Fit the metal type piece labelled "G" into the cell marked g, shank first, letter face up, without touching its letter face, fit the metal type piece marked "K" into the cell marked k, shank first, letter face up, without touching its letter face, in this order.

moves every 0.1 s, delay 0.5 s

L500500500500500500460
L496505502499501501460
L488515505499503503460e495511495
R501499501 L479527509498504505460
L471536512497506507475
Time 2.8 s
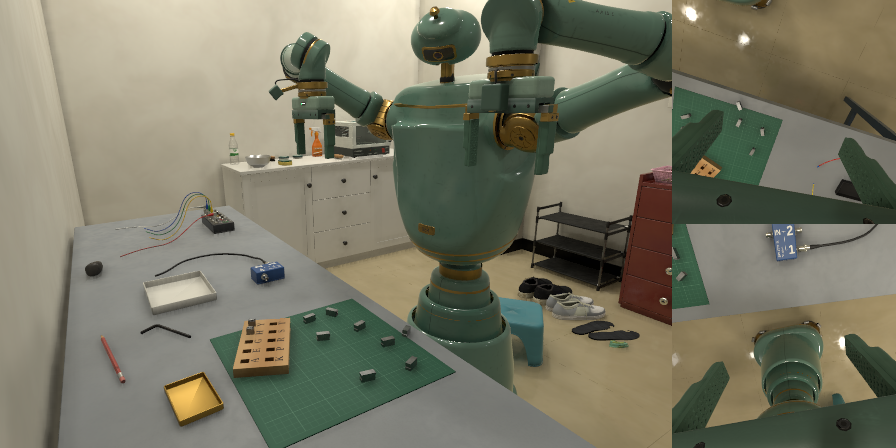C516 R484528502500600499442501581110e472473574 L560525416500600500558500419110e630488425

L467541515497507508500
L466542516497508509500
L466543515497508510500
L465543515496508510500
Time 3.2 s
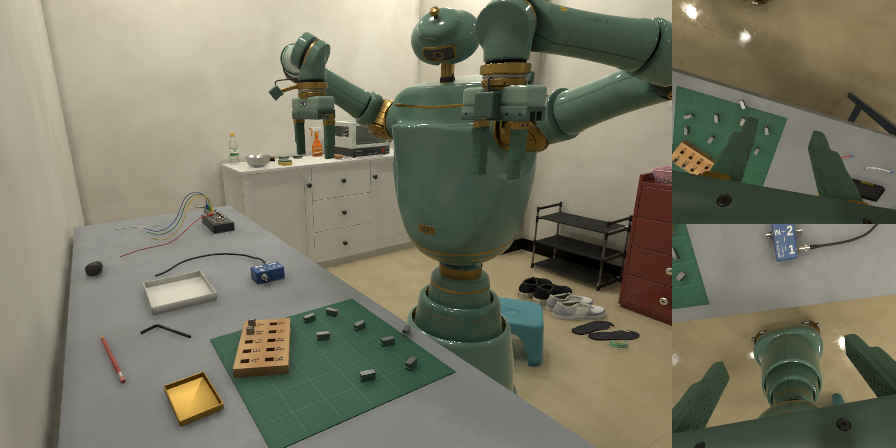C516 R484528502500600499441501581110e472473574 L555531417497600498555500417030e628491423

L465542515496507509500
L465542515497507509500
L465542515497508509500
L465542515497508510500
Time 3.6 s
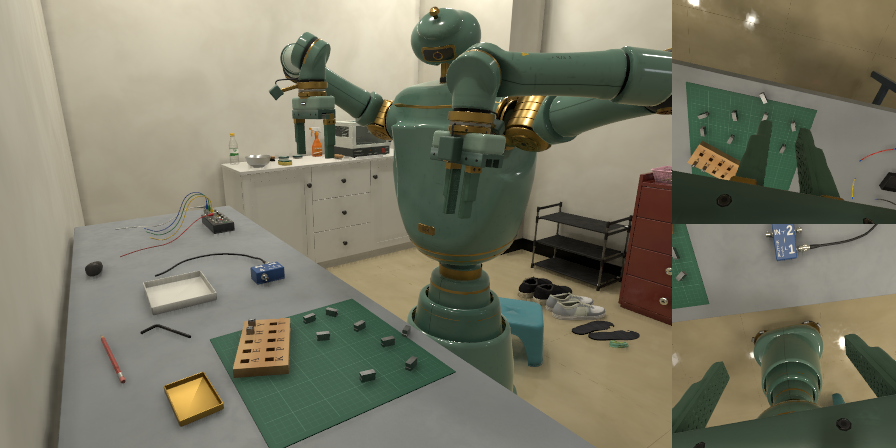C516 R484528502500600499441501581110e472473574 L541549422486599494546501411024e621496420

L470537513497507509500e476513499
L477528511497505507500e480511500
L486516507498503504500
L494507503
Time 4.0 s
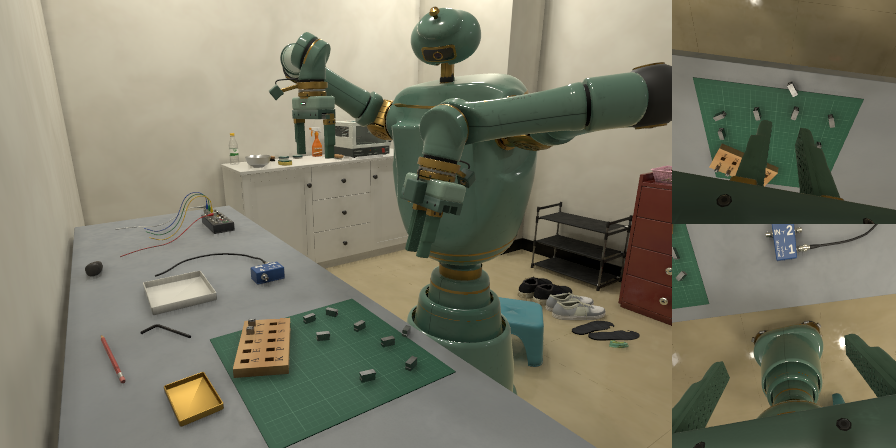C516 R484528502500600499441501581110e472473574 L527565427475596491538501407024e613500419

R500499500
L500499500500500501500
hold
hold
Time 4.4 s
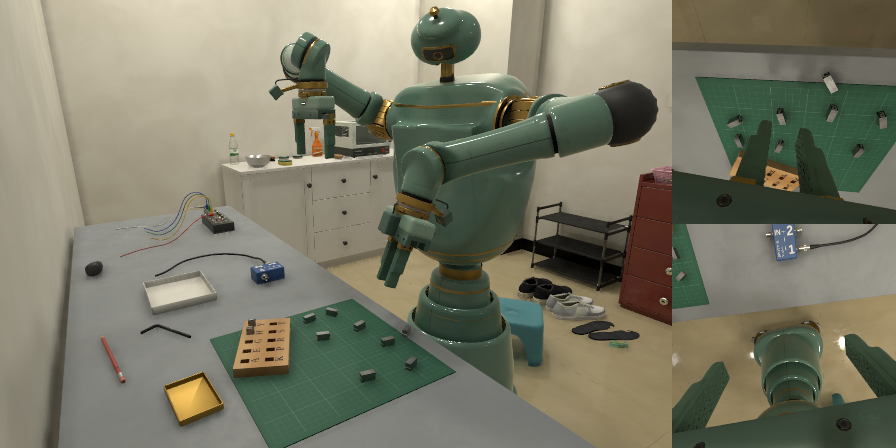C516 R484528502500600499441501581110e472473574 L515580432465593489529499404024e601506418

L502502499499497502500
L505505497498492503500
L508508495496486505500
L509511494494482507500
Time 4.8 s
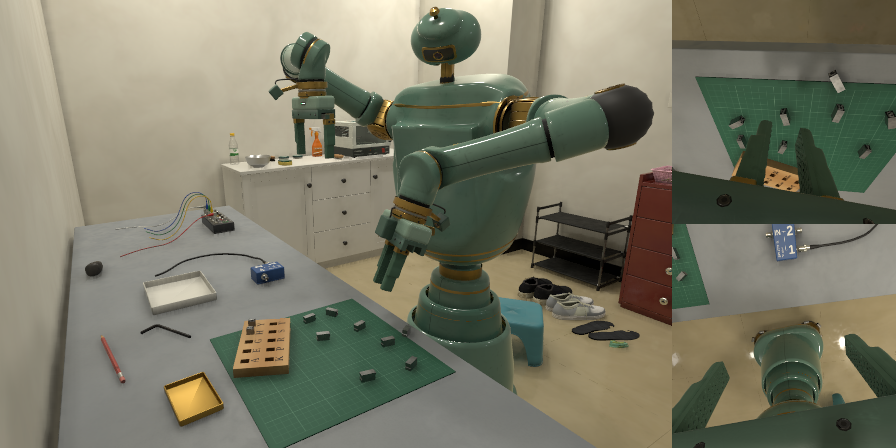C516 R484528502500600499441501581110e472473574 L515580432464593489529500404024e601507417

L509512494494480508500
L509511493494479509500
L510510493493479509500
L510510493493479508500
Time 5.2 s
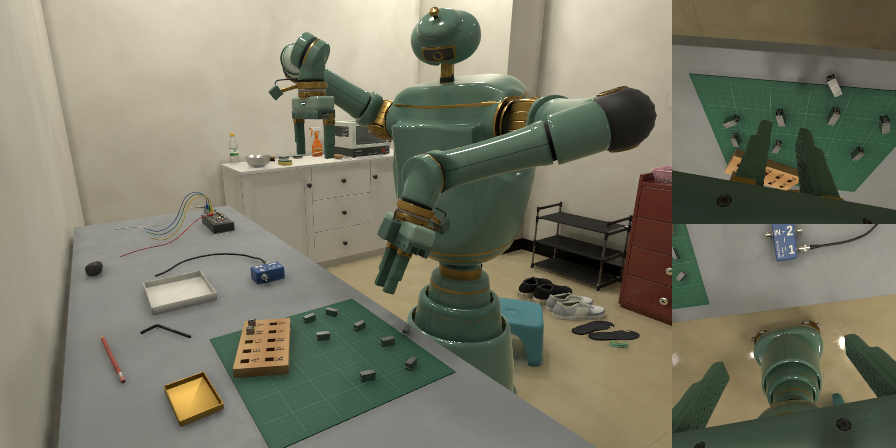C516 R484528502500600499441501581110e472473574 L517582430462591482539498408024e603508417

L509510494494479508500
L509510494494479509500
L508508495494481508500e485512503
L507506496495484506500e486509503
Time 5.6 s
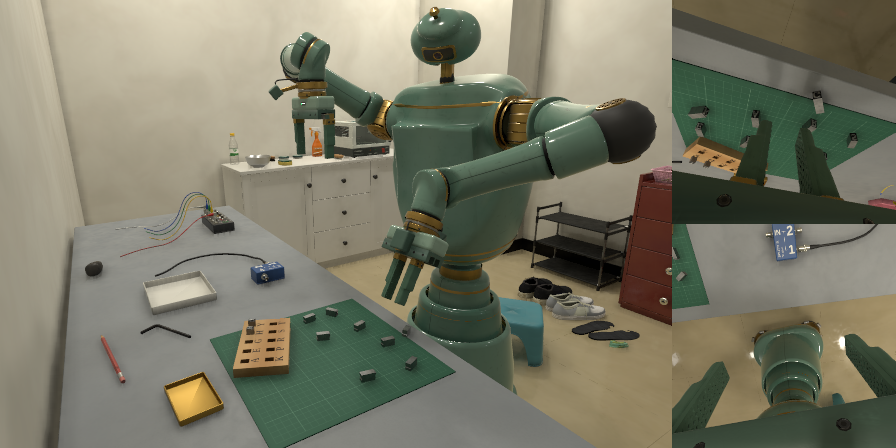C516 R484528502500600499441501581110e472473574 L520586428460585465562496421024e603512417

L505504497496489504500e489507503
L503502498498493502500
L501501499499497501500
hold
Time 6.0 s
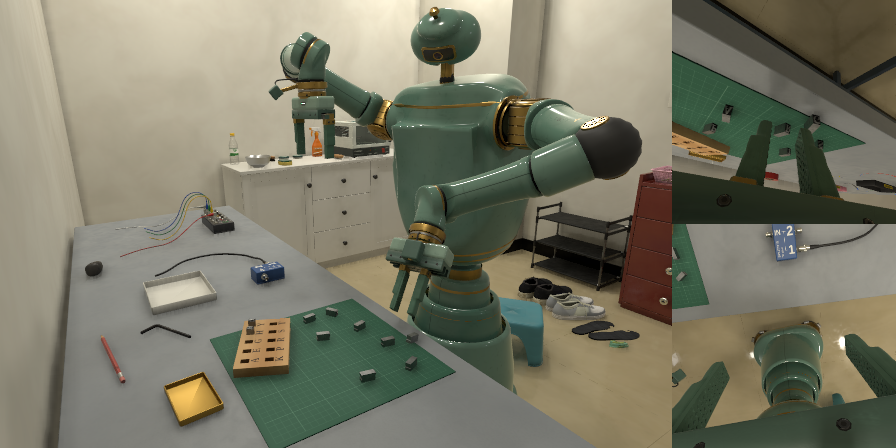C516 R484528502500600499441501581110e472473574 L524591425465575443584498446024e597519418

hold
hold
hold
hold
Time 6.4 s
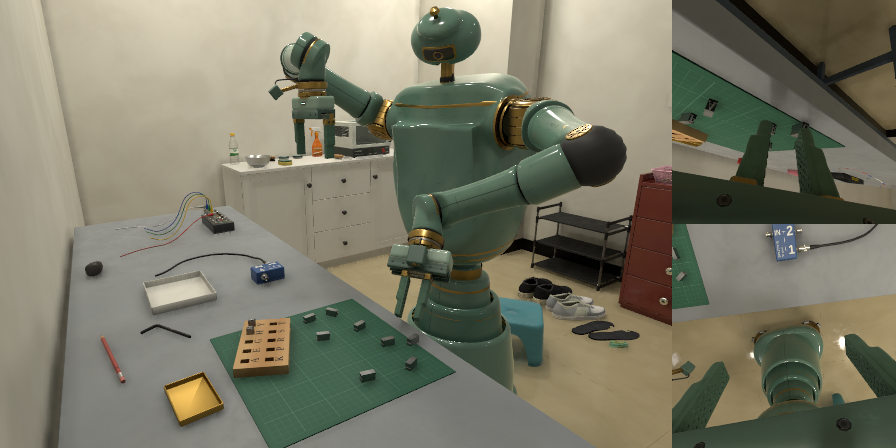C516 R484528502500600499441501581110e472473574 L526592424469571437590500456024e594521418

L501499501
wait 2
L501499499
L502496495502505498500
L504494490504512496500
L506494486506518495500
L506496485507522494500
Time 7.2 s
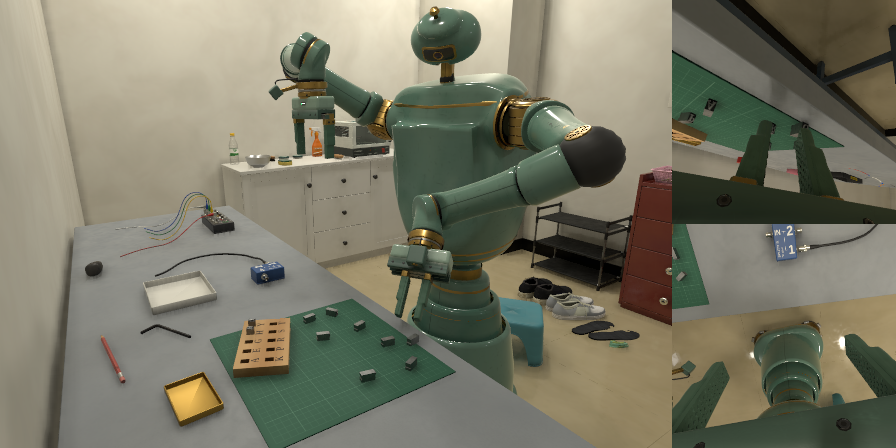C516 R484528502500600499441501581110e472473574 L526592425469571437590500456024e594521419

L505500488506521495500
L504503492505517496500
L503503496503511497500
L501501498502506499500e506494500
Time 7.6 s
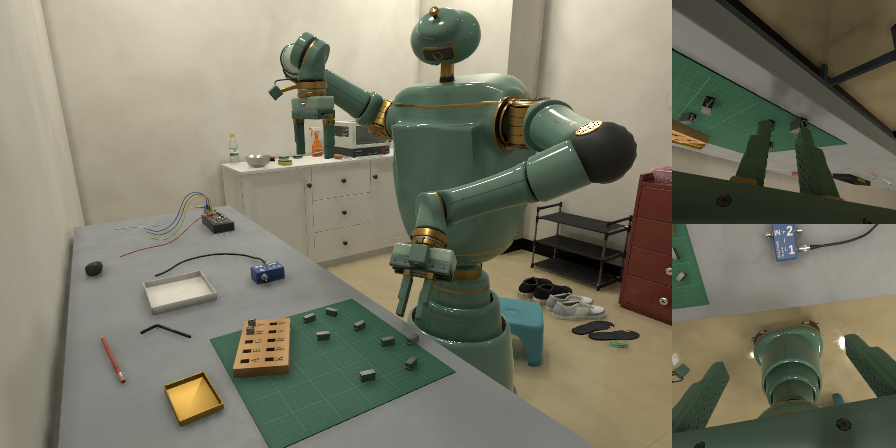C516 R484528502500600499441501581110e472473574 L527591422465574443584498446024e604518417

hold
L500500500
hold
hold
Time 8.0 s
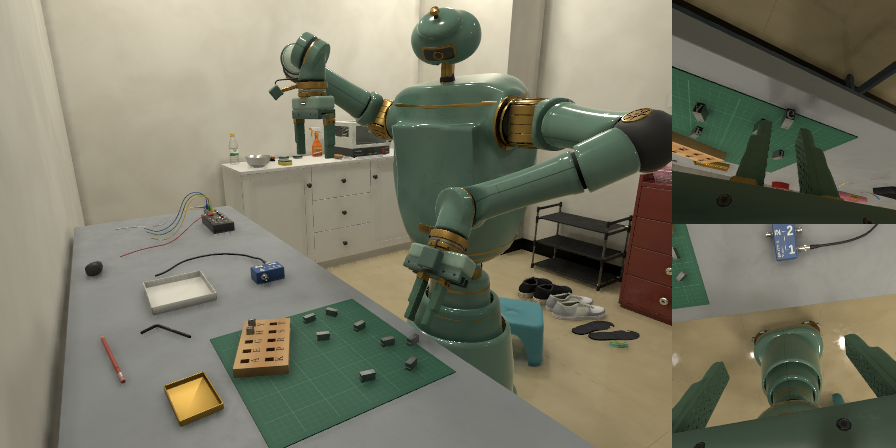C516 R484528502500600499442501581110e472473574 L529591417458581459568499427024e614515418

L500506498499500499500
L499512497
L499512497
L500509500
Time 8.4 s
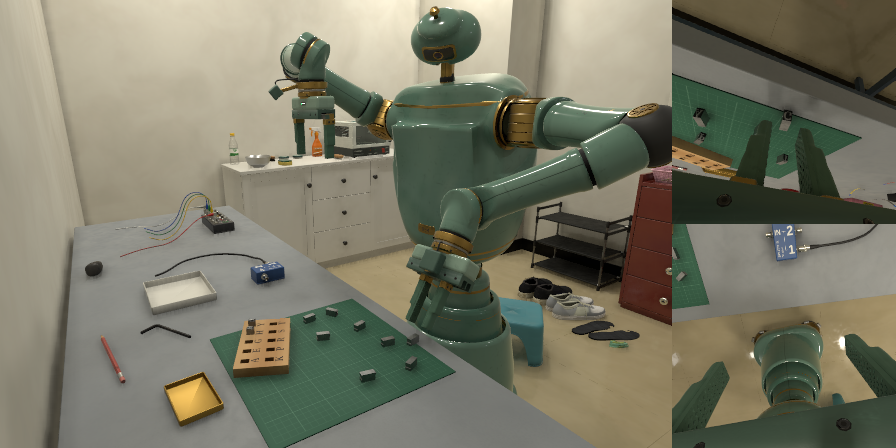C516 R484528502500600499441501581110e472473574 L529592416456582463564499423024e616514418

L500505500
L500503500
hold
hold
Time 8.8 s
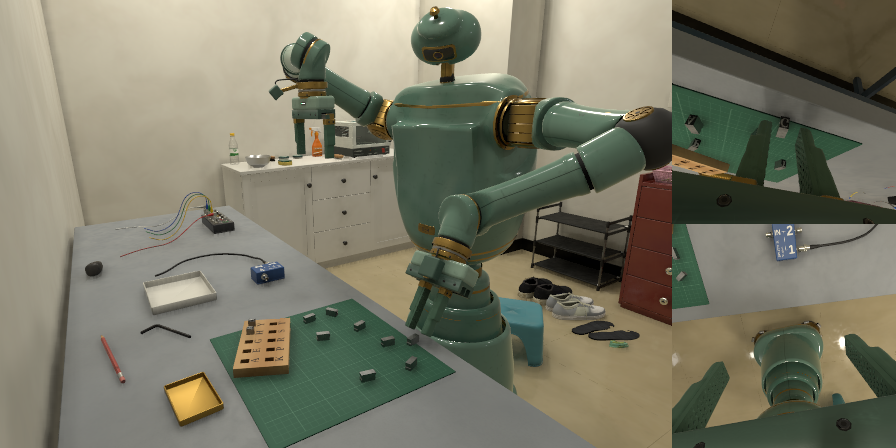C516 R484528502500600499441501581110e472473574 L529596415457582462564498423024e614515418

L501499501500500500483
hold
hold
hold
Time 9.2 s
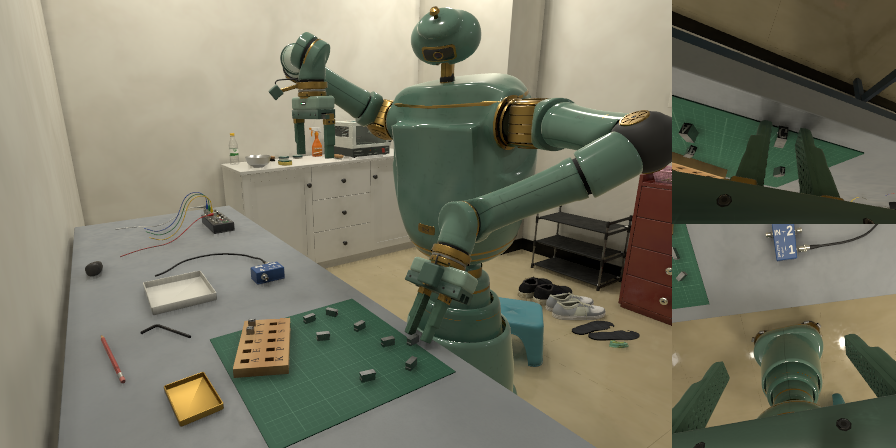C516 R484528502500600499441501581110e472473574 L529597415457582462564498423024e613516418

hold
L500500500500500500497
L500500500500500500505
hold
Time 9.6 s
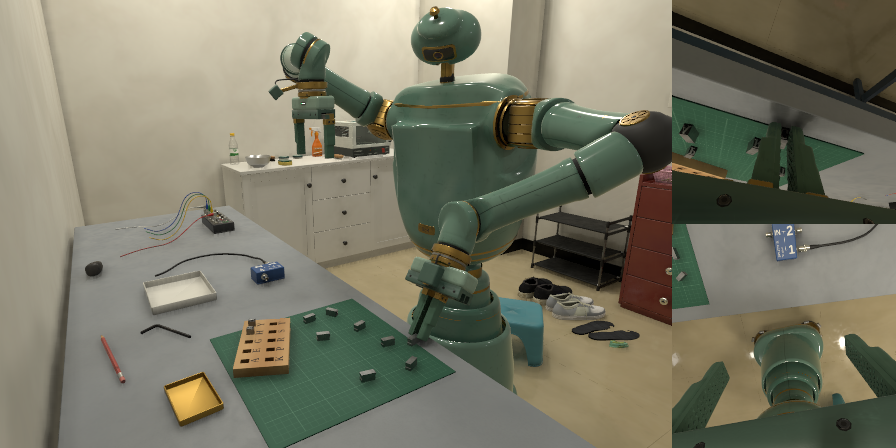C516 R484528502500600499441501581110e472473574 L529597415457582462564498423008e613516418

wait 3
L500492500
L499484501499502499500
L496476501495511497500
L491472501489523495500
L484475500484533493500
L477481500481538491500
L471487500478540491500
L467490500477541492500
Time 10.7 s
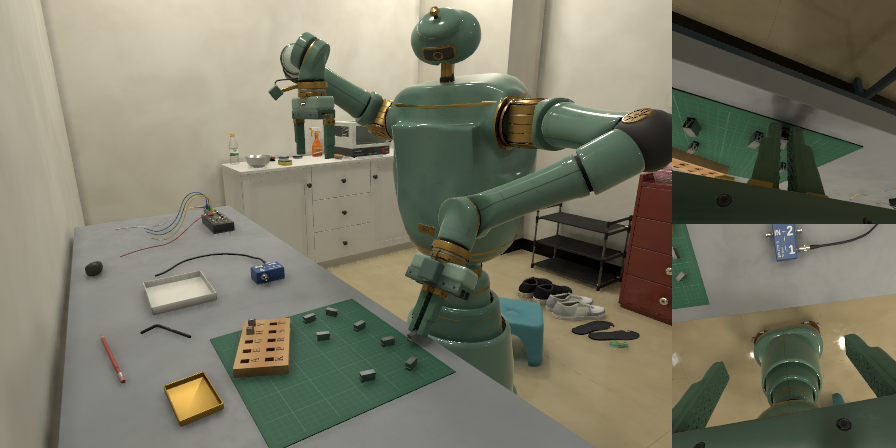C516 R484528502500600499441501581110e472473574 L528593415457582463562497422008e615514418

L465493500477540493500
L463494500476540494500e473497502
L461496500474540494500e471500503
L459497500473539495500
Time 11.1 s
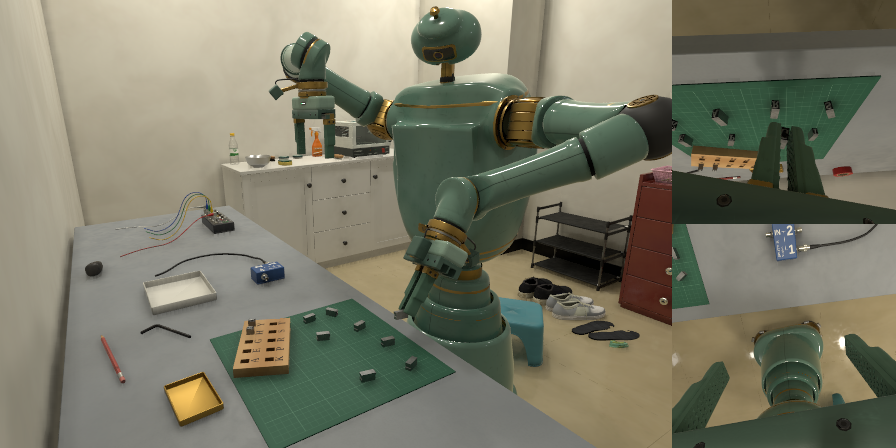C516 R484528502500600499441501581110e472473574 L521584415450580466517471406008e612509417

L458497500473538496500e469500505
L458498499472538496500e468499507
L459499499471538497500e469502508
L459499499470537498500e471505509
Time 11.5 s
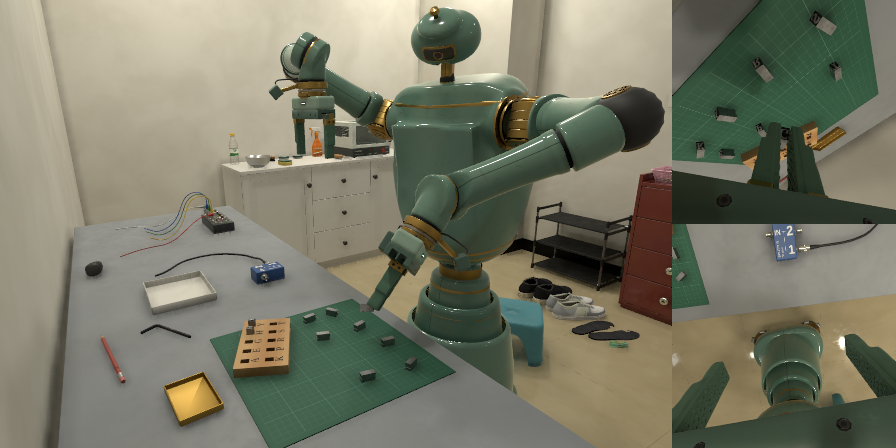C516 R484528502500600499441501581110e472473574 L507581414443577471467446422008e604507417

L461501500469536498500e470505511
L462502500469535499500e464496516
L465502499468535500500e462490520
L468502499467535501500e464494521
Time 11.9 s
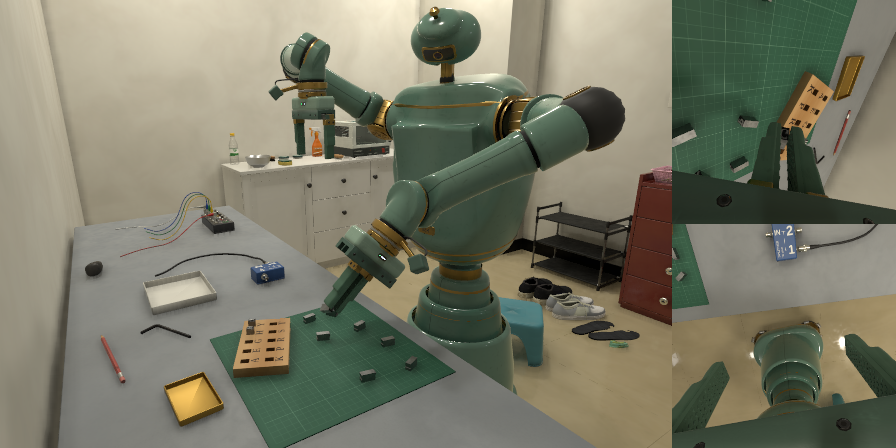C516 R484528502500600499441501581110e472473574 L490581413435572477431431477008e590507419

L472504499466534501500e472506517
L476506499467532502500
L483507499470528502500
L489507500474523502500
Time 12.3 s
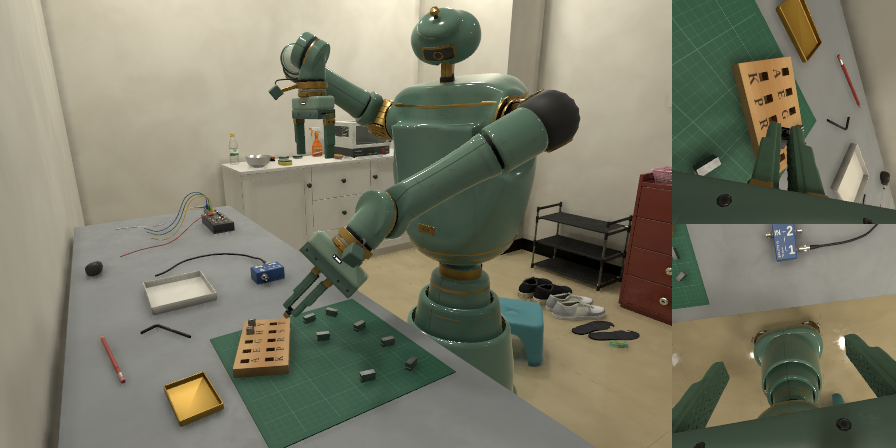C516 R484528501500600499441501581110e472473574 L473581413428567483433440543008e576507424

L494508500482515502500
L498508500490509502500
L500506499
L501503500
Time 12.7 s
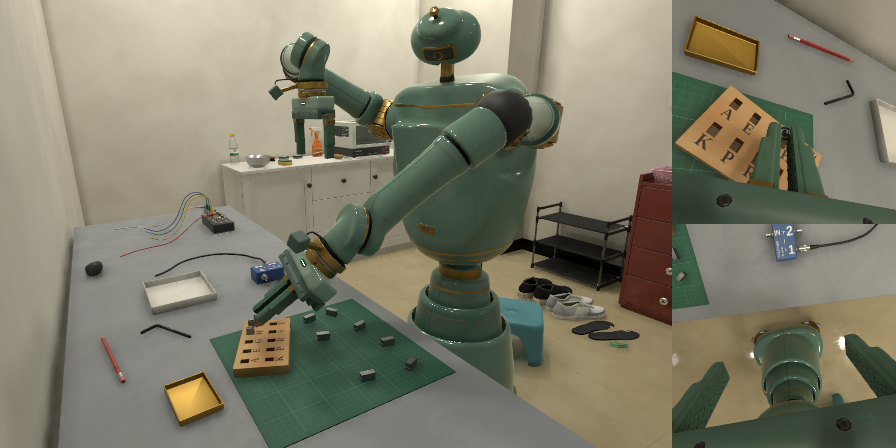C516 R484528502500600499441501581110e472473574 L459583412421560490472479594008e562509431

hold
L501499501500500500500
hold
hold
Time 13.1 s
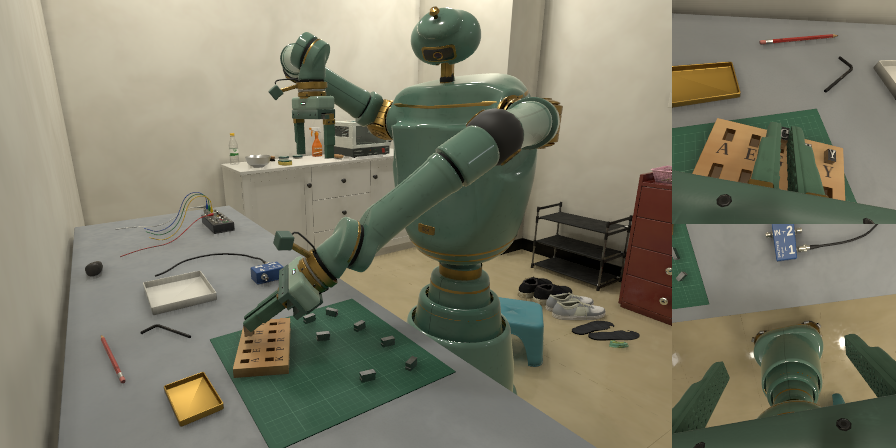C516 R484528502500600499441501581110e472473574 L457586412419558492491500600008e561515431

L500500501
L500501502
L500502502499501501500
L500503502
L500503501
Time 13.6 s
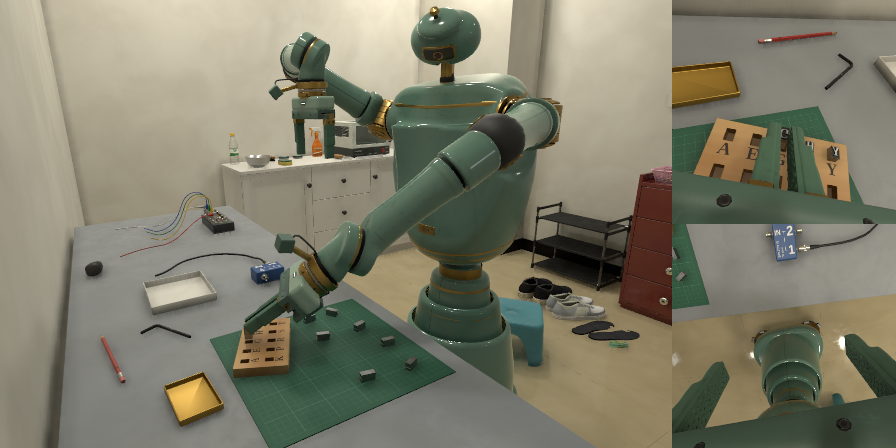C516 R484528502500600499441501581110e472473574 L457587412418557492492501600008e562516431

L500502501
L500502501
hold
L500501500
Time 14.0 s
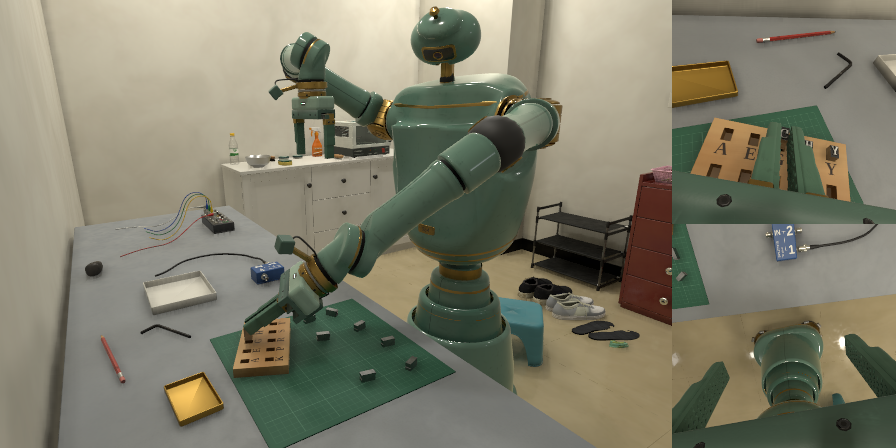C516 R484528502500600499441501581110e472473574 L457588412418557493492502600008e562517431

hold
L501501500
hold
L500501500
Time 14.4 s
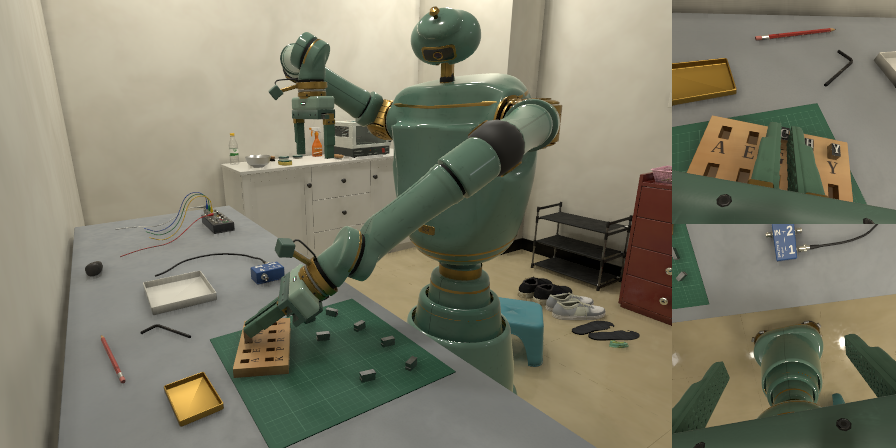C516 R484528502500600499441501581110e472473574 L457589413418557493493502600008e562518431

L500501500
L500502501
L501503501
L501504500
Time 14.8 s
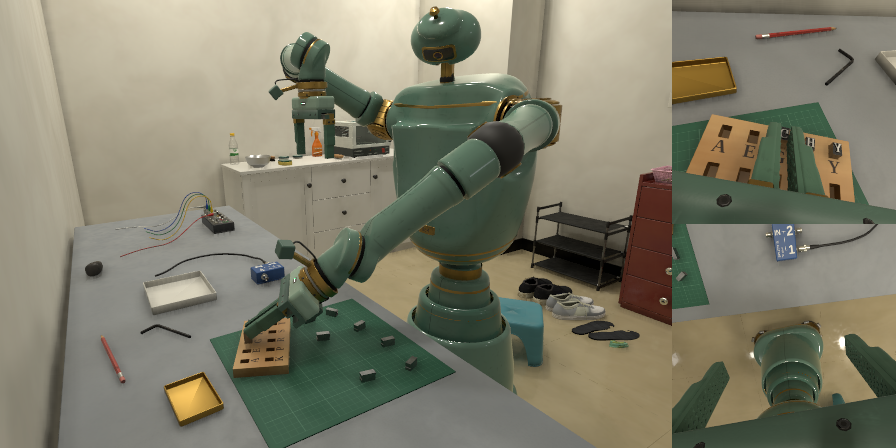C516 R484528502500600499441501581110e472473574 L457590412418557493493502600008e562519431

L500503500
L500502500
hold
hold
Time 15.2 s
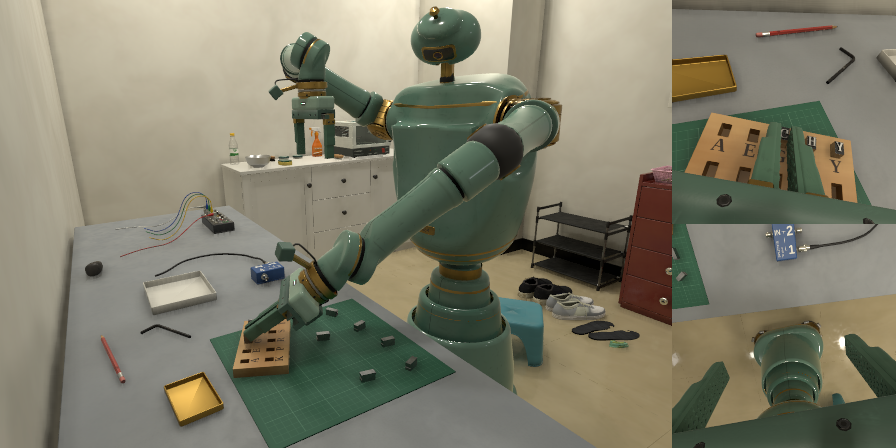C516 R484528502500600499441501581110e472473574 L457591413418557493493502600008e562520432

hold
L501499500500500500510
hold
hold
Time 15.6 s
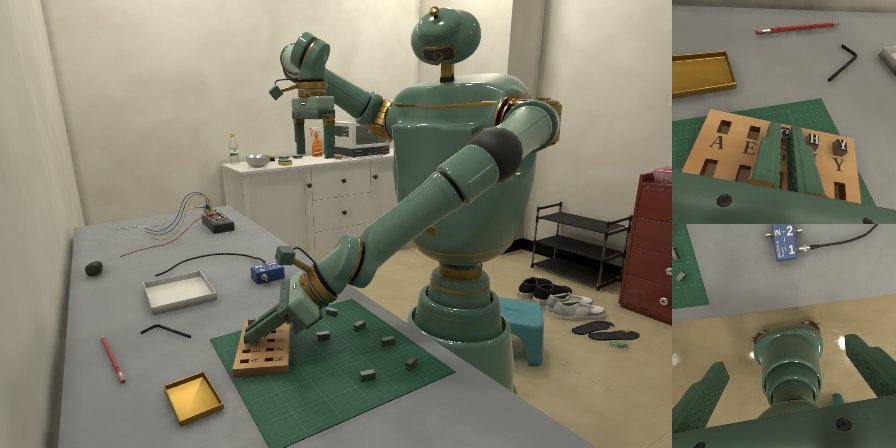C516 R484528502500600499441501581110e472473574 L457592412418557493493502600008e562521432

L500500501
hold
hold
hold
L501491501502499500500
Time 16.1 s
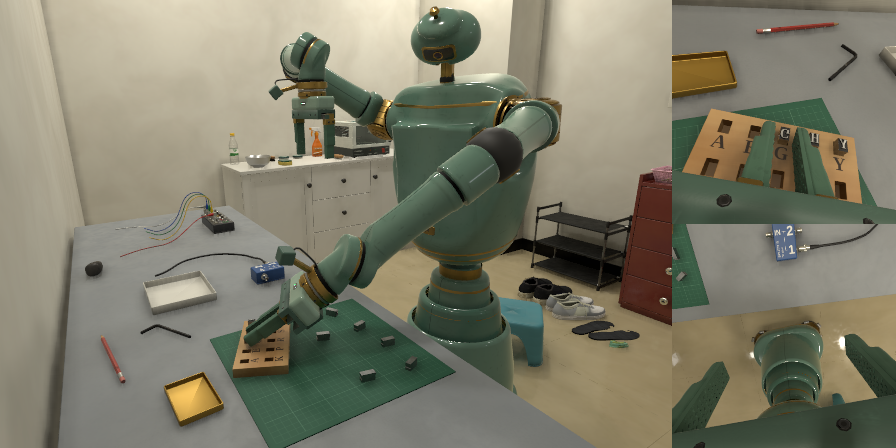C516 R484528502500600499441501581110e472473574 L457592412418557493493502600018e562521432

L503484502506496499506
L508481505520488496500
L514483509534481494500
L519487511537477493500
L521492513535477492500
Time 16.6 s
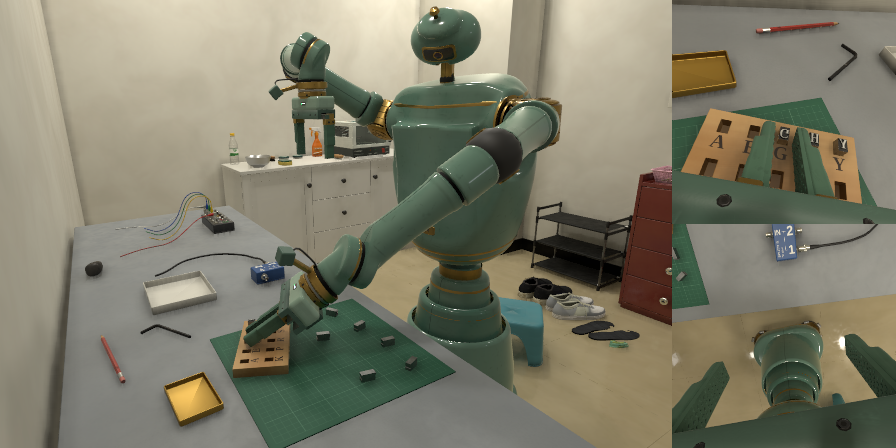C516 R484528502500600499441501581110e472473574 L457591413418557493492501600018e562520432

L522495514533478492500
L524496516533478492500
L525497517532477491500
L525498517531477490500
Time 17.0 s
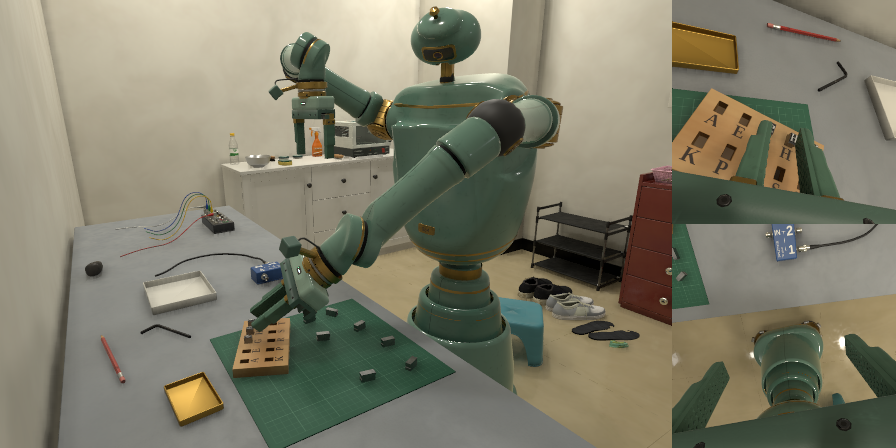C516 R484528502500600499441501581110e472473574 L461584416422562498469464588024e562507431

L525499517530477489500
L525501517529477489500
L526501517529475488500
L527502518530474487500
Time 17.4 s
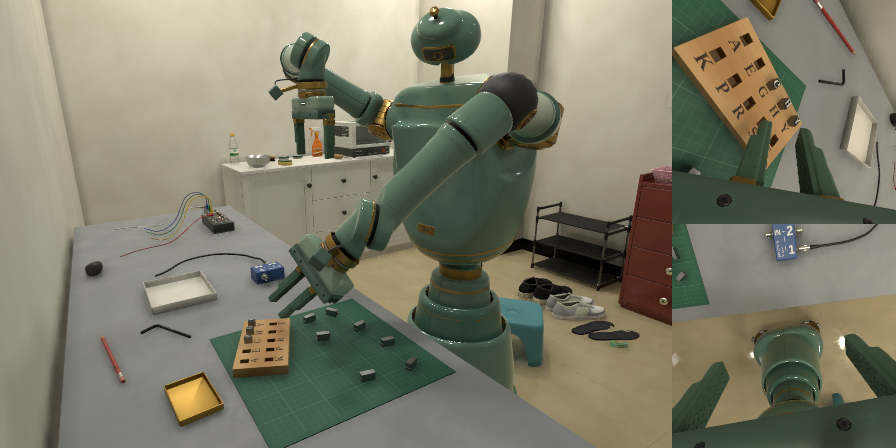C516 R484528502500600499441501581110e472473574 L469583421426568504445437554024e565500430

L527502518531471485500
L526504518532469483500
L523507516532467482500
L520510514530467481500
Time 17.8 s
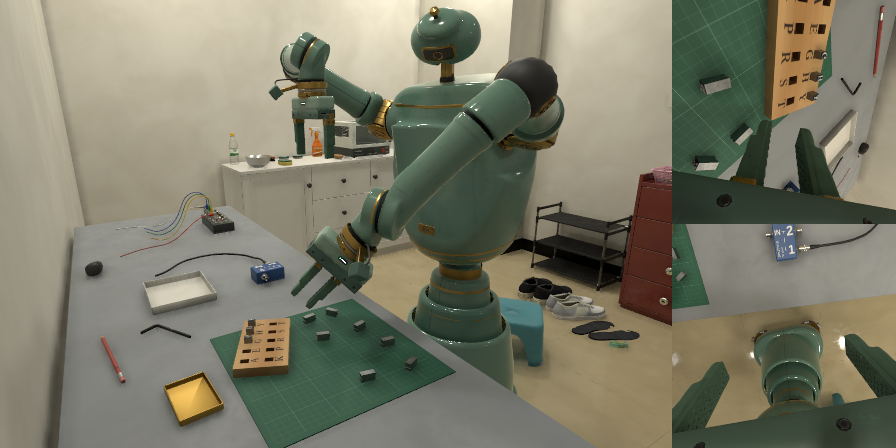C516 R484528502500600499441501581110e472473574 L481583430434574512425434495024e572494427

L514513509525471483500
L508515505519478487500
L504514502511488492500
L501510500
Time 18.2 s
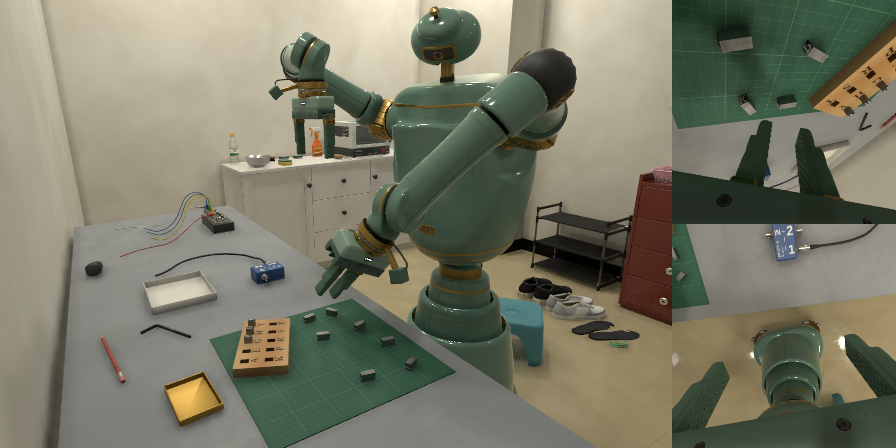C516 R484528502500600499441501581110e472473574 L490584436441579519428460444024e576492426

L501505501
L500501501499500501500
hold
hold
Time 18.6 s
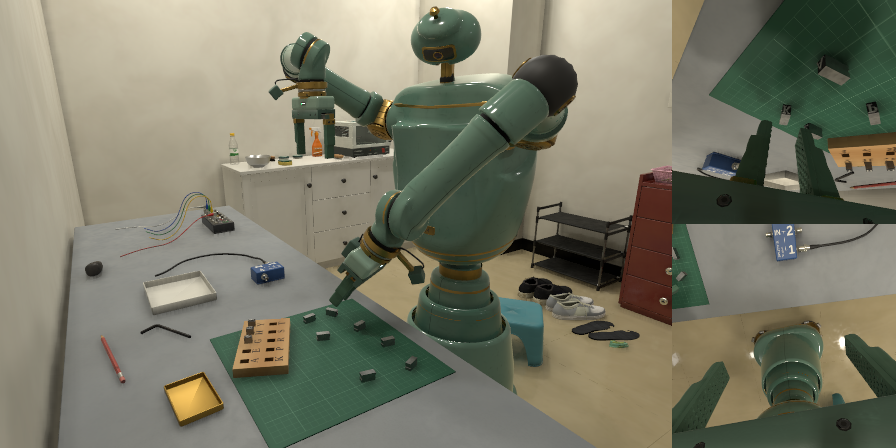C516 R484528502500600499441501581110e472473574 L495591439449582526452498412024e576496425

L498504500
L496507501
L497509501
L498507501
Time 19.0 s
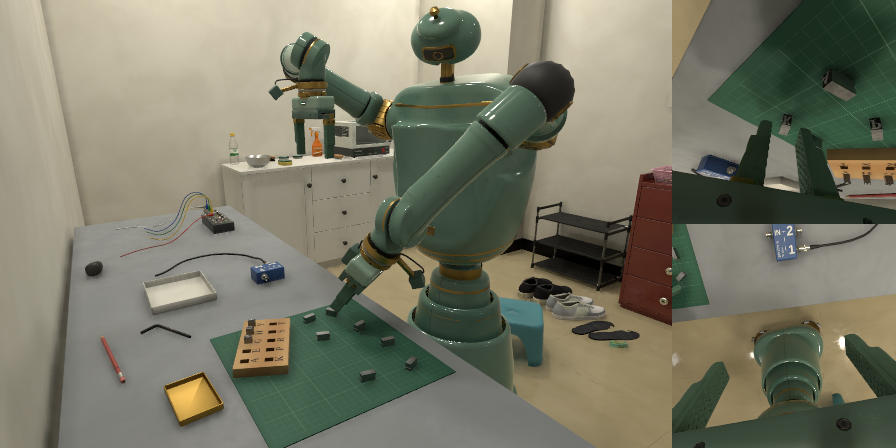C516 R484528502500600499441501581110e472473574 L495592440449582526452498412024e576497425

L500505500
L500502500
L501501500
hold
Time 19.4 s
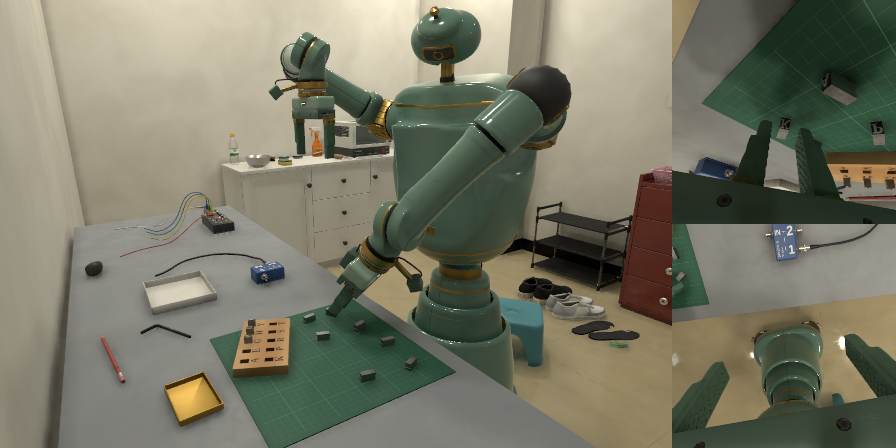C516 R484528502500600499441501581110e472473574 L494594440449582526452498412024e575498425

L501500500500500500483
hold
hold
hold
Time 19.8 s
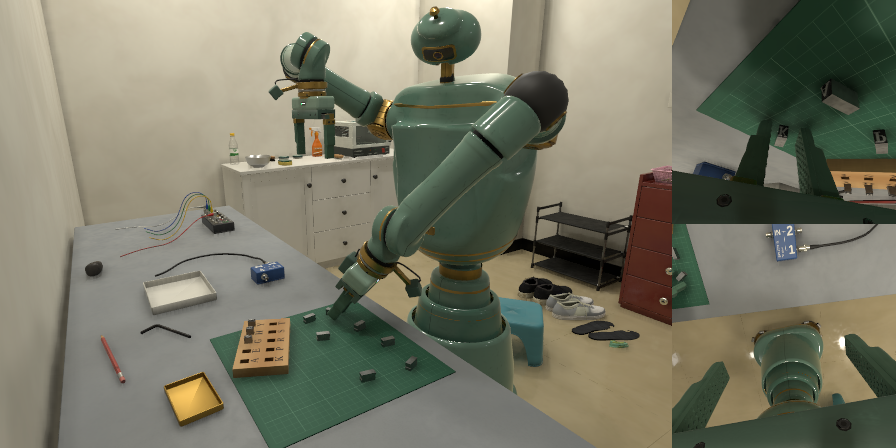C516 R484528502500600499441501581110e472473574 L493597440449582526452498412024e574500425

L500499500500500500497
L500499500500500500505
hold
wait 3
L501492501e504495499
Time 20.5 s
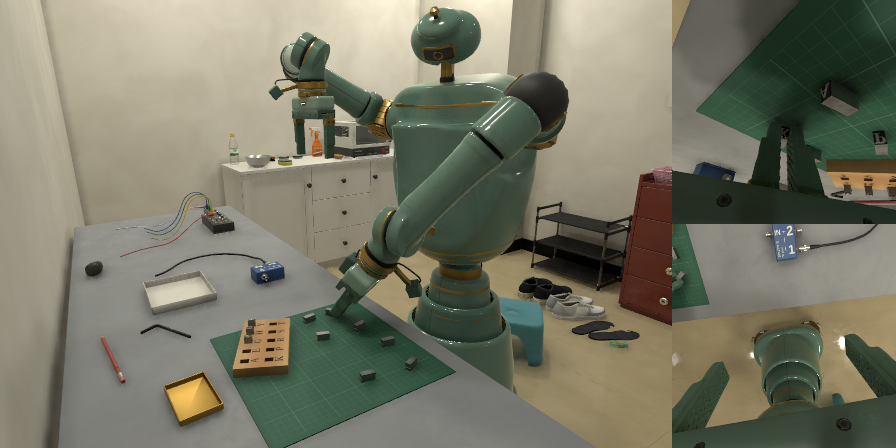C516 R484528502500600499441501581110e472473574 L493597439449582526452498412008e574501425

L500483500498501501500e507488499
L498474497492510506500e509484499
L495470493484520512500e510484499
L490473487476528516500e512491497
L485479481471533518500e510502495
L481487475468534518500e508511494
L479491472467533518500
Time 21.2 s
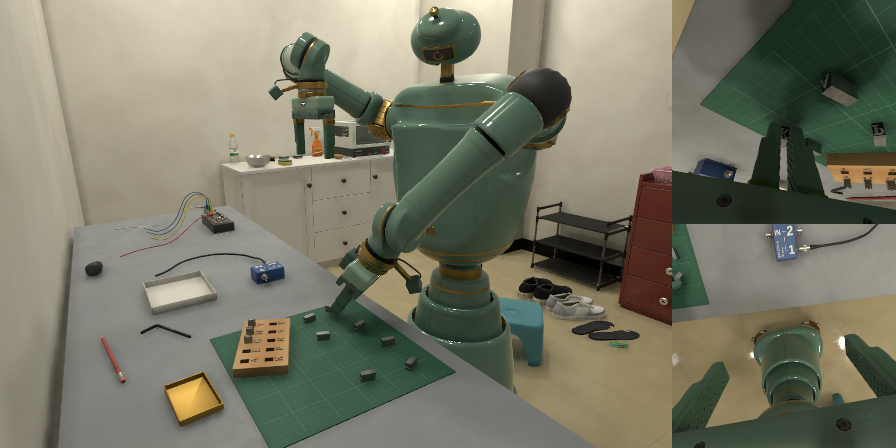C516 R484528502500600499441501581110e472473574 L493592439449582525451495413008e576497425

L478492470466532517500
L478494469464532516500
L477496468463531515500
L477498468462530514500
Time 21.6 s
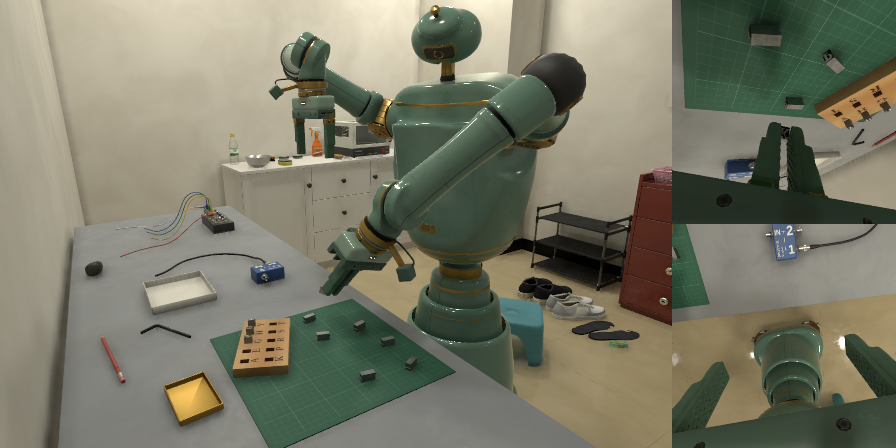C516 R484528502500600499442501581110e472473574 L490583434442579519428461443008e580495424

L478499469461529513500
L479499471460528512500
L480501474459527511500
L482503477459526510500
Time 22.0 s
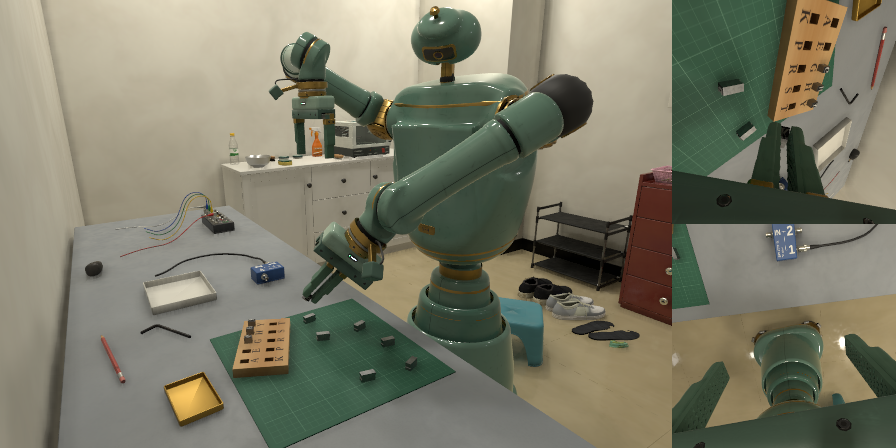C516 R484528502500600499441501581110e472473574 L480580420432573510429432516008e581506422

L487506483463523508500
L492507489468518506500
L496508495478512504500
L498507498487507502500
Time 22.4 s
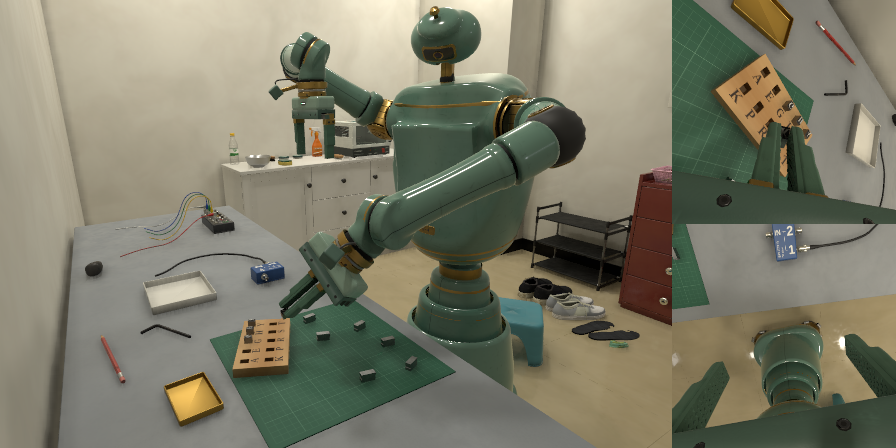C516 R484528502500600499441501581110e472473574 L473579408425567502454446571008e580515422

L499505500
L500503500
L500501500500500501500
hold
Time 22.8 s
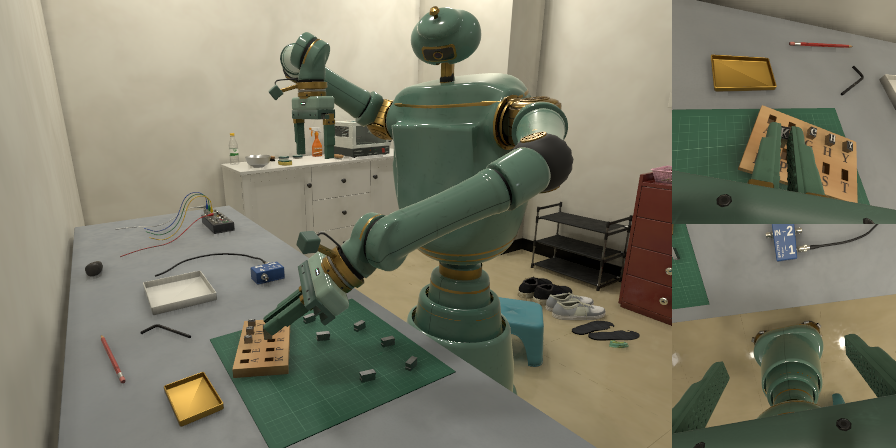C516 R484528502500600499441501581110e472473574 L468583400419558493488495599008e578525424

hold
hold
L502500500
L503502499501499499500
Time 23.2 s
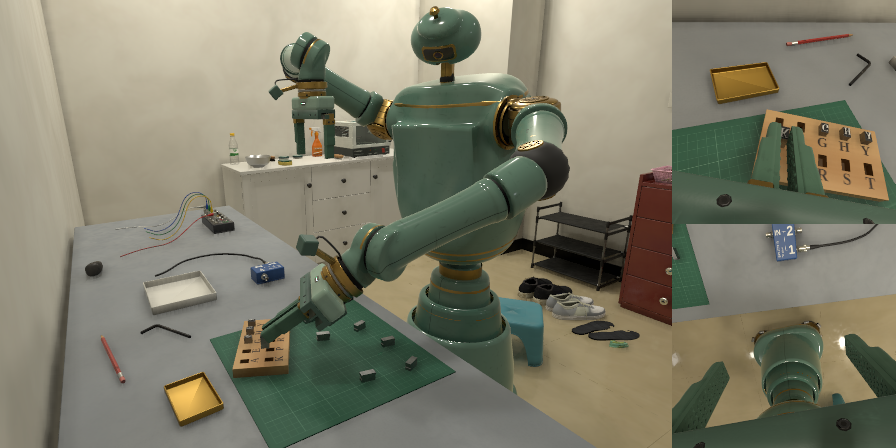C516 R484528502500600499441501581110e472473574 L467585400418557492492502600008e577527424

L504504499
L503504499
L502504500
L501503500
L500503500
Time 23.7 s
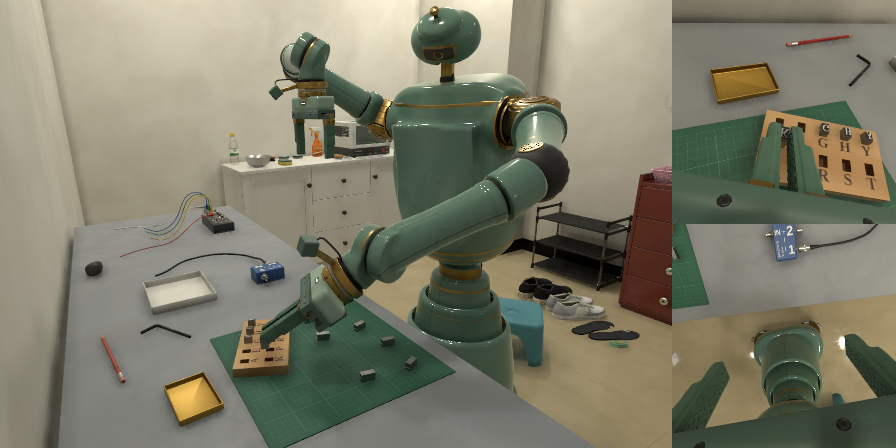C516 R484528502500600499441501581110e472473574 L467585399418557492492502600008e578528424

L500504500
L501504501
L501503501
L500502500
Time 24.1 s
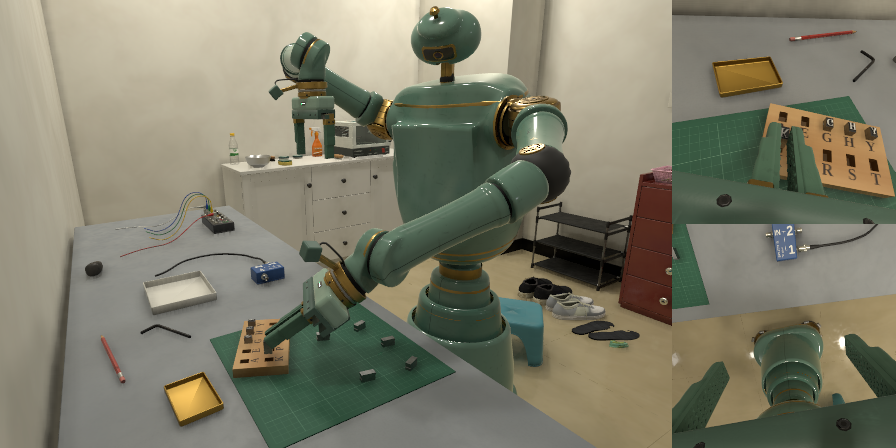C516 R484528502500600499441501581110e472473574 L468587399419558492491501600008e578529424

L500501500
hold
L501500500
L500501500
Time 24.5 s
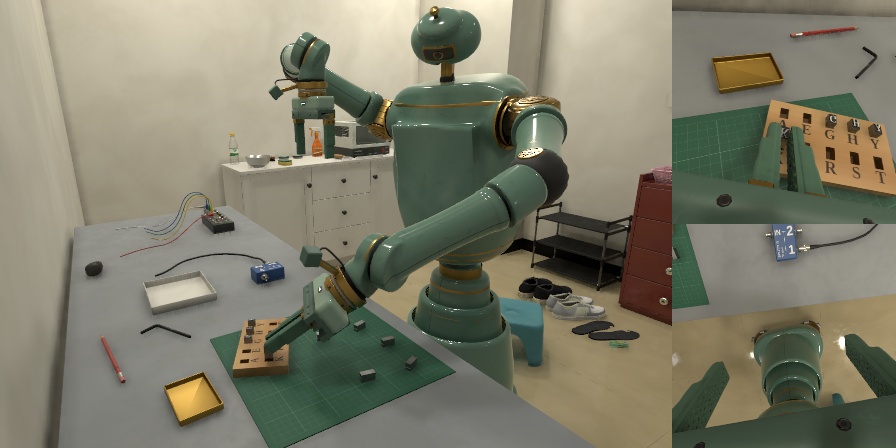C516 R484528502500600499441501581110e472473574 L468589399419558492491501600008e578530425

hold
L500501501
L501501501
L501502501
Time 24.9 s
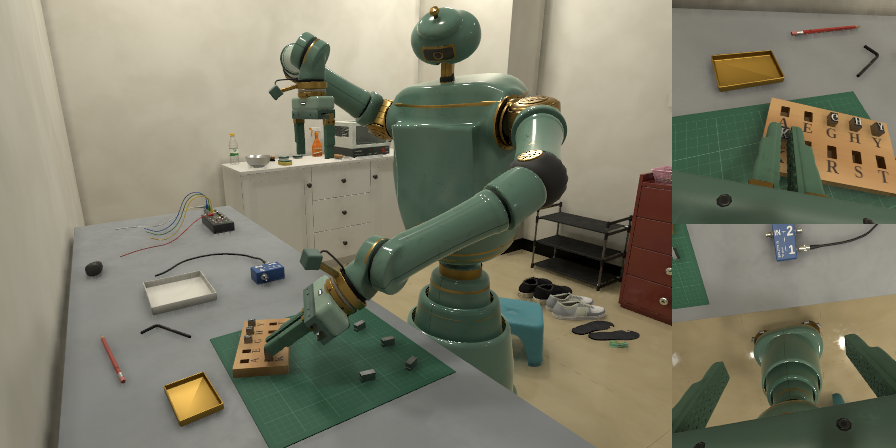C516 R484528502500600499441501581110e472473574 L468590399419558492491501600008e577531425

L500504500
L500505500
hold
L501501500
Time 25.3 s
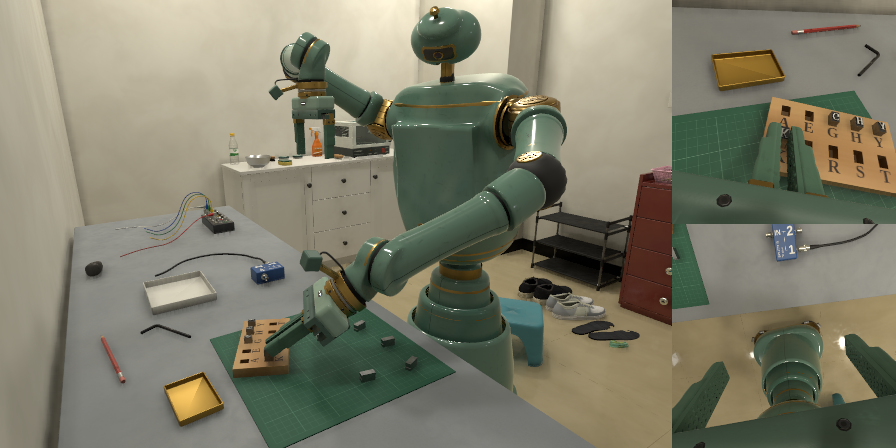C516 R484528502500600499441501581110e472473574 L468590399419558492491501600008e577531425

hold
hold
L500500500500500500510
hold
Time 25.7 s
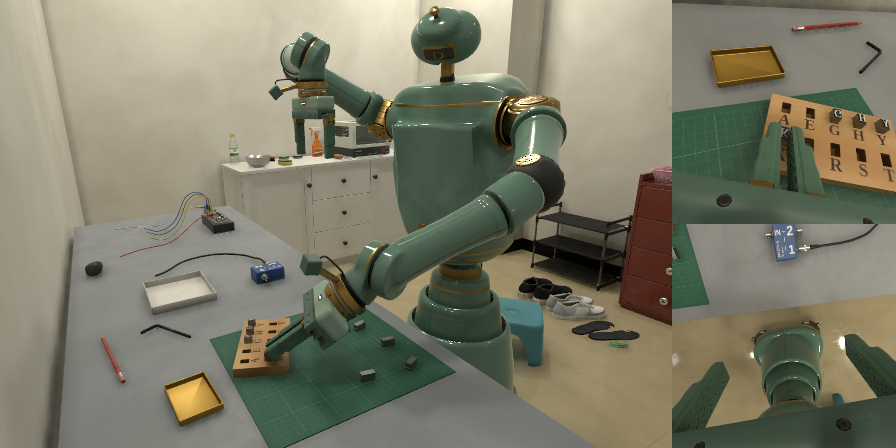C516 R484528502500600499441501581110e472473574 L468592399419558492491501600008e577533426

L500499501
L501492501
L503483501500500500540
L511471501500500500540
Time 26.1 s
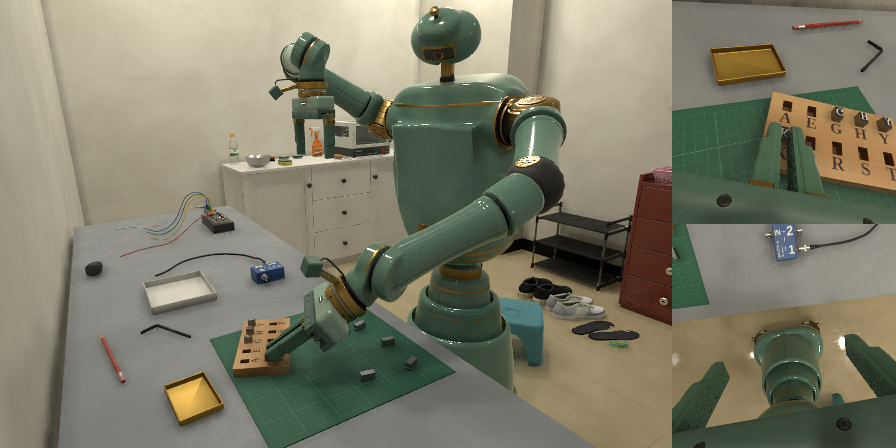C516 R484528502500600499441501581110e472473574 L468593399419558492491501600009e577533426

L522462502500500500522
L527465502
L526476503
L517488503e514483494
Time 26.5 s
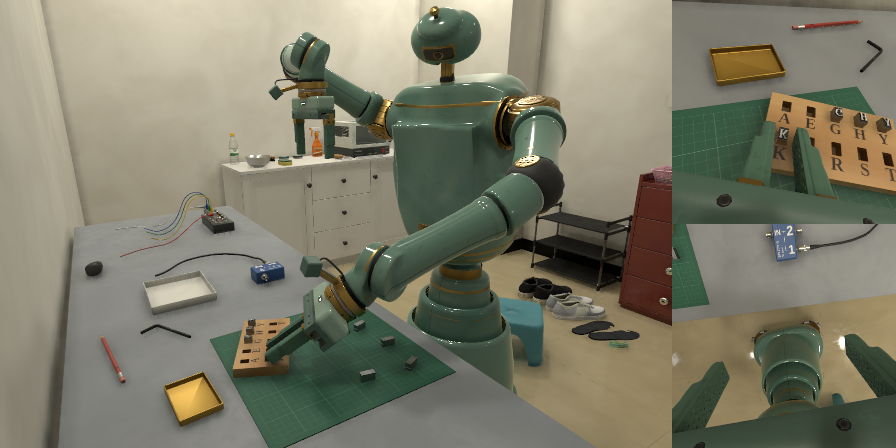C516 R484528502500600499441501581110e472473574 L468591399419558492491501600033e578531425

L508495502e506490498
hold
hold
hold
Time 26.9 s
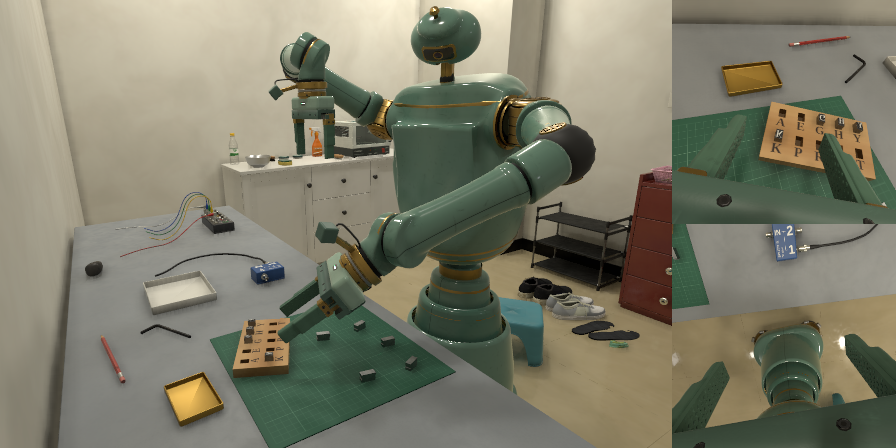C516 R484528502500600499441501581110e472473574 L475578399418557492491502600070e586518420

hold
hold
hold
hold
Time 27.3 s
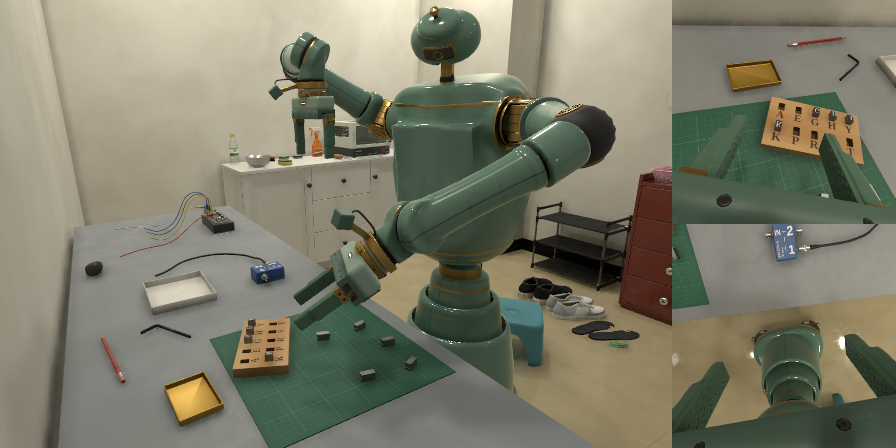C516 R484528502500600499441501581110e472473574 L480575400419557492491502600070e590513419

hold
hold
hold
hold
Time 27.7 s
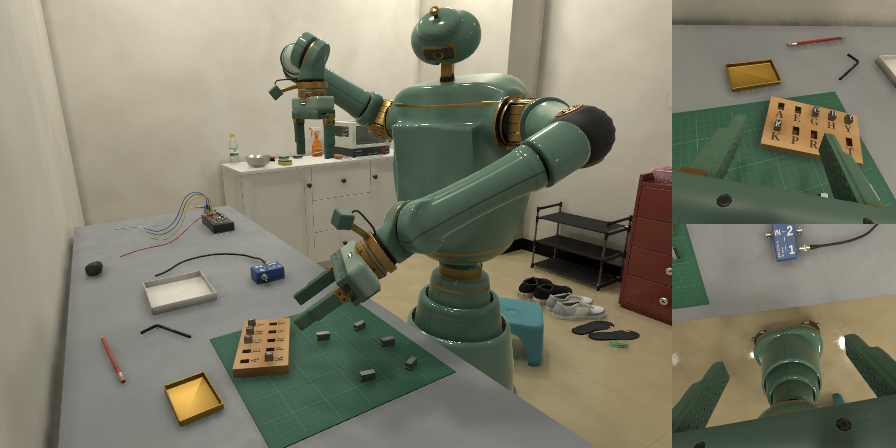C516 R484528502500600499441501581110e472473574 L480575400419557492491502600070e590513419

hold
hold
hold
hold
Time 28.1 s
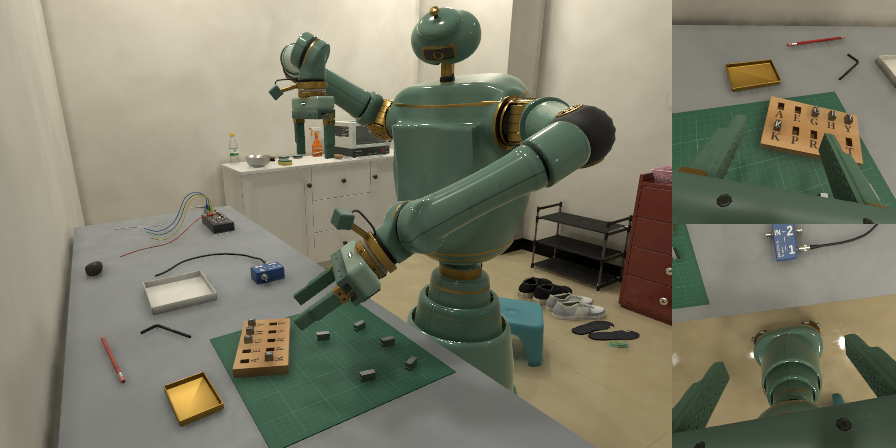C516 R484528502500600499441501581110e472473574 L480575400419557492491502600070e590513419

done
